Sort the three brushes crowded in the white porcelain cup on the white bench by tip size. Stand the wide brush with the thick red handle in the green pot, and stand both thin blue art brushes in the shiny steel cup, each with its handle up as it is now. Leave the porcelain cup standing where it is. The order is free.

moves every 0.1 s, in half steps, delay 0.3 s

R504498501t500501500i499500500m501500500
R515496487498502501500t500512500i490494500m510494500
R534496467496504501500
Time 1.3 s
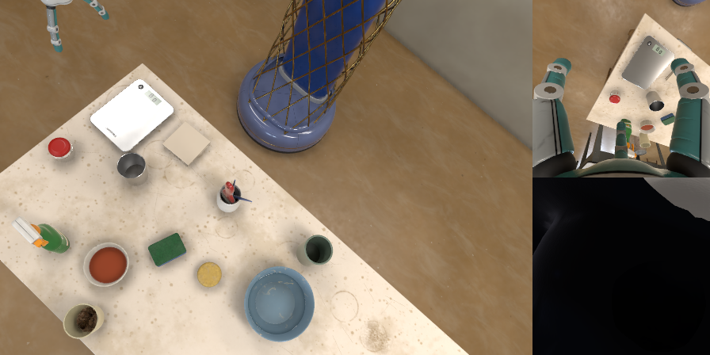C570 R411711414500600500576500435142t500418647i571541647m429541647e445648469

R558494444493508503500t500511499i491495499m509495499
R577494424491510502500t500507499i491495499m509495499
R591492410491512504500t500506500i490495500m510495500
R597490403489512504500t500505500i490494500m510494500
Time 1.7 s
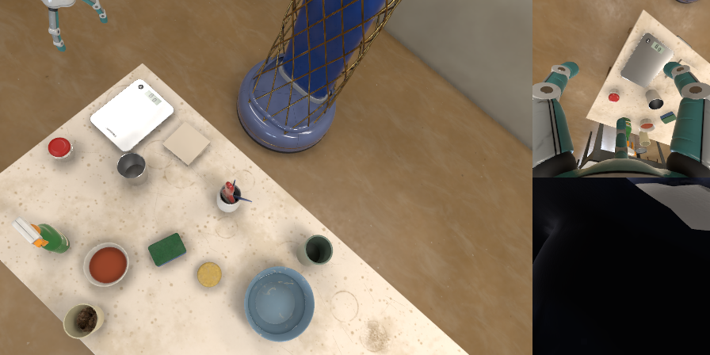C570 R414710411500600499575499434126t500429647i561535647m439535647e446649469

R599490400489512504500t500506500i489494500m511494500e555500447
R602490399487514503500t500507500i490494500m510494500e556498443
R604490397487514503500t500508500i490494500m510494500
R602490397486514505500t500508500i490494500m510494500
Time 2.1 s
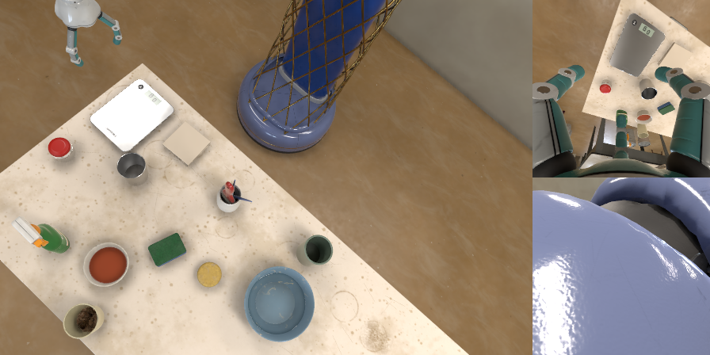C570 R427710397497600494570497429105t500436647i551530647m449530647e453650462

R602490397486514505500t500508500i490494500m510494500
R602492399486514505500t500509500i490494500m510494500
R604492399487514503500t500509500i490494500m510494500
R604494399486514505500t500512500i490494500m510494500
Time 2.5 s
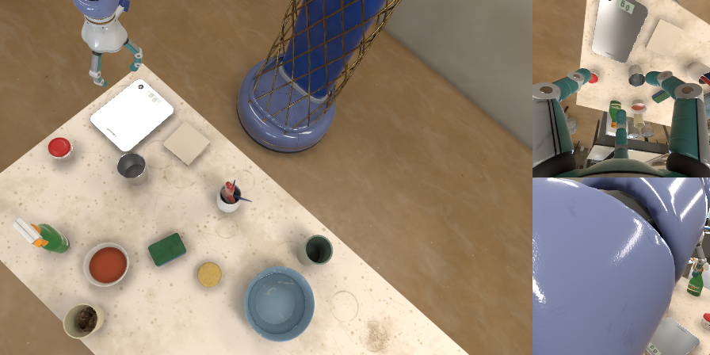C570 R442708380495599488565494424080t500446646i539523647m461523647e463649452

R606498399486514505500t500512500i489494500m511494500
R609502404486514505500t500512500i490494500m510494500
R611508405486514505500t500512500i495497500m505497500
R610510407485516505500t500512500i496498500m504498500
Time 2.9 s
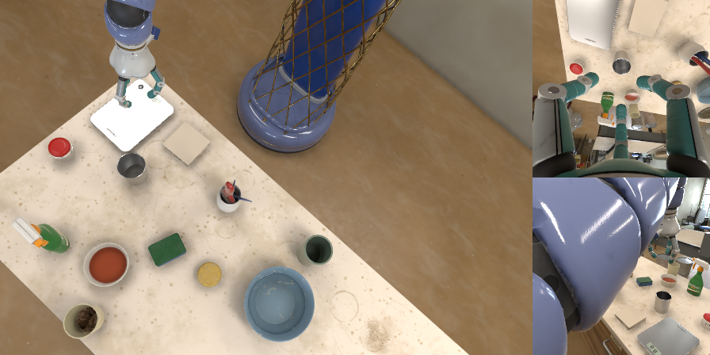C570 R458707363491598482559490420054t500458647i528516647m472516647e474648442

R614516410485516505500t500506500
R615520414485516505500t500502499i493496498m507496498
R616524416485514505500t500504500i499499500m501499500
R618530419486514505500t500503499i497498498m503498498
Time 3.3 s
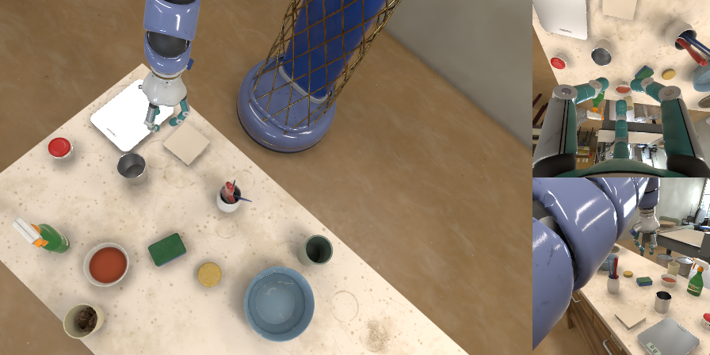C570 R474709348487596476552486416033t500473647i520512647m480512647e487649432

R618536425486514505500t500507498i495497497m505497497
R620542427486516505500t500501500i500501500m499500500e601528448
R621544430484516507500t500502499i497499499m503499499e603534454
R620548434484516507500t500497501i504502502m496502502e607530453
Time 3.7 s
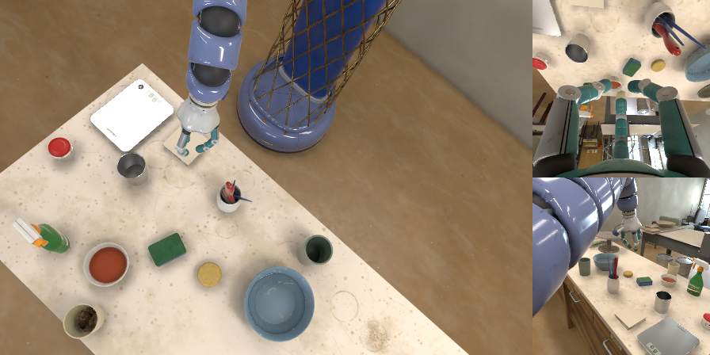C570 R492713334483594471546481413025t500476646i517510646m483510646e501651423

R617548437484516507500t500500501i504502502m496502502e607530455
R613548440485516505500m496502502
R603546448486514505500e596534459
R591538454487512503500e580548463
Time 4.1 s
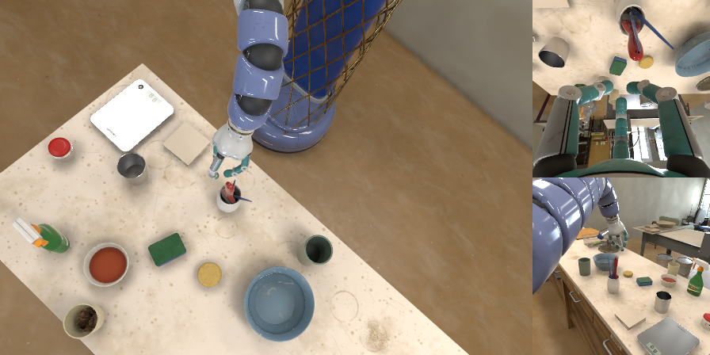C570 R510720322477591465538475411023t500478645i516509645m484509645e517655414

R577532461489510504500e567566468
R565528466491508504500
R552522473493508503500
R530512485
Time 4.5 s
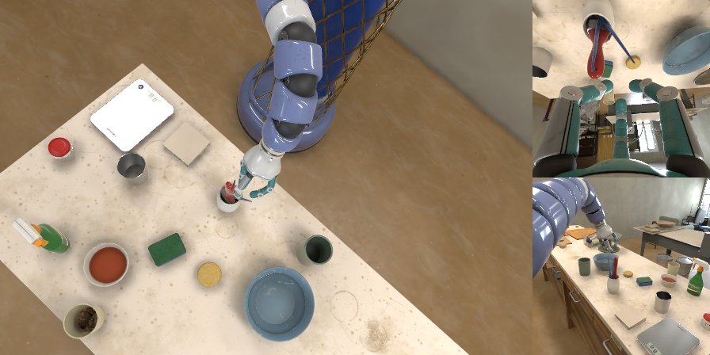C570 R526727314473588461532470410027t500478646i519511647m481511647e532660407

hold
R506500499498500501500
hold
Re498534500
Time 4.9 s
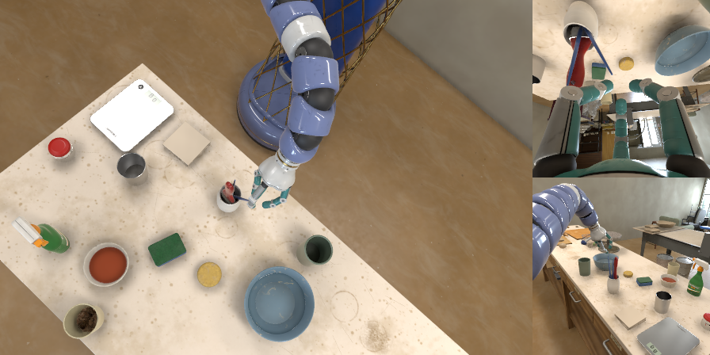C570 R533731309470586460529468410027t500478646i519511647m481511647e541666403

R501498502
hold
hold
hold
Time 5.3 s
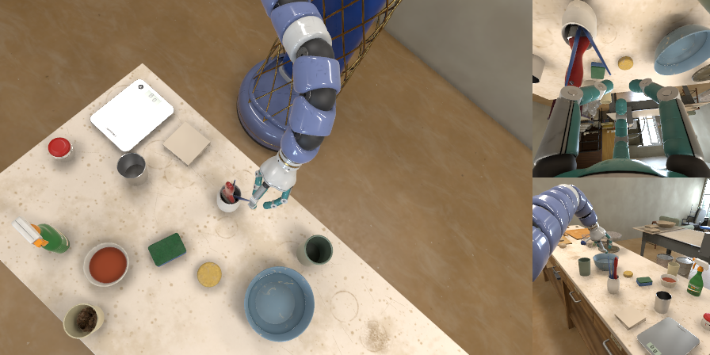C570 R534730309470586459529467410027t500478646i519511647m481511647e542667403

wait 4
R501496502
hold
hold
hold
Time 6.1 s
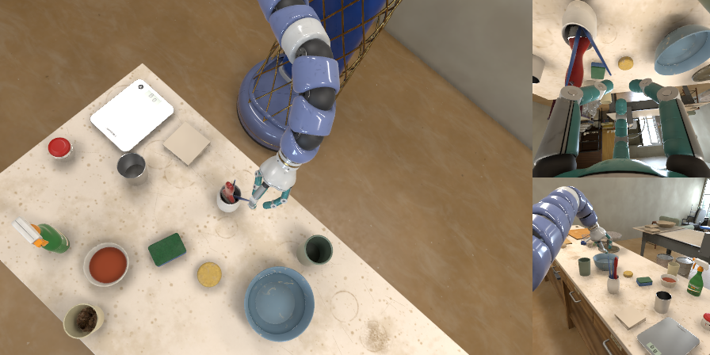C570 R534731309470586459529467410027t500478646i519511647m481511647e542671404

R494520509
R484542515
R477564521
R474572523
R477574521
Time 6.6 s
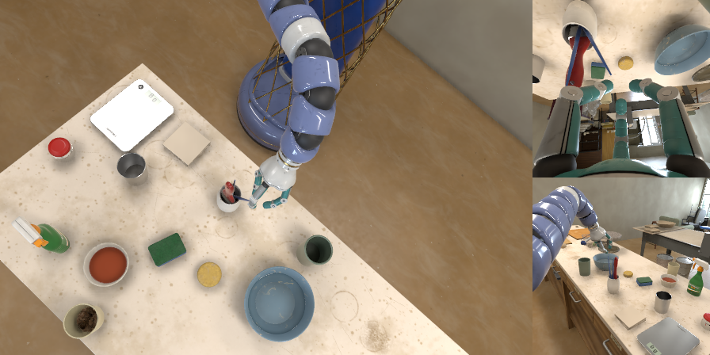C570 R533731310470586459529467410027t500478646i519511647m481511647e541671404

R481570520
R481562518
R484552517
R491532510
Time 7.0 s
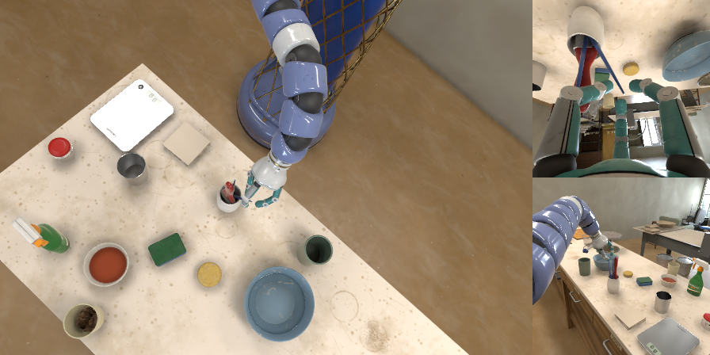C570 R530741312469586459529467410027t500478646i519511647m481511647e538677407

hold
hold
hold
hold
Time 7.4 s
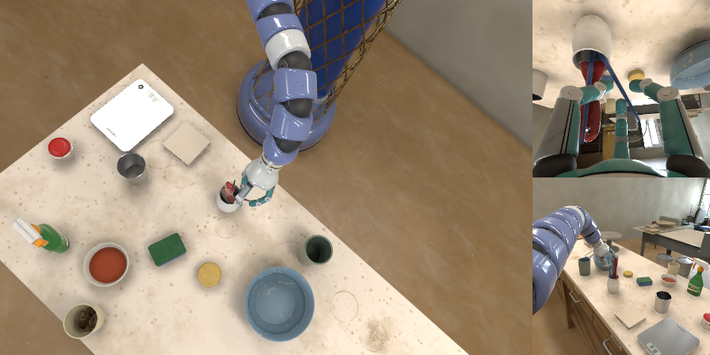C570 R527751315469586459529468410027t500478646i519511647m481511647e535682409

Rt500505500i495497500m505498500
hold
Rm505497500
Rt500505500i495497500m505497500
Ri495497500m505497500
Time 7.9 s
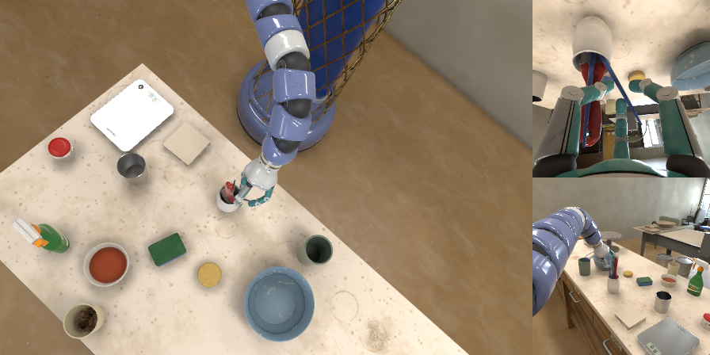C570 R527751315470586459529467410023t500480646i517510647m483510647e535682409

Rt500505500i495497500m505497500
Rt500505500i495497499m505497499
Rt500505500i495497499m505497499
Rt500499500i499499499m505497500
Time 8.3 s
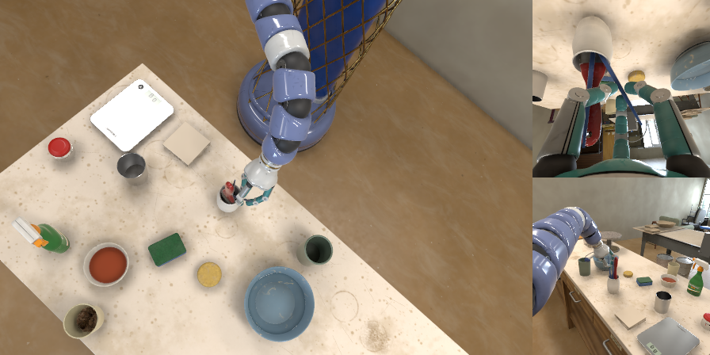C570 R527751315470586459529467410011t500486646i511507647m489507647e535682409

hold
R501500502t500504499i496497498m501499499
Rt500508497i492495496m504498496e505544503
Rt500509497i491494496m505497496
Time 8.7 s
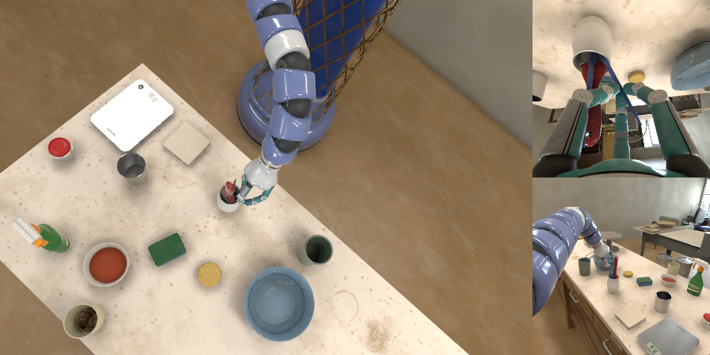C570 R526751315470586459529467410005t500488647i510506648m493504647e535682409

Rt500505498i493495497m504498498
Ri493494496m504498497
Rt500505498m505497497
Ri492493495
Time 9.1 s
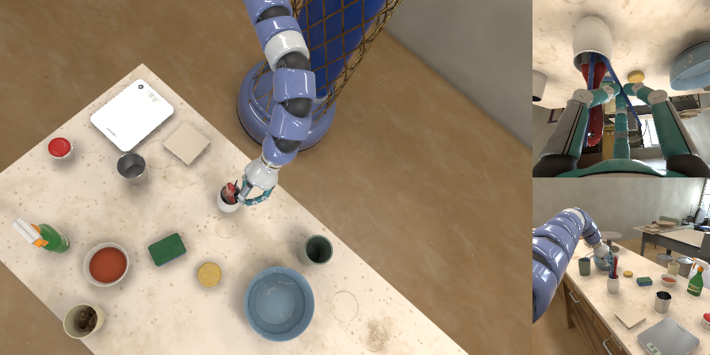C570 R527751315470586459529467410003t500490647i509506647m494504646e535685409

R502498500t500504498i494494496m504498498
hold
hold
hold
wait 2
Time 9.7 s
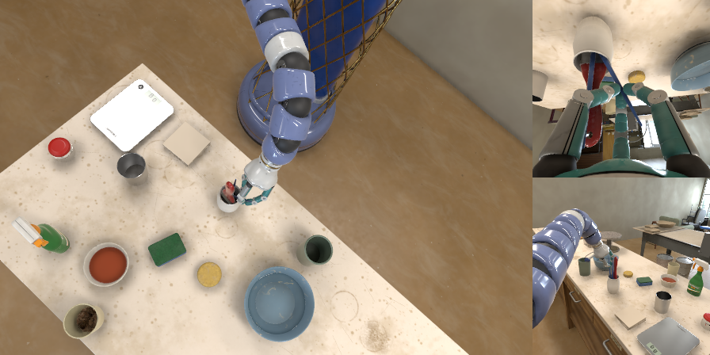C570 R527751315470586459529468410003t500489647i509506647m494504646e536687409

R512474494
R520446486
R532412479
R539392474
R543378473
R535376473t500505498i493494496m505499498
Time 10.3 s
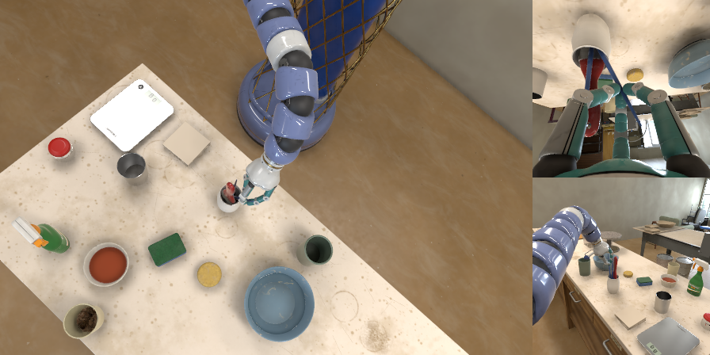C570 R528747314470586459529467410003t500489647i509506647m494503646e536686409

R498394483500496502500t500506497i493493495m505499497
R449424498499492504500i492493495
R400462516500488508500m505498497
R375488526500484508500
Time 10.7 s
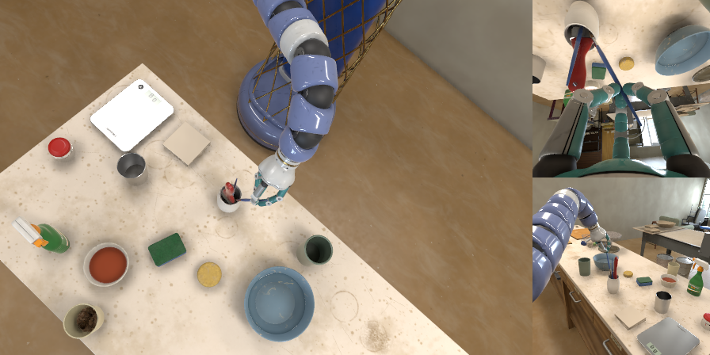C570 R533728309470586459529467410003t500489647i509506647m494503646e542675404

R362502536500482508500
R363508542500482508500
R369510550500482508500
R380510556500484508500
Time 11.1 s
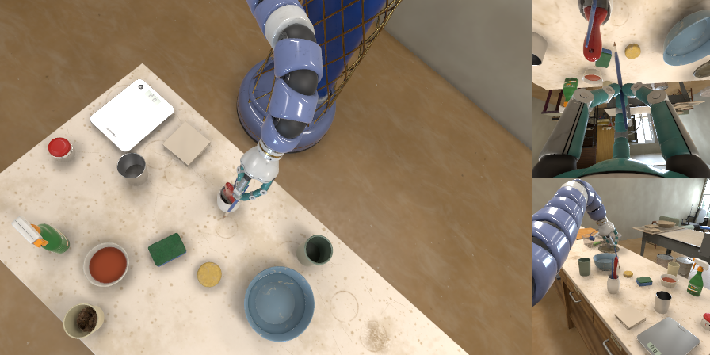C570 R519722311469585457537469412001t500490646i508505647m495503645e533670406

R410504549498486508500
R440500535499490506500
R465500527e505572514
R477502521501496502500e524580502
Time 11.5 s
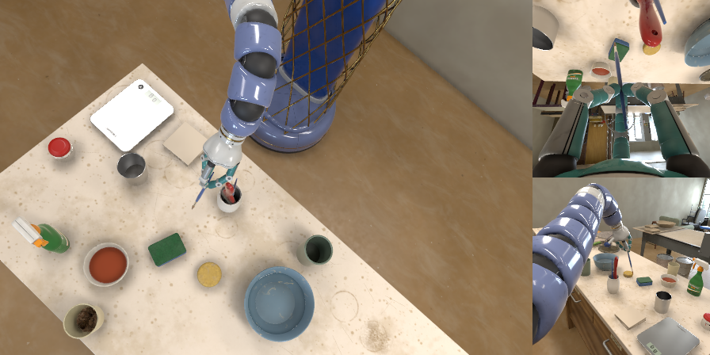C570 R498724319470584454546471416001t500490646i508505647m495503645e517674415

R479504520e533582498
R474510525502498500500e531576501
R473510527e526560504
R478508524500498502500e518544504
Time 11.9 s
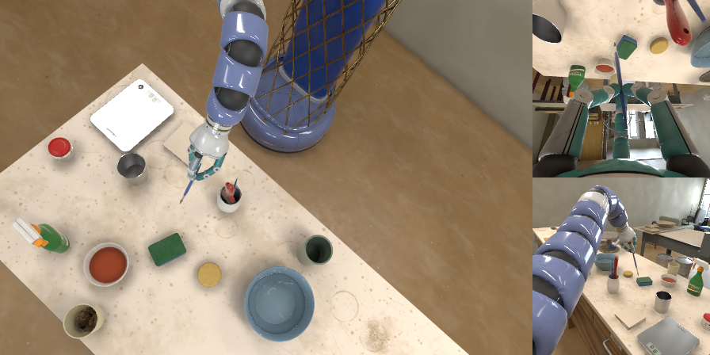C570 R493723322470582452551471419001t500490646i508505647m495503645e513678421

R481504520e518534504
R485504519501498504500e516526504
R483500519e514522503
R480500522501496504500e514524503
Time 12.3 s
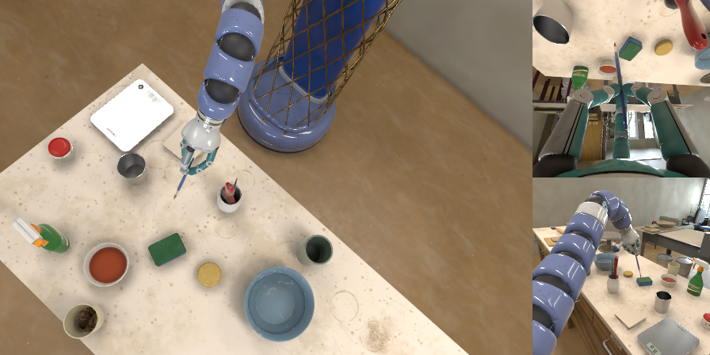C570 R488724326471583452551471419001t500490646i508505647m495503645e517689421

R469504534501494504500e522536509
R458506548501492504500e526542512
R449504558499492504500e527544515
R444508565501492506500t501506497m503498498e526544510
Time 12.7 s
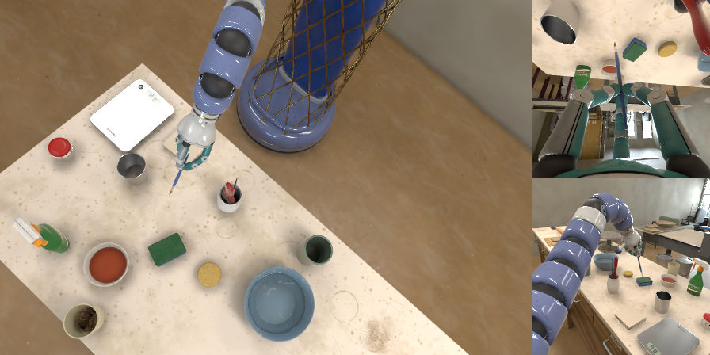C570 R485724329470582452553472420001t500490646i508505647m495503645e519693422

R441508568501492506500e523544505
R446510565503492507500e516540500
R454508555503492507500e511536498
R471502536
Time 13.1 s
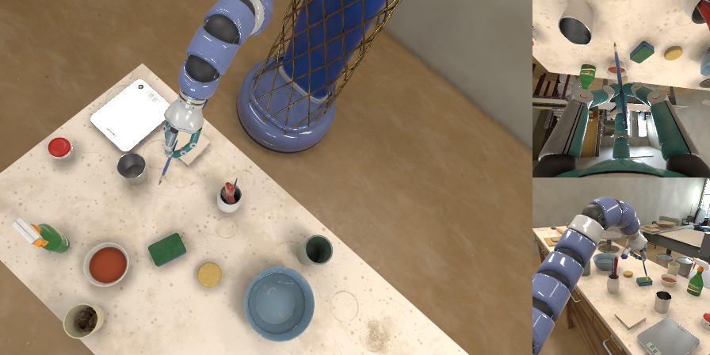C570 R477725338471581449558473423001t500490646i508505647m495503645e523699424

R485500519
hold
hold
R502498500
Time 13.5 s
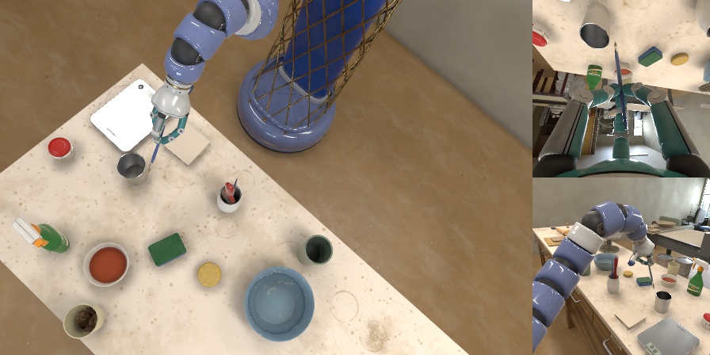C570 R470726346471581448562474426001t500490646i508505647m495503645e525705425

hold
R497500503
R479504518e484510500
R458512531e472520506
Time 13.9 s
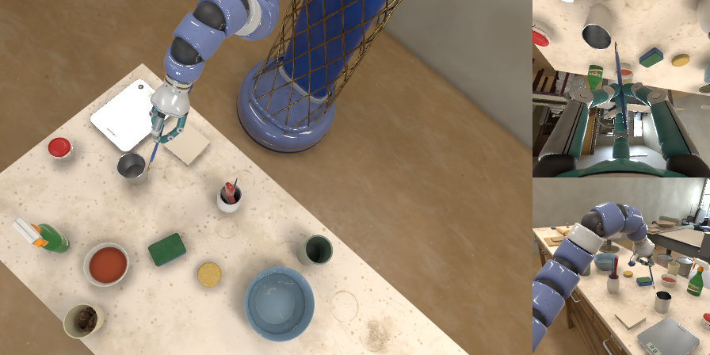C570 R469727346471581449562475426001t500490646i508505647m495503645e526705425

R444530538
R443550534
R454572522
R472586506
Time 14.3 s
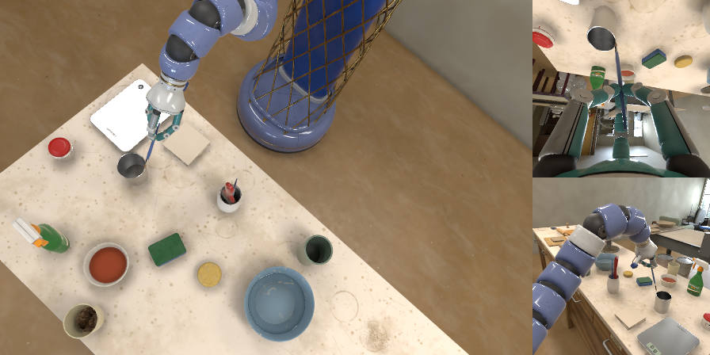C570 R465728349471581449562475426001t500490646i508505647m495503645e524707425

R484586498
R491578494
R495564495
R497548497
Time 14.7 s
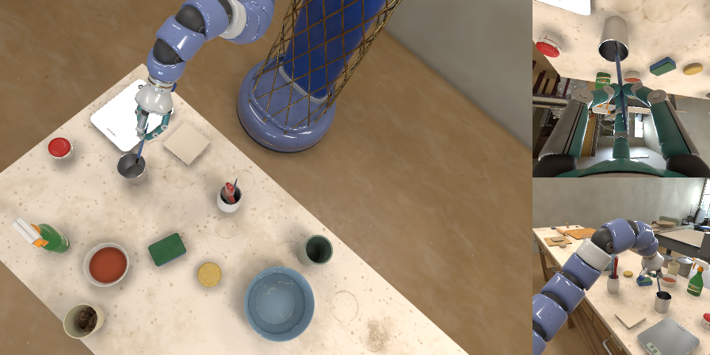C570 R458739352471581449562475425001t500490646i508505647m495503645e519714427

R500528498
hold
hold
hold
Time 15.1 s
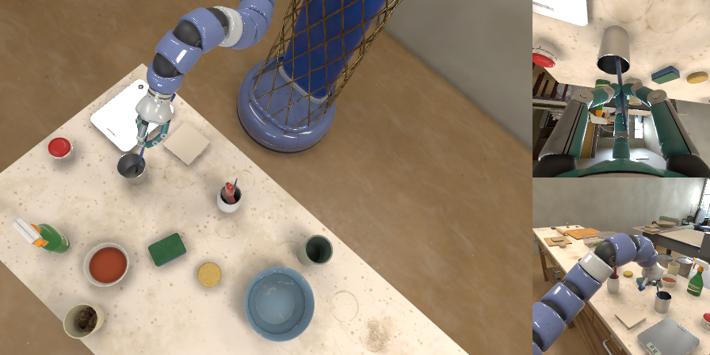C570 R457750351471581449562476425001t500490646i508505647m495503645e519722429

Rt501506497m502499499
R502498500t500503499i497497499m501499500
Rt500499500i501500500m499500500
Rt500497500i502501500m498501500
Rt500496500i504502500m496502500
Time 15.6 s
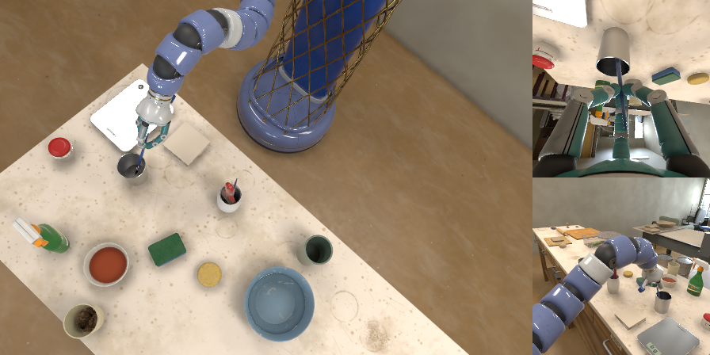C570 R457751351471581449562475425001t500490646i508505647m494503645e519723429

Rt500488499i511506499m489507500
Rt500489500i511506500m488507501
Rt500492500i508504500
hold
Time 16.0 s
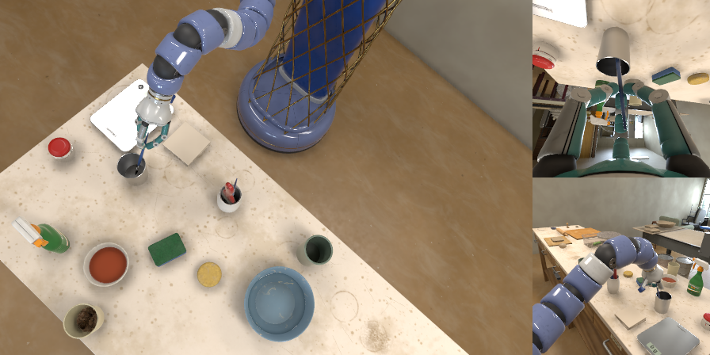C570 R457751351471581449562475425007t500486647i511507647m492504645e519723429

hold
Rm499501500
hold
hold
R512474509t500493500i506504500m493504500
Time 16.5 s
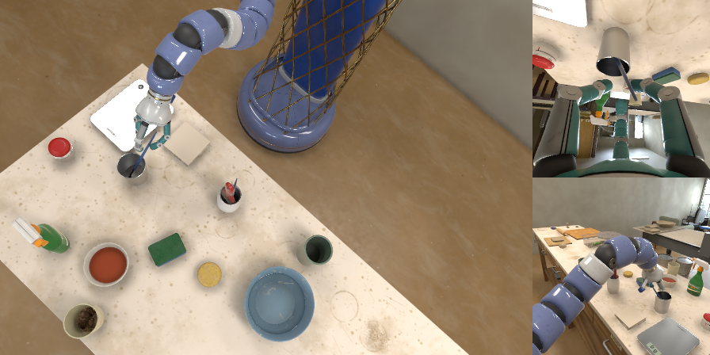C570 R457751351471581449562475425029t500477647i520511647m481511646e519723429

R521446517t500492500i507504500
R535416525
R548404524
R573416505503492505500
R590436482506484510500
R608462462509476512500e574468482
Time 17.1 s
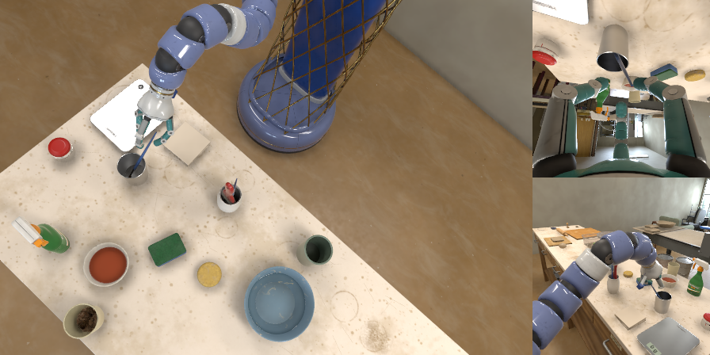C570 R459744353471581449562475426043t500470647i525515647m475515646e522720429

R619478448511472515500e576472483
R623486440509470514500
R626486437509468514500
R626488437508468516500
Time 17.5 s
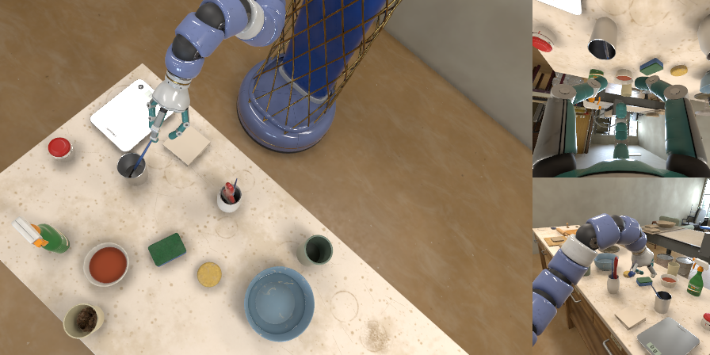C570 R471733352471580448568479430045t500469647i527515647m474515646e532713426

R626488435508468516500
R621488438507470514500
R610488444507472514500e542490477
R600492450506476512500e537494476
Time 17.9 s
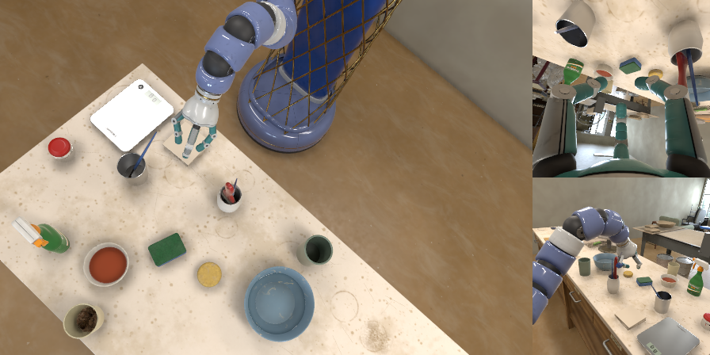C570 R490731342473581448580489441045t500469647i527515647m474515646e543709423

R591494454506478512500
R579494461504480509500
R565492468502484509500
R544492479501488504500
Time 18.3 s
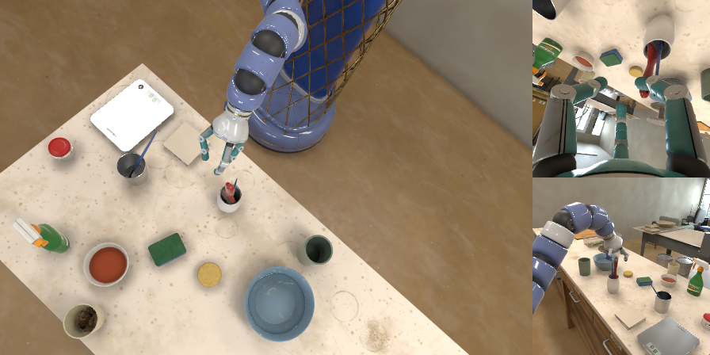C570 R508730332475581448589498454045t500469647i527515647m474515646e550707419

R525496489
hold
hold
R502498500
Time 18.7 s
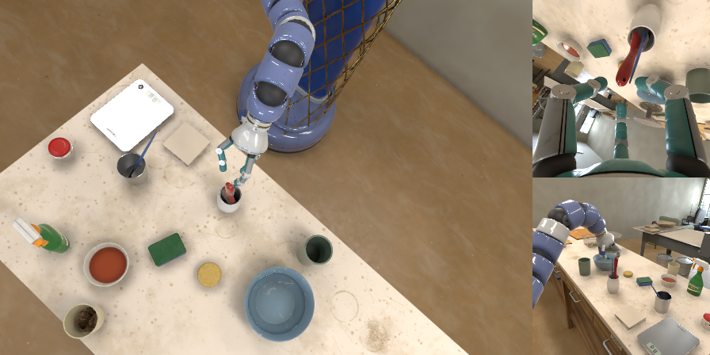C570 R519729326476581447593503462045t500469647i527515647m474515646e554706417

hold
R502498500500500502500
R502508500503492507500
R500520500506484512500
R500542500506484512500
R500562500
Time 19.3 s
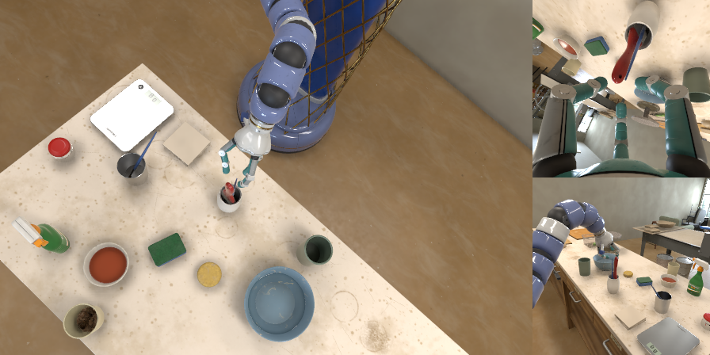C570 R520729325476581447593504464045t500469647i527515647m474515646e554705417

R502572500
R502574500501498502500
R502566500
R502556500
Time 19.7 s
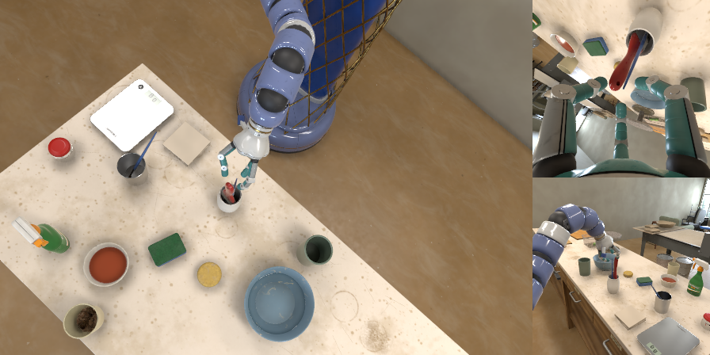C570 R520735325476582448595510471045t500469647i527515647m474515646e554709418

R502536500
hold
hold
hold
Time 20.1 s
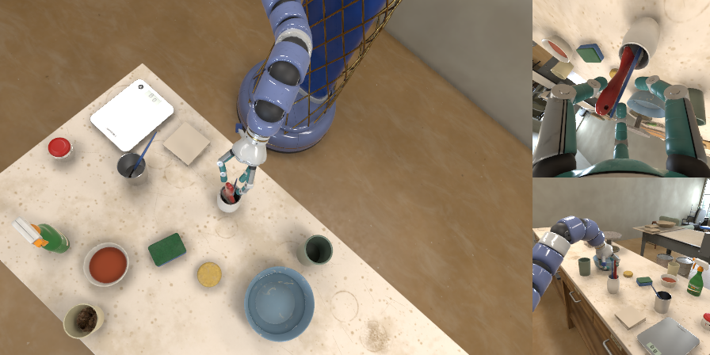C570 R520746325475582448595511472045t500469647i527515647m474515646e555716419

hold
Rt500505500i496497500m504498500
hold
Rt500505500i496497500m504498500
Rt500505500i495498500m504498500
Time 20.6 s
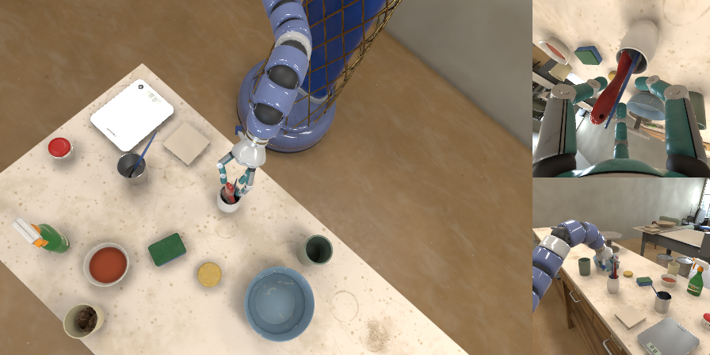C570 R520748325475582448595511472045t500469647i527515647m474515646e556717420

Rt500505500i495498500m504498500
Rt500505500i495498500m504498500
Rt500505500i495497500m504497500
Rt500505500i495497500m504497500
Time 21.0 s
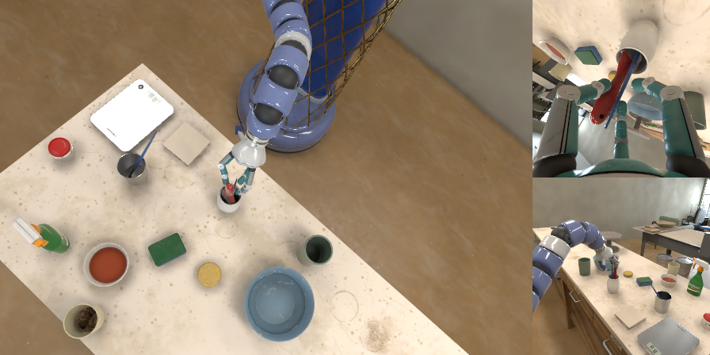C570 R520748325475582448595511472033t500476647i521512647m478513646e556717420

Rt500505500i495497500m504497500
Rt500505500i495497500m504498500
Rt500505500i495497500m504498500
Rt500505500i495497500m504498500
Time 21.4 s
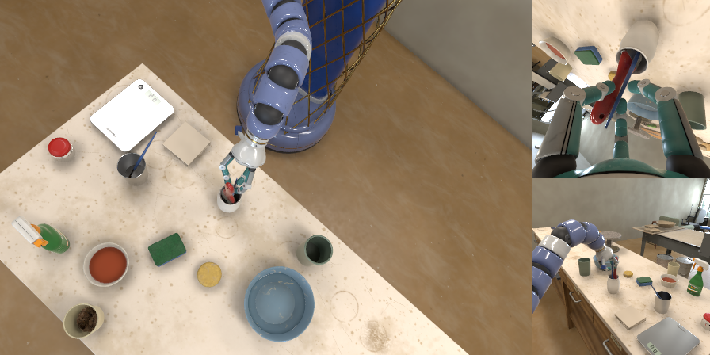C570 R520748325475582448595511472021t500482647i516509647m483510647e556717419

Rt500505500i495497500m504498500
Rt500505500i495497500m504497500
Rt500505500i495497500m505497500
Ri497498499m505497500
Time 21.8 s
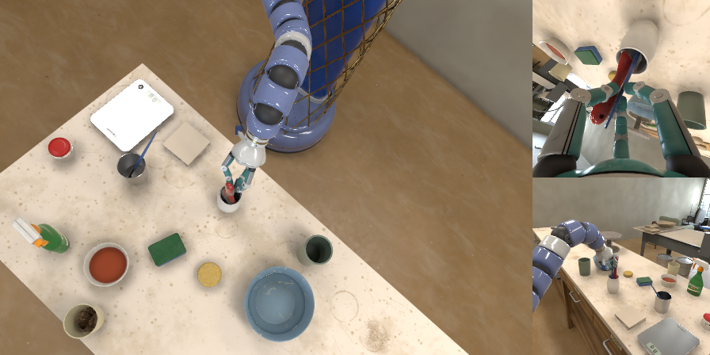C570 R520748325475582448595511472010t500488647i510506647m487507647e556717419

Rt500503498i496497497m504498498
Rt500506496i492495494m507496495
hold
Ri493496496
hold
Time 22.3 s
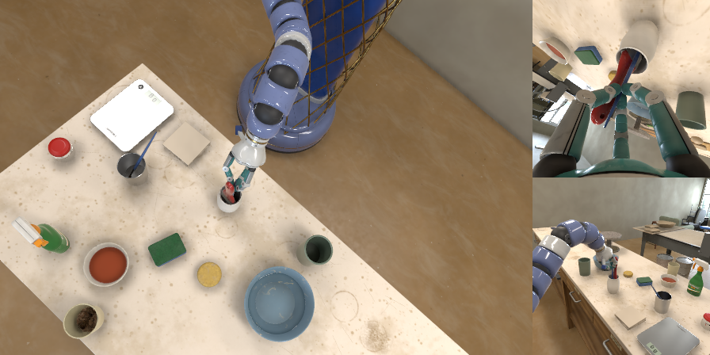C570 R520748325475582448595511472003t500491648i508505648m490506648e556717419

hold
R501472502
R501444502
R501410504
R503386505
R503372507
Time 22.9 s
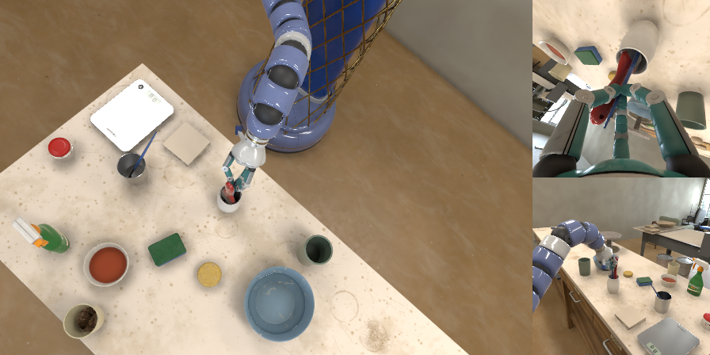C570 R520748325475582448595511472002t500491646i507504646m490506647e556717419

R499370514
R479396538501498504500
R456432566504498509500
R436472590507496514500
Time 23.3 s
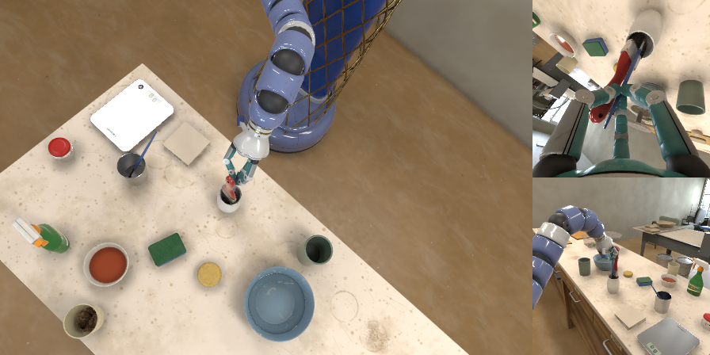C570 R520732325475582448595511471002t500491646i506504646m491506646e554707417

R421496601508498516500i495496497m506495496
R407510597510498519500e516524518
R400516585510498519500e496530507
R385516561510498521500e464532496
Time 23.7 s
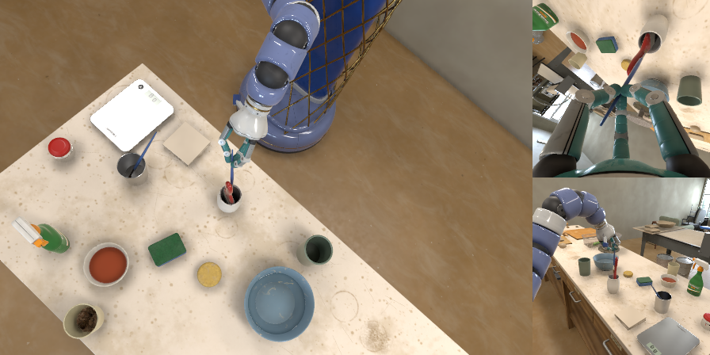C570 R514718333473581448595514473002t500491646i506504646m491505646e555699419

R376518539511496521500
R372516511510496521500
R375514491510498519500
R388512478507498516500
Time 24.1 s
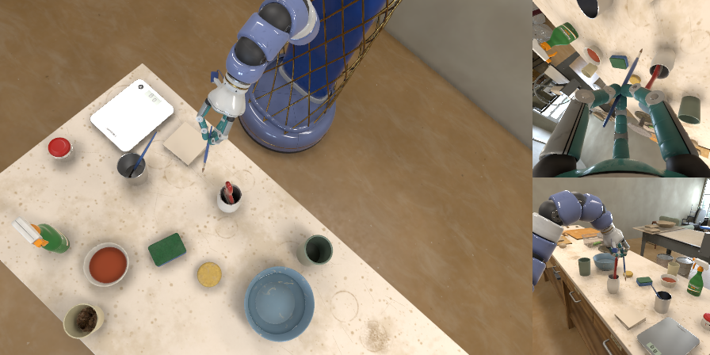C570 R498720347467580451594524476001t500491646i506504646m491505646e556703422

R401510475505498514500
R417508476504496511500
R433504480502498509500e432498501
R456502488501498506500i496496498
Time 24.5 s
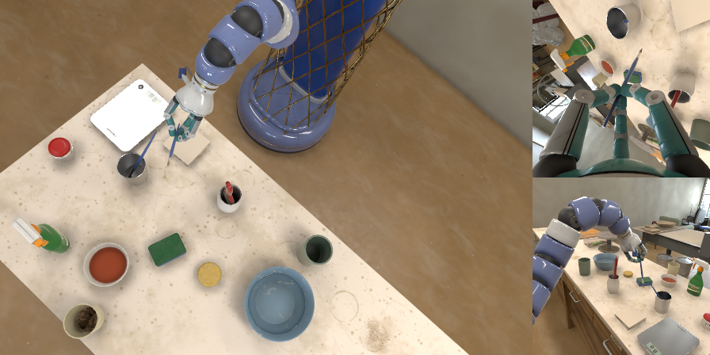C570 R478722347459579455591535479001t500491646i506504646m491505646e541706420

hold
hold
hold
hold
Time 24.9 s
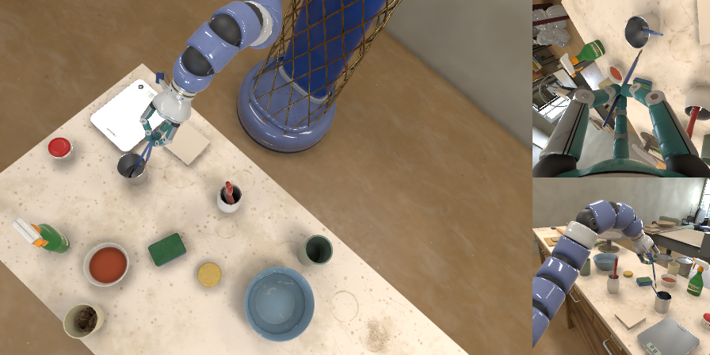C570 R466724344455578457590540481001t500491646i506504646m491505646e529706419

R490498524492498500500
R476500548484498498500
R462506575476498498500
R455520586474500498500
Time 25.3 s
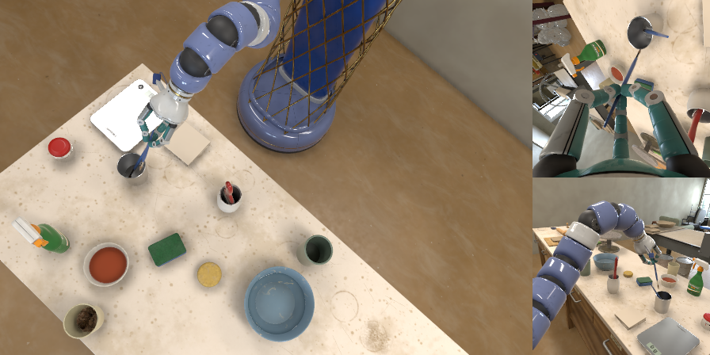C570 R465724344455578456589541481001t500491646i506503647m491505646e529706419

R459550569480500497500
R466578539
R477598511
R482600498
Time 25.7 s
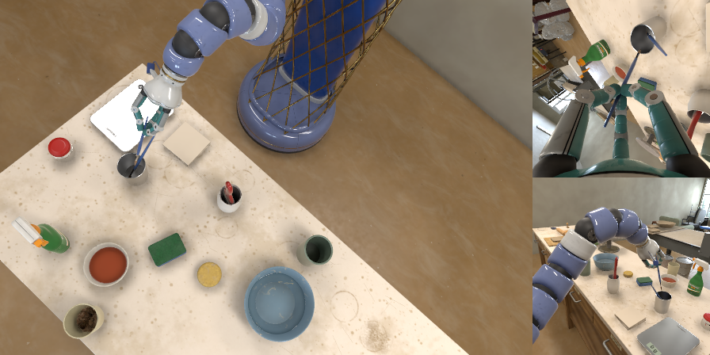C570 R460725353457573447590537478001t500491646i506503647m491505646e532711425

R489592493
R490578491
R494564492
R497552493
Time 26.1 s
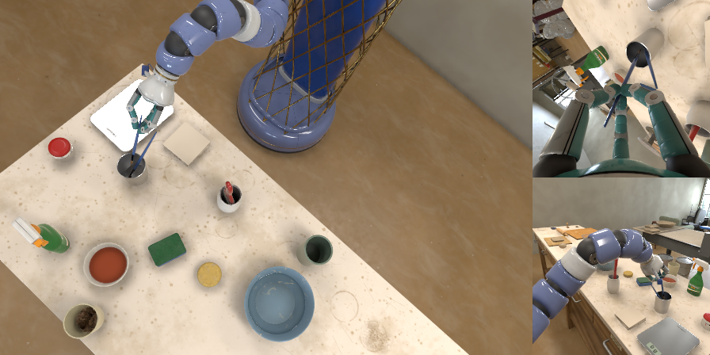C570 R455738357458571443590535476001t500491646i506503647m491505646e531722431

R499532498
hold
hold
R502500500
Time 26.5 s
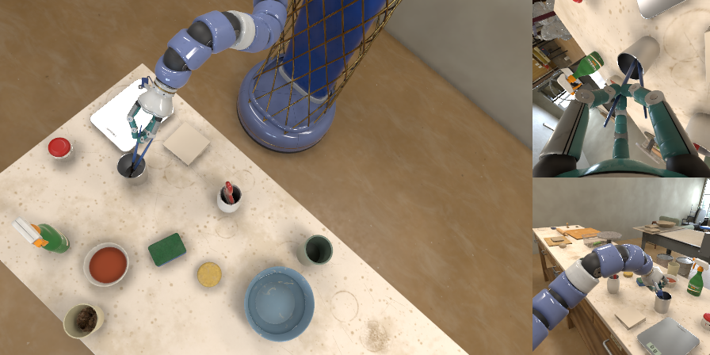C570 R453749355457571444590536476001t500491646i506503647m491505646e530729432

Re494508499
hold
hold
hold
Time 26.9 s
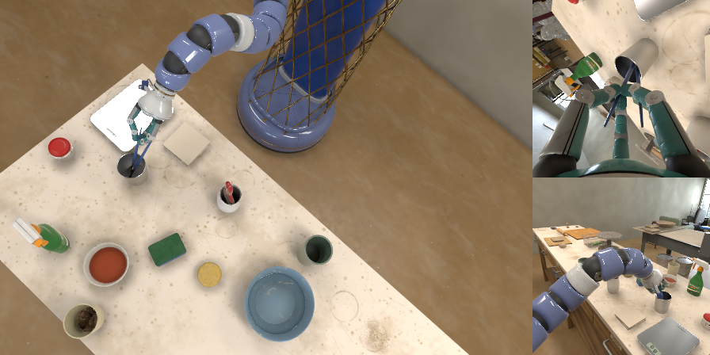C570 R453752355457571443590536476001t500491646i506503647m491505646e530731433

Rt499506497i497497498m505495497
hold
hold
hold
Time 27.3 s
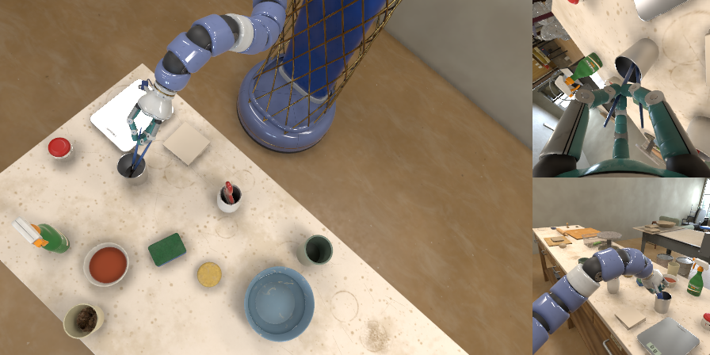C570 R453752355457571444590536476001t500491646i506503647m491505646e529731433

hold
R504498501
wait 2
Rt500503498i499498499m503497498
Rt500499500i499500500m501500500
Rt500498500i502501500m498501500
Rt500496500i504502500m496502500
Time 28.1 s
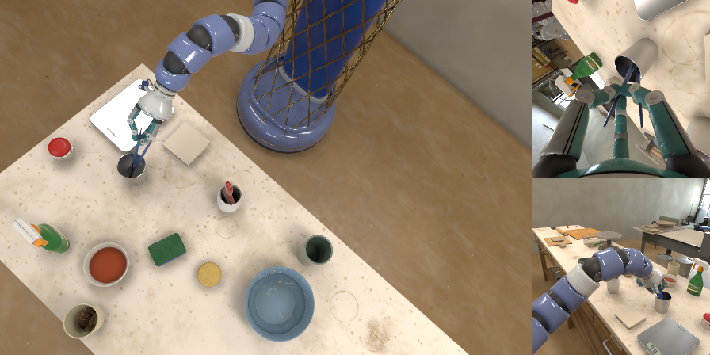C570 R453752355457571443590536476002t500491647i506503647m490505646e529731433

Rt500490500i512507500m490506500
Rt500488500i513508500m489507500
Ri510506500m493505500
hold
Rt500499500
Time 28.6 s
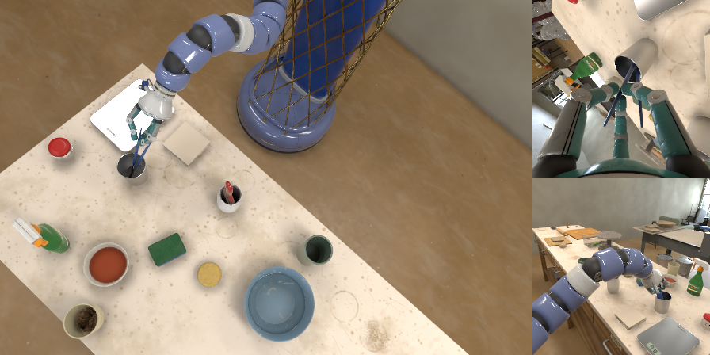C570 R453752355457571443590536476011t500486647i510505647m487507646e529731433

hold
hold
hold
R512470511t500492500i507504500m493504500
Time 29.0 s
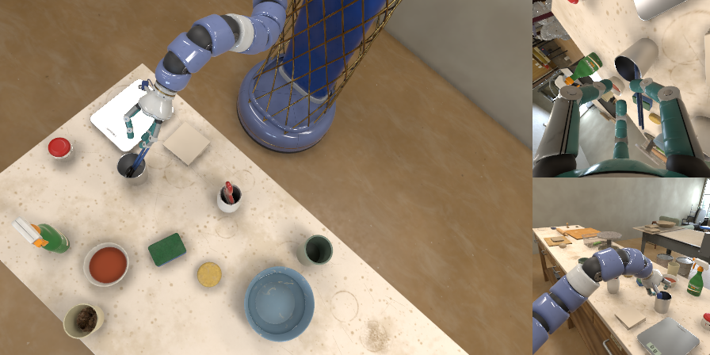C570 R453752355457571443590536476030t500477647i520511647m480512646e529731433

R522442522
R534410531
R547398529502498500500
R566406509509490498500
R586424477515480495500
R601446448522470493500
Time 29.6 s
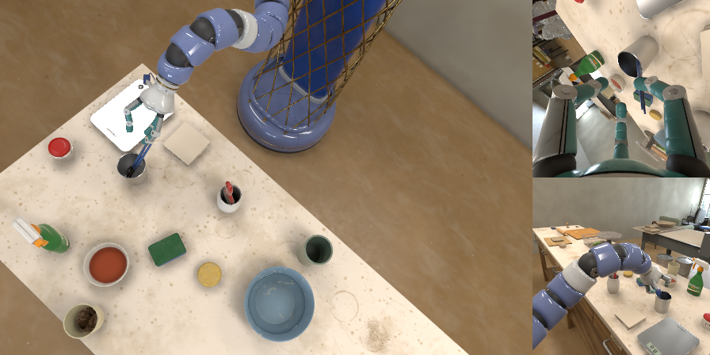C570 R455745358457570443590536476044t500470647i526515647m474515646e532728432

R611462428525466491500
R616474418527462492500
R619478415525462491500
R620486415525462489500
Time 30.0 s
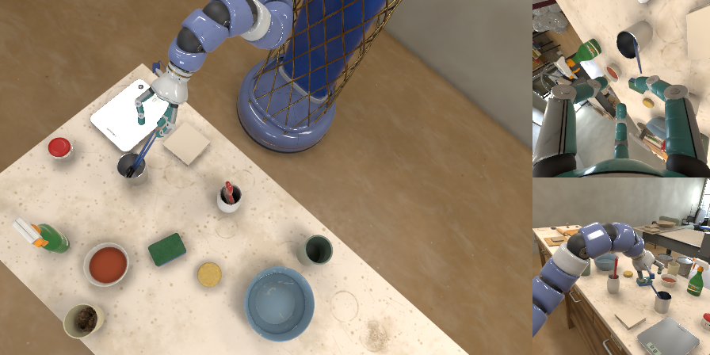C570 R467732356463574444592535486046t500469647i527515647m473516646e536718428

R616488416525462491500
R610496425523464491500
R600500431521466490500
R593504437519468490500
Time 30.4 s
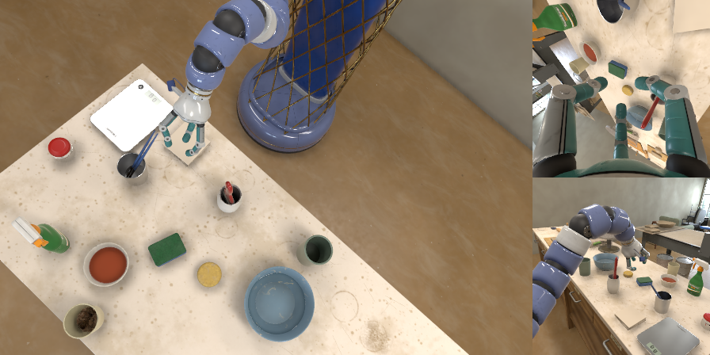C570 R485729342477583449594532509046t500469647i527515647m473516646e535708421

R586504440518470492500
R576506448516474492500
R566504456514478493500e451428464
R551500467510484494500e459432474
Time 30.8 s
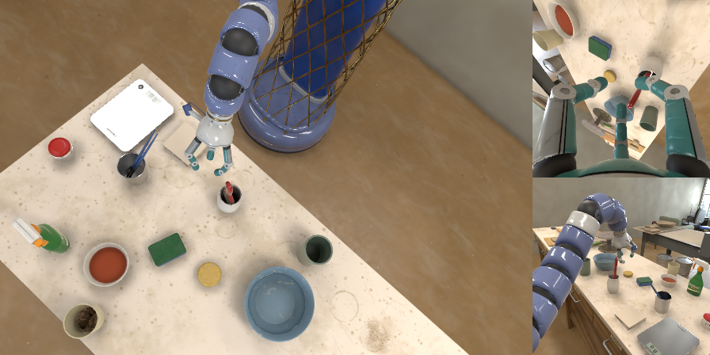C570 R502729330489590457592526530046t500469647i527515647m473516646e527697415

R531500483505490495500
hold
hold
hold
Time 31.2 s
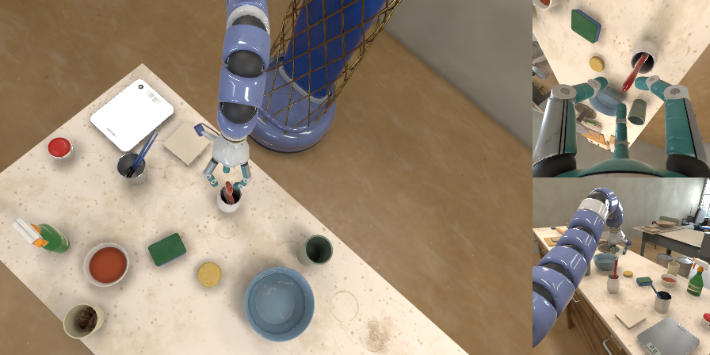C570 R513730322496593464588520544046t500469647i527515647m473516646e519686409

R502498500
hold
R504506501
R504524501e488498507
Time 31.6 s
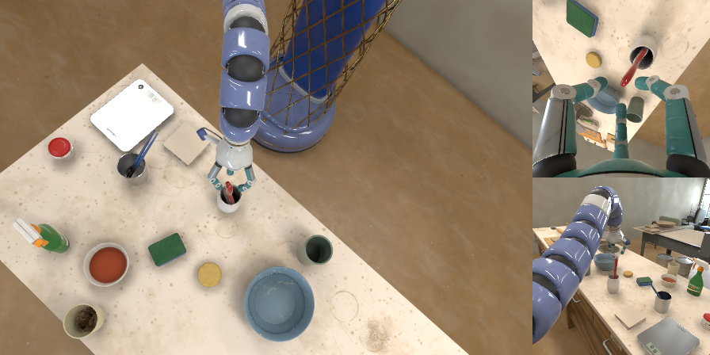C570 R515730321499594465587518546046t500469647i527515647m473516646e518684409

R505542503e483500512
R503552503
R503552505500500498500
R505548503
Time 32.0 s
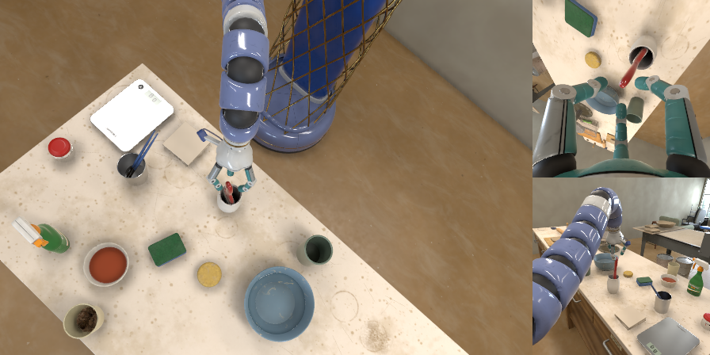C570 R515733321499594465587518546046t500469647i527515647m473516646e517684409

R504538501
R504522501
hold
R501502502
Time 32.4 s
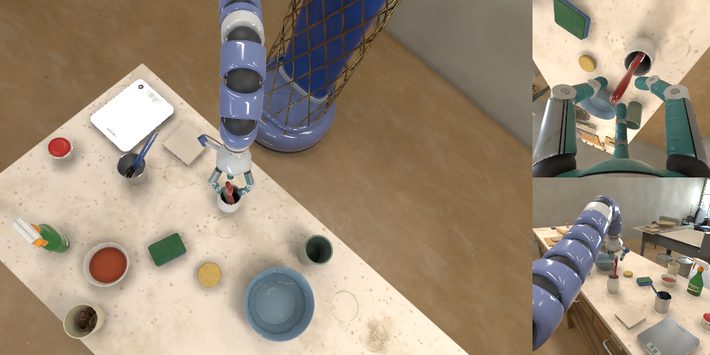C570 R516741321499594466587517546046t500469647i527515647m473516646e516686411

hold
hold
hold
hold
Rt500504500i497498500m502499500
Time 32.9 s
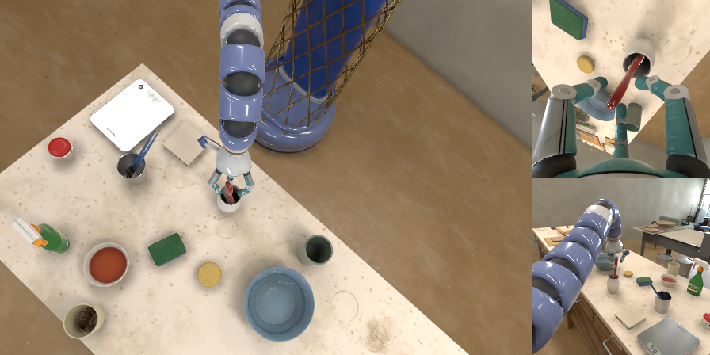C570 R516743321500594466587517546046t500469647i527515647m473516646e516688411

Rt500506500i496497500m504498500
Ri496497500
Rt500506500i495498500m504498500
Rt500505500i495498500m504498500
Rt500505500i495498500
Rt500505500i496497500m504498500
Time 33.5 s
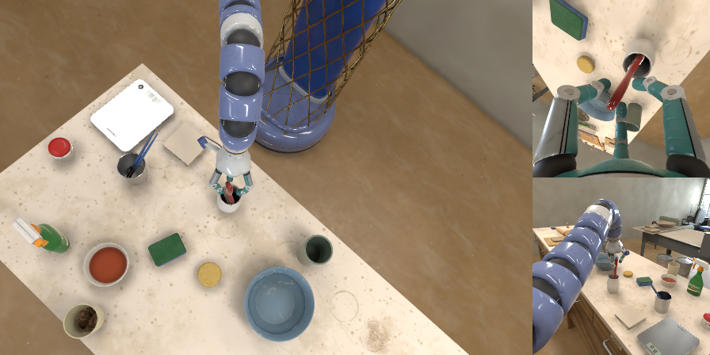C570 R516743321500594466587517546037t500475647i523513647m476514646e516688411

Rt500505500i496497500m503498500
Rt500505500i496497500m503498500
Rt500505500i495497500m504498500
Ri499500500
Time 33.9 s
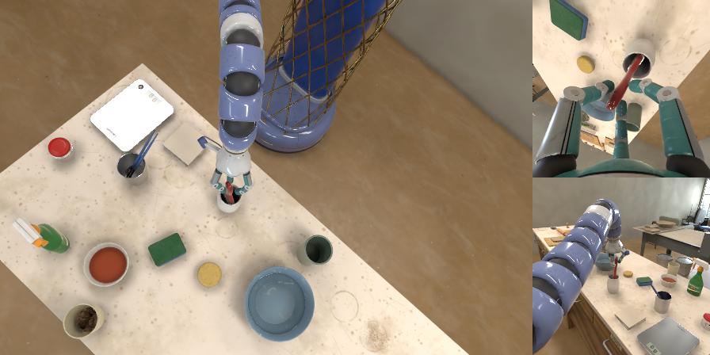C570 R516743321500594466587517546026t500481647i518510647m480512646e516688411

Rt500500499m504498500
Rt500504498i495497498m503498499
Rt500507496i490494495m506496496
Rt500508497i490493495
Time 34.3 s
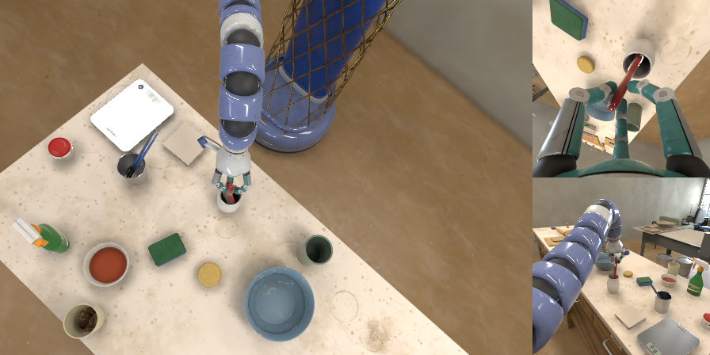C570 R516743322500594466587517546020t500484647i516510648m483511647e516688411

R505498503m506496497
R509498504i492494496
R515496508
R519496508
R519496508
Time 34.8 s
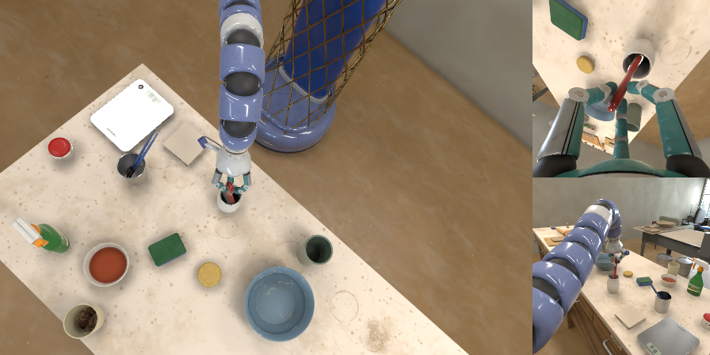C570 R516743322500594466587517546018t500485647i514509647m484510646e516688411

R519498508
R513488507
R509476506500500502500
R507456506
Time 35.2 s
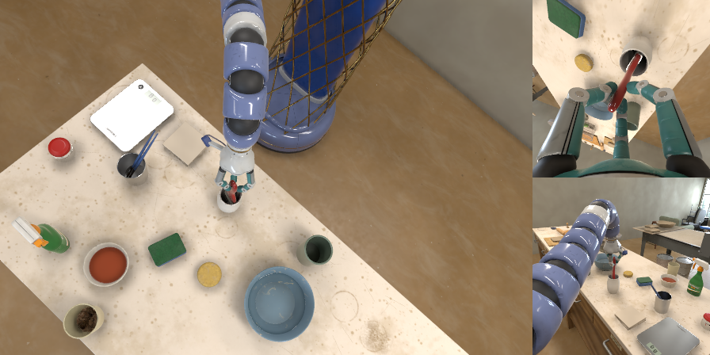C570 R518743323499594466587517546018t500485647i514509647m484510646e517688412

R507442504497500503500
R507424504497500505500i492493495m506494496
R509412504t500508496i491492495m507493496
R509404504499500506500t500509496i490491494m508493495
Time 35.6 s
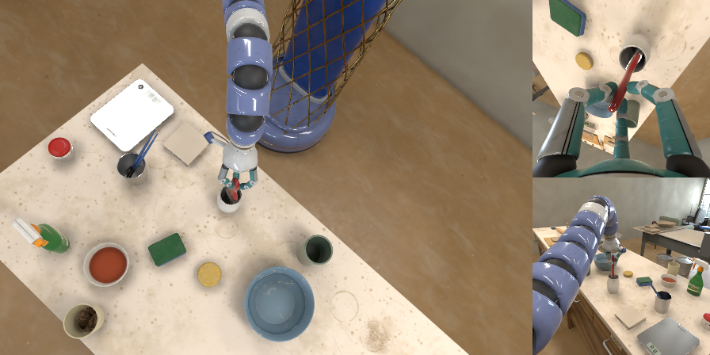C570 R519739324499594465587518546018t500485647i514509647m484510646e518687413

R509404504499500506500
R509408504499500506500
R509414504499500506500m505494497e497430497
R507436504e491442502
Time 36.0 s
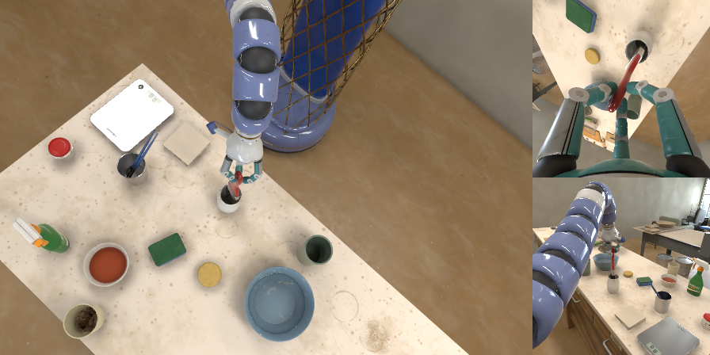C570 R520725324496593464586521546016t500485647i513509646m486509645e519679413

hold
hold
R502492500500500500500
hold
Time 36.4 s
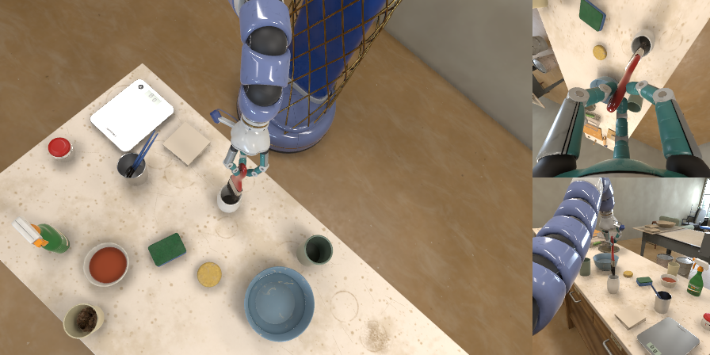C570 R521713324493593463586524545016t500485647i513509646m486509645e519669413

hold
Ri492490495m504493498
hold
R501500502
R499500504
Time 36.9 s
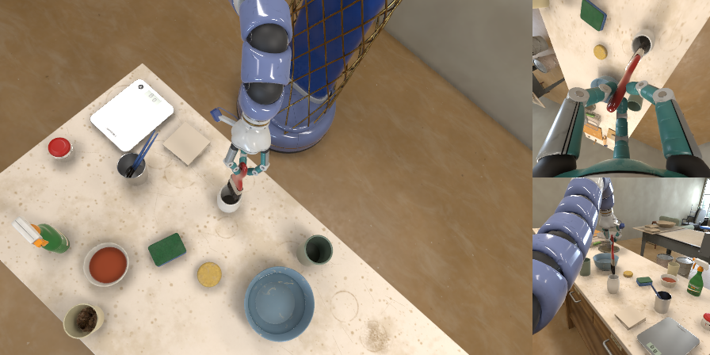C570 R521712324494593463586524545016t500485647i513509646m486509645e518667413

hold
hold
hold
R529500492498494501500
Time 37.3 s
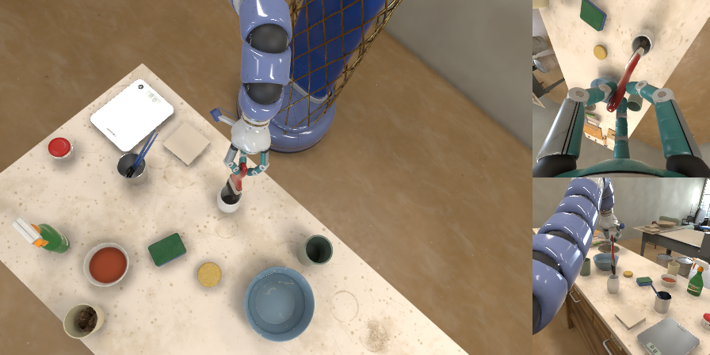C570 R521712324494593463586524545016t500485647i513508647m486509645e518667413

R555500484495488505500t500510495i493490494m503494497
R586502475490480506500
R606502467488474507500
R622502463488470509500
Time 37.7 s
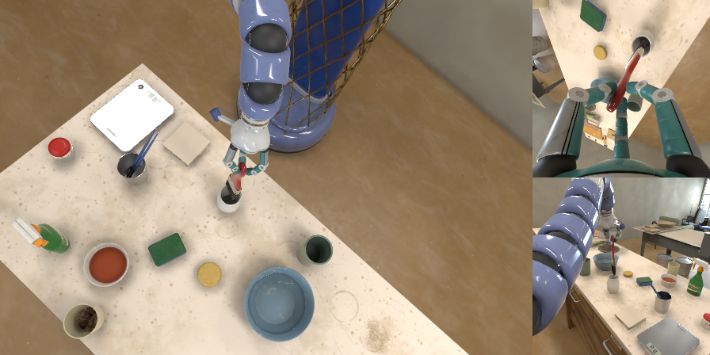C570 R521712324494593463586524546016t500485647i513508647m486509645e518668413

R630502461488468509500
R633500459485468511500t500511495i493490495m502494498
R635500460485468511500
R635500460483468510500
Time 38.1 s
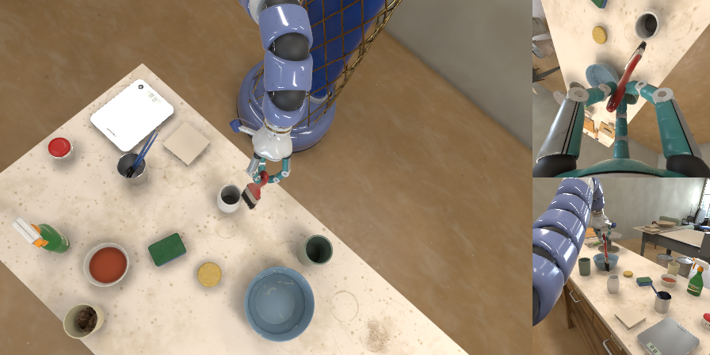C570 R536713319495591458578530555016t500484647i513508646m486509645e526667412

R635498460484466508500
R630502461486468509500
R622502463486470509500
R613498467486472507500
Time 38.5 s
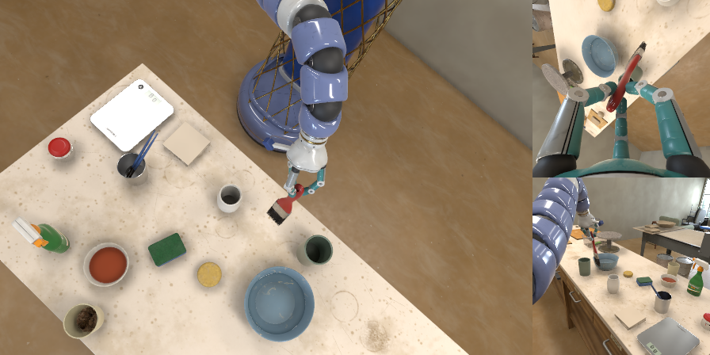C570 R557713312498587451566538565016t500484647i513508646m485508645e538664409

R601496470488476507500
R584498476490480506500
R569498479490484506500
R546498488493488503500
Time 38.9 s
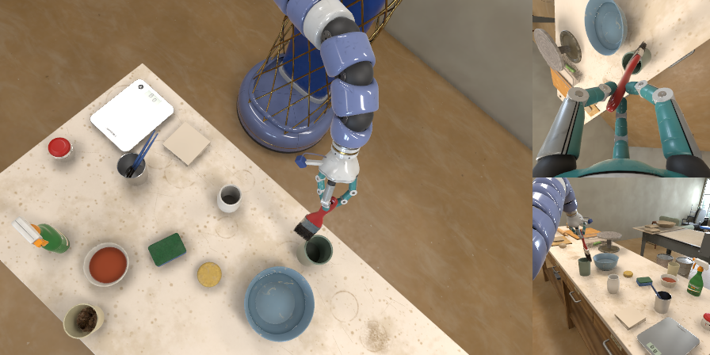C570 R576714306503584445552546572016t500484647i513508646m485508645e550663406

hold
hold
Rm501494499
hold
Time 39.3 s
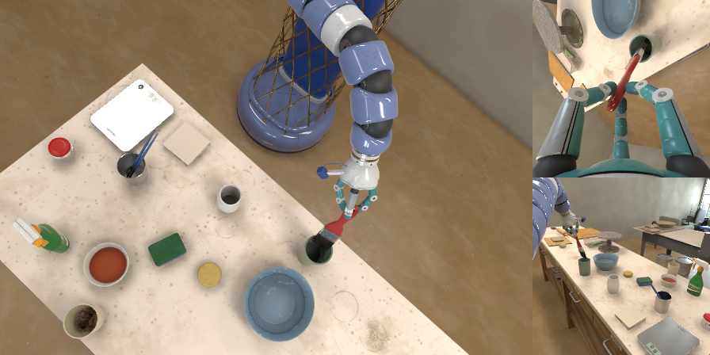C570 R588714302506581442543550575016t500484647i513508646m485508645e558661404

hold
R500524498
R497550493e504516491
R494578488
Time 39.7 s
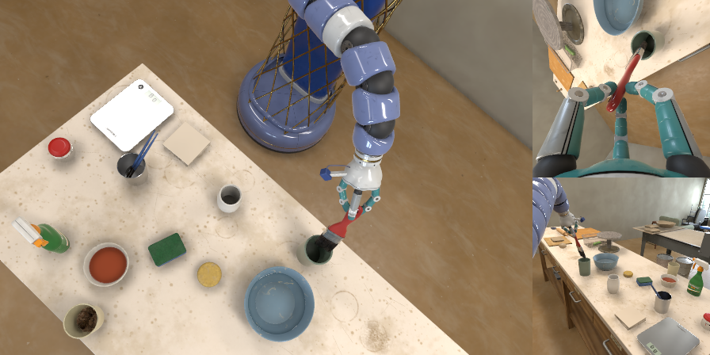C570 R589714301507581441542551575016t500484647i513508646m485508645e558662404

R493594486
R493598486
R495592485
R494584488e506556485
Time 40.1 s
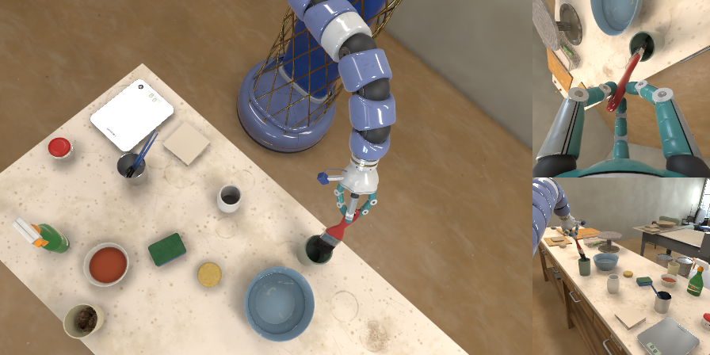C570 R589720300507581442542551575016t500484647i513508646m485508646e559664403

R494574488e501570488
R497560493
R497548495
R495528497
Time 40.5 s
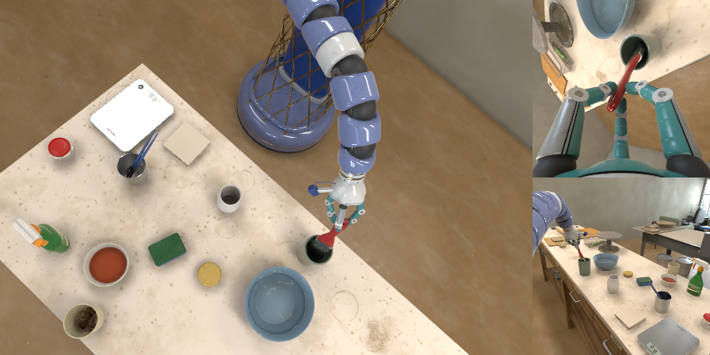C570 R587736297507581442542551575016t500484647i513508646m485508646e559671401

R498514500
hold
hold
hold
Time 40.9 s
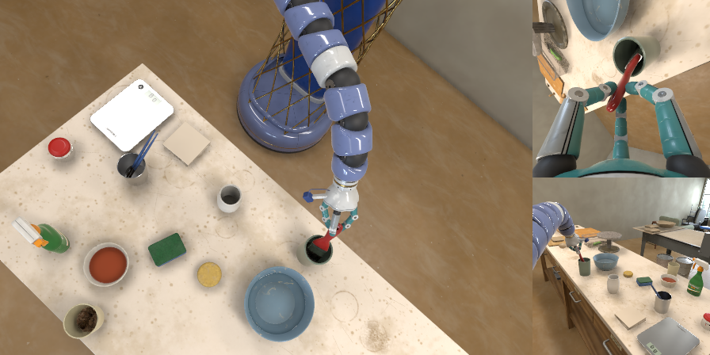C570 R587744296507581442542551575016t500484647i513508646m485508646e559679399

hold
hold
hold
R500496502
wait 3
Rt500509496i495493497m502495498
Rt500503499i498498499m501498500
Rt500499500i501500500m499501500
Rt500497500i503501500m497502500
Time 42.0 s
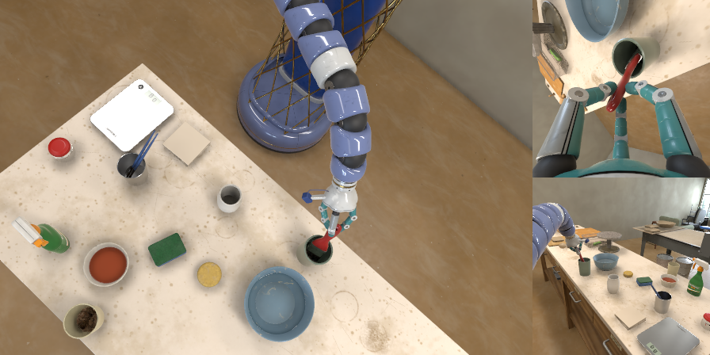C570 R587745296507581441542551575016t500484647i513508646m485508646e559679399

Rt500495500i505502500m495502500
Rt500484499i515508500m485508500
Rt500486499i513507500
Rt500490499m490506500
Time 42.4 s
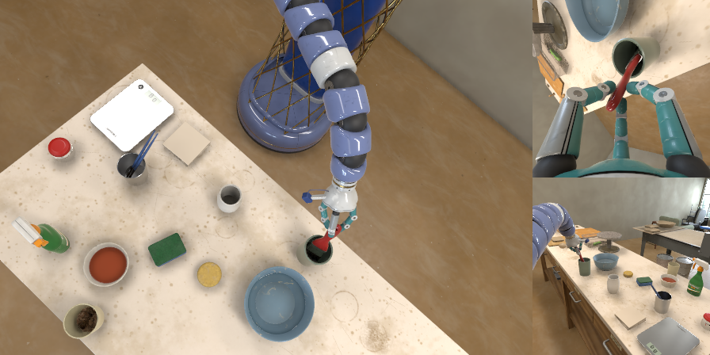C570 R587745296507581441542551575020t500482647i515509646m484510646e559679399

Rt500498500i504502500m496503501
hold
R501494504m502499500
R506476512
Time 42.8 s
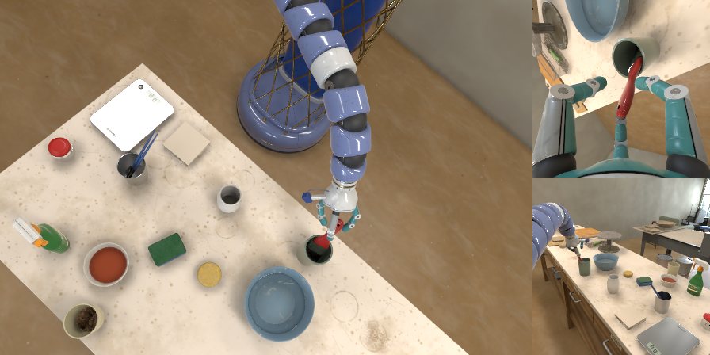C570 R587745296507581441542551575049t500468646i527516646m470517646e559679399

R511450523
R515420534m501499500
R521400544
R520388546
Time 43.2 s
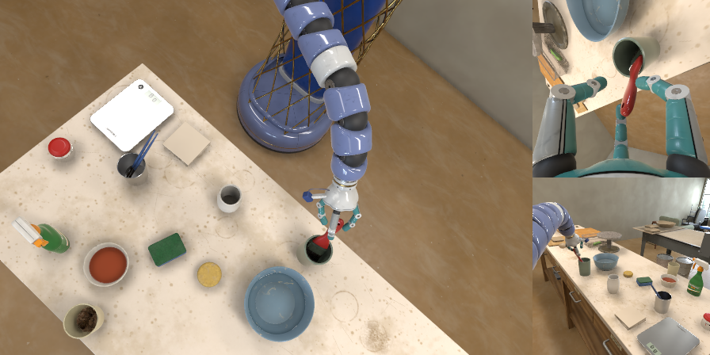C570 R587743296507581441542551575048t500468647i528516646m471517646e559679400

R524388547
R522398544
R520412538
R516438528
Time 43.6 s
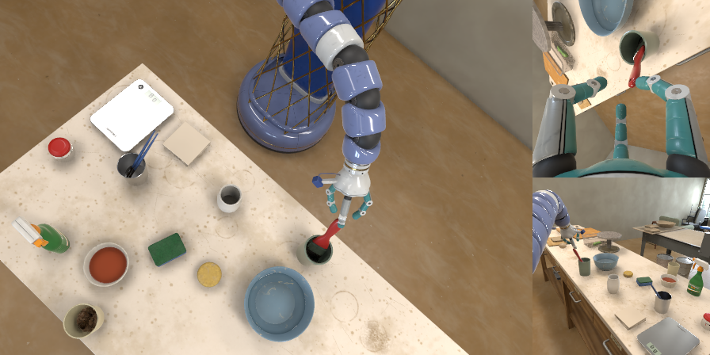C570 R590728303506580441543551574048t500468647i528516646m472516646e558672405

R508466516502500500500
Re509522496
hold
hold
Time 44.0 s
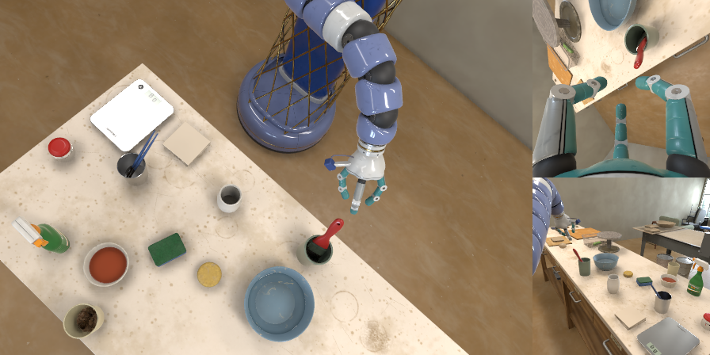C570 R592715308506580441542551575048t500468647i528516646m472516646e558666409

hold
hold
R501498502
hold
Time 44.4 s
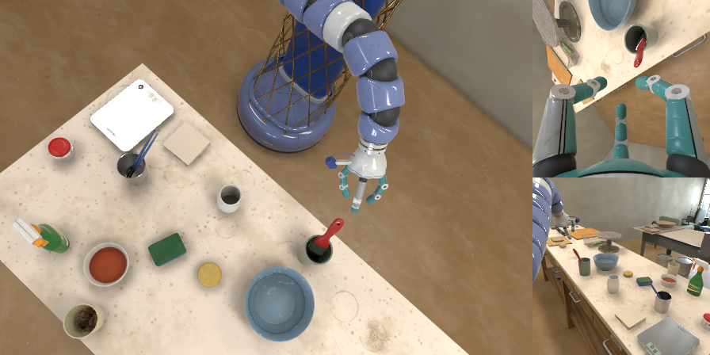C570 R592714308506581442543551575048t500468647i528516646m472516646e559669408

hold
hold
hold
hold
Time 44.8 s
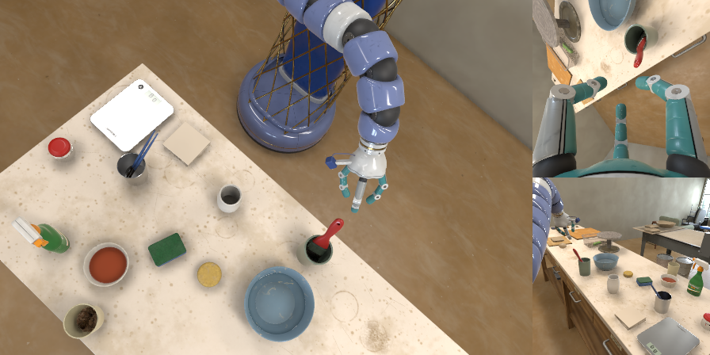C570 R592714308506581442542551575048t500468647i528516646m472516646e559669408

hold
hold
hold
hold
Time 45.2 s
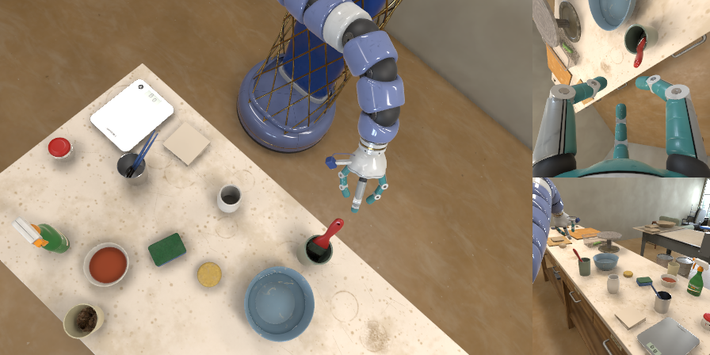C570 R592714308506581442542551575048t500468647i528516646m472516646e559669408

done
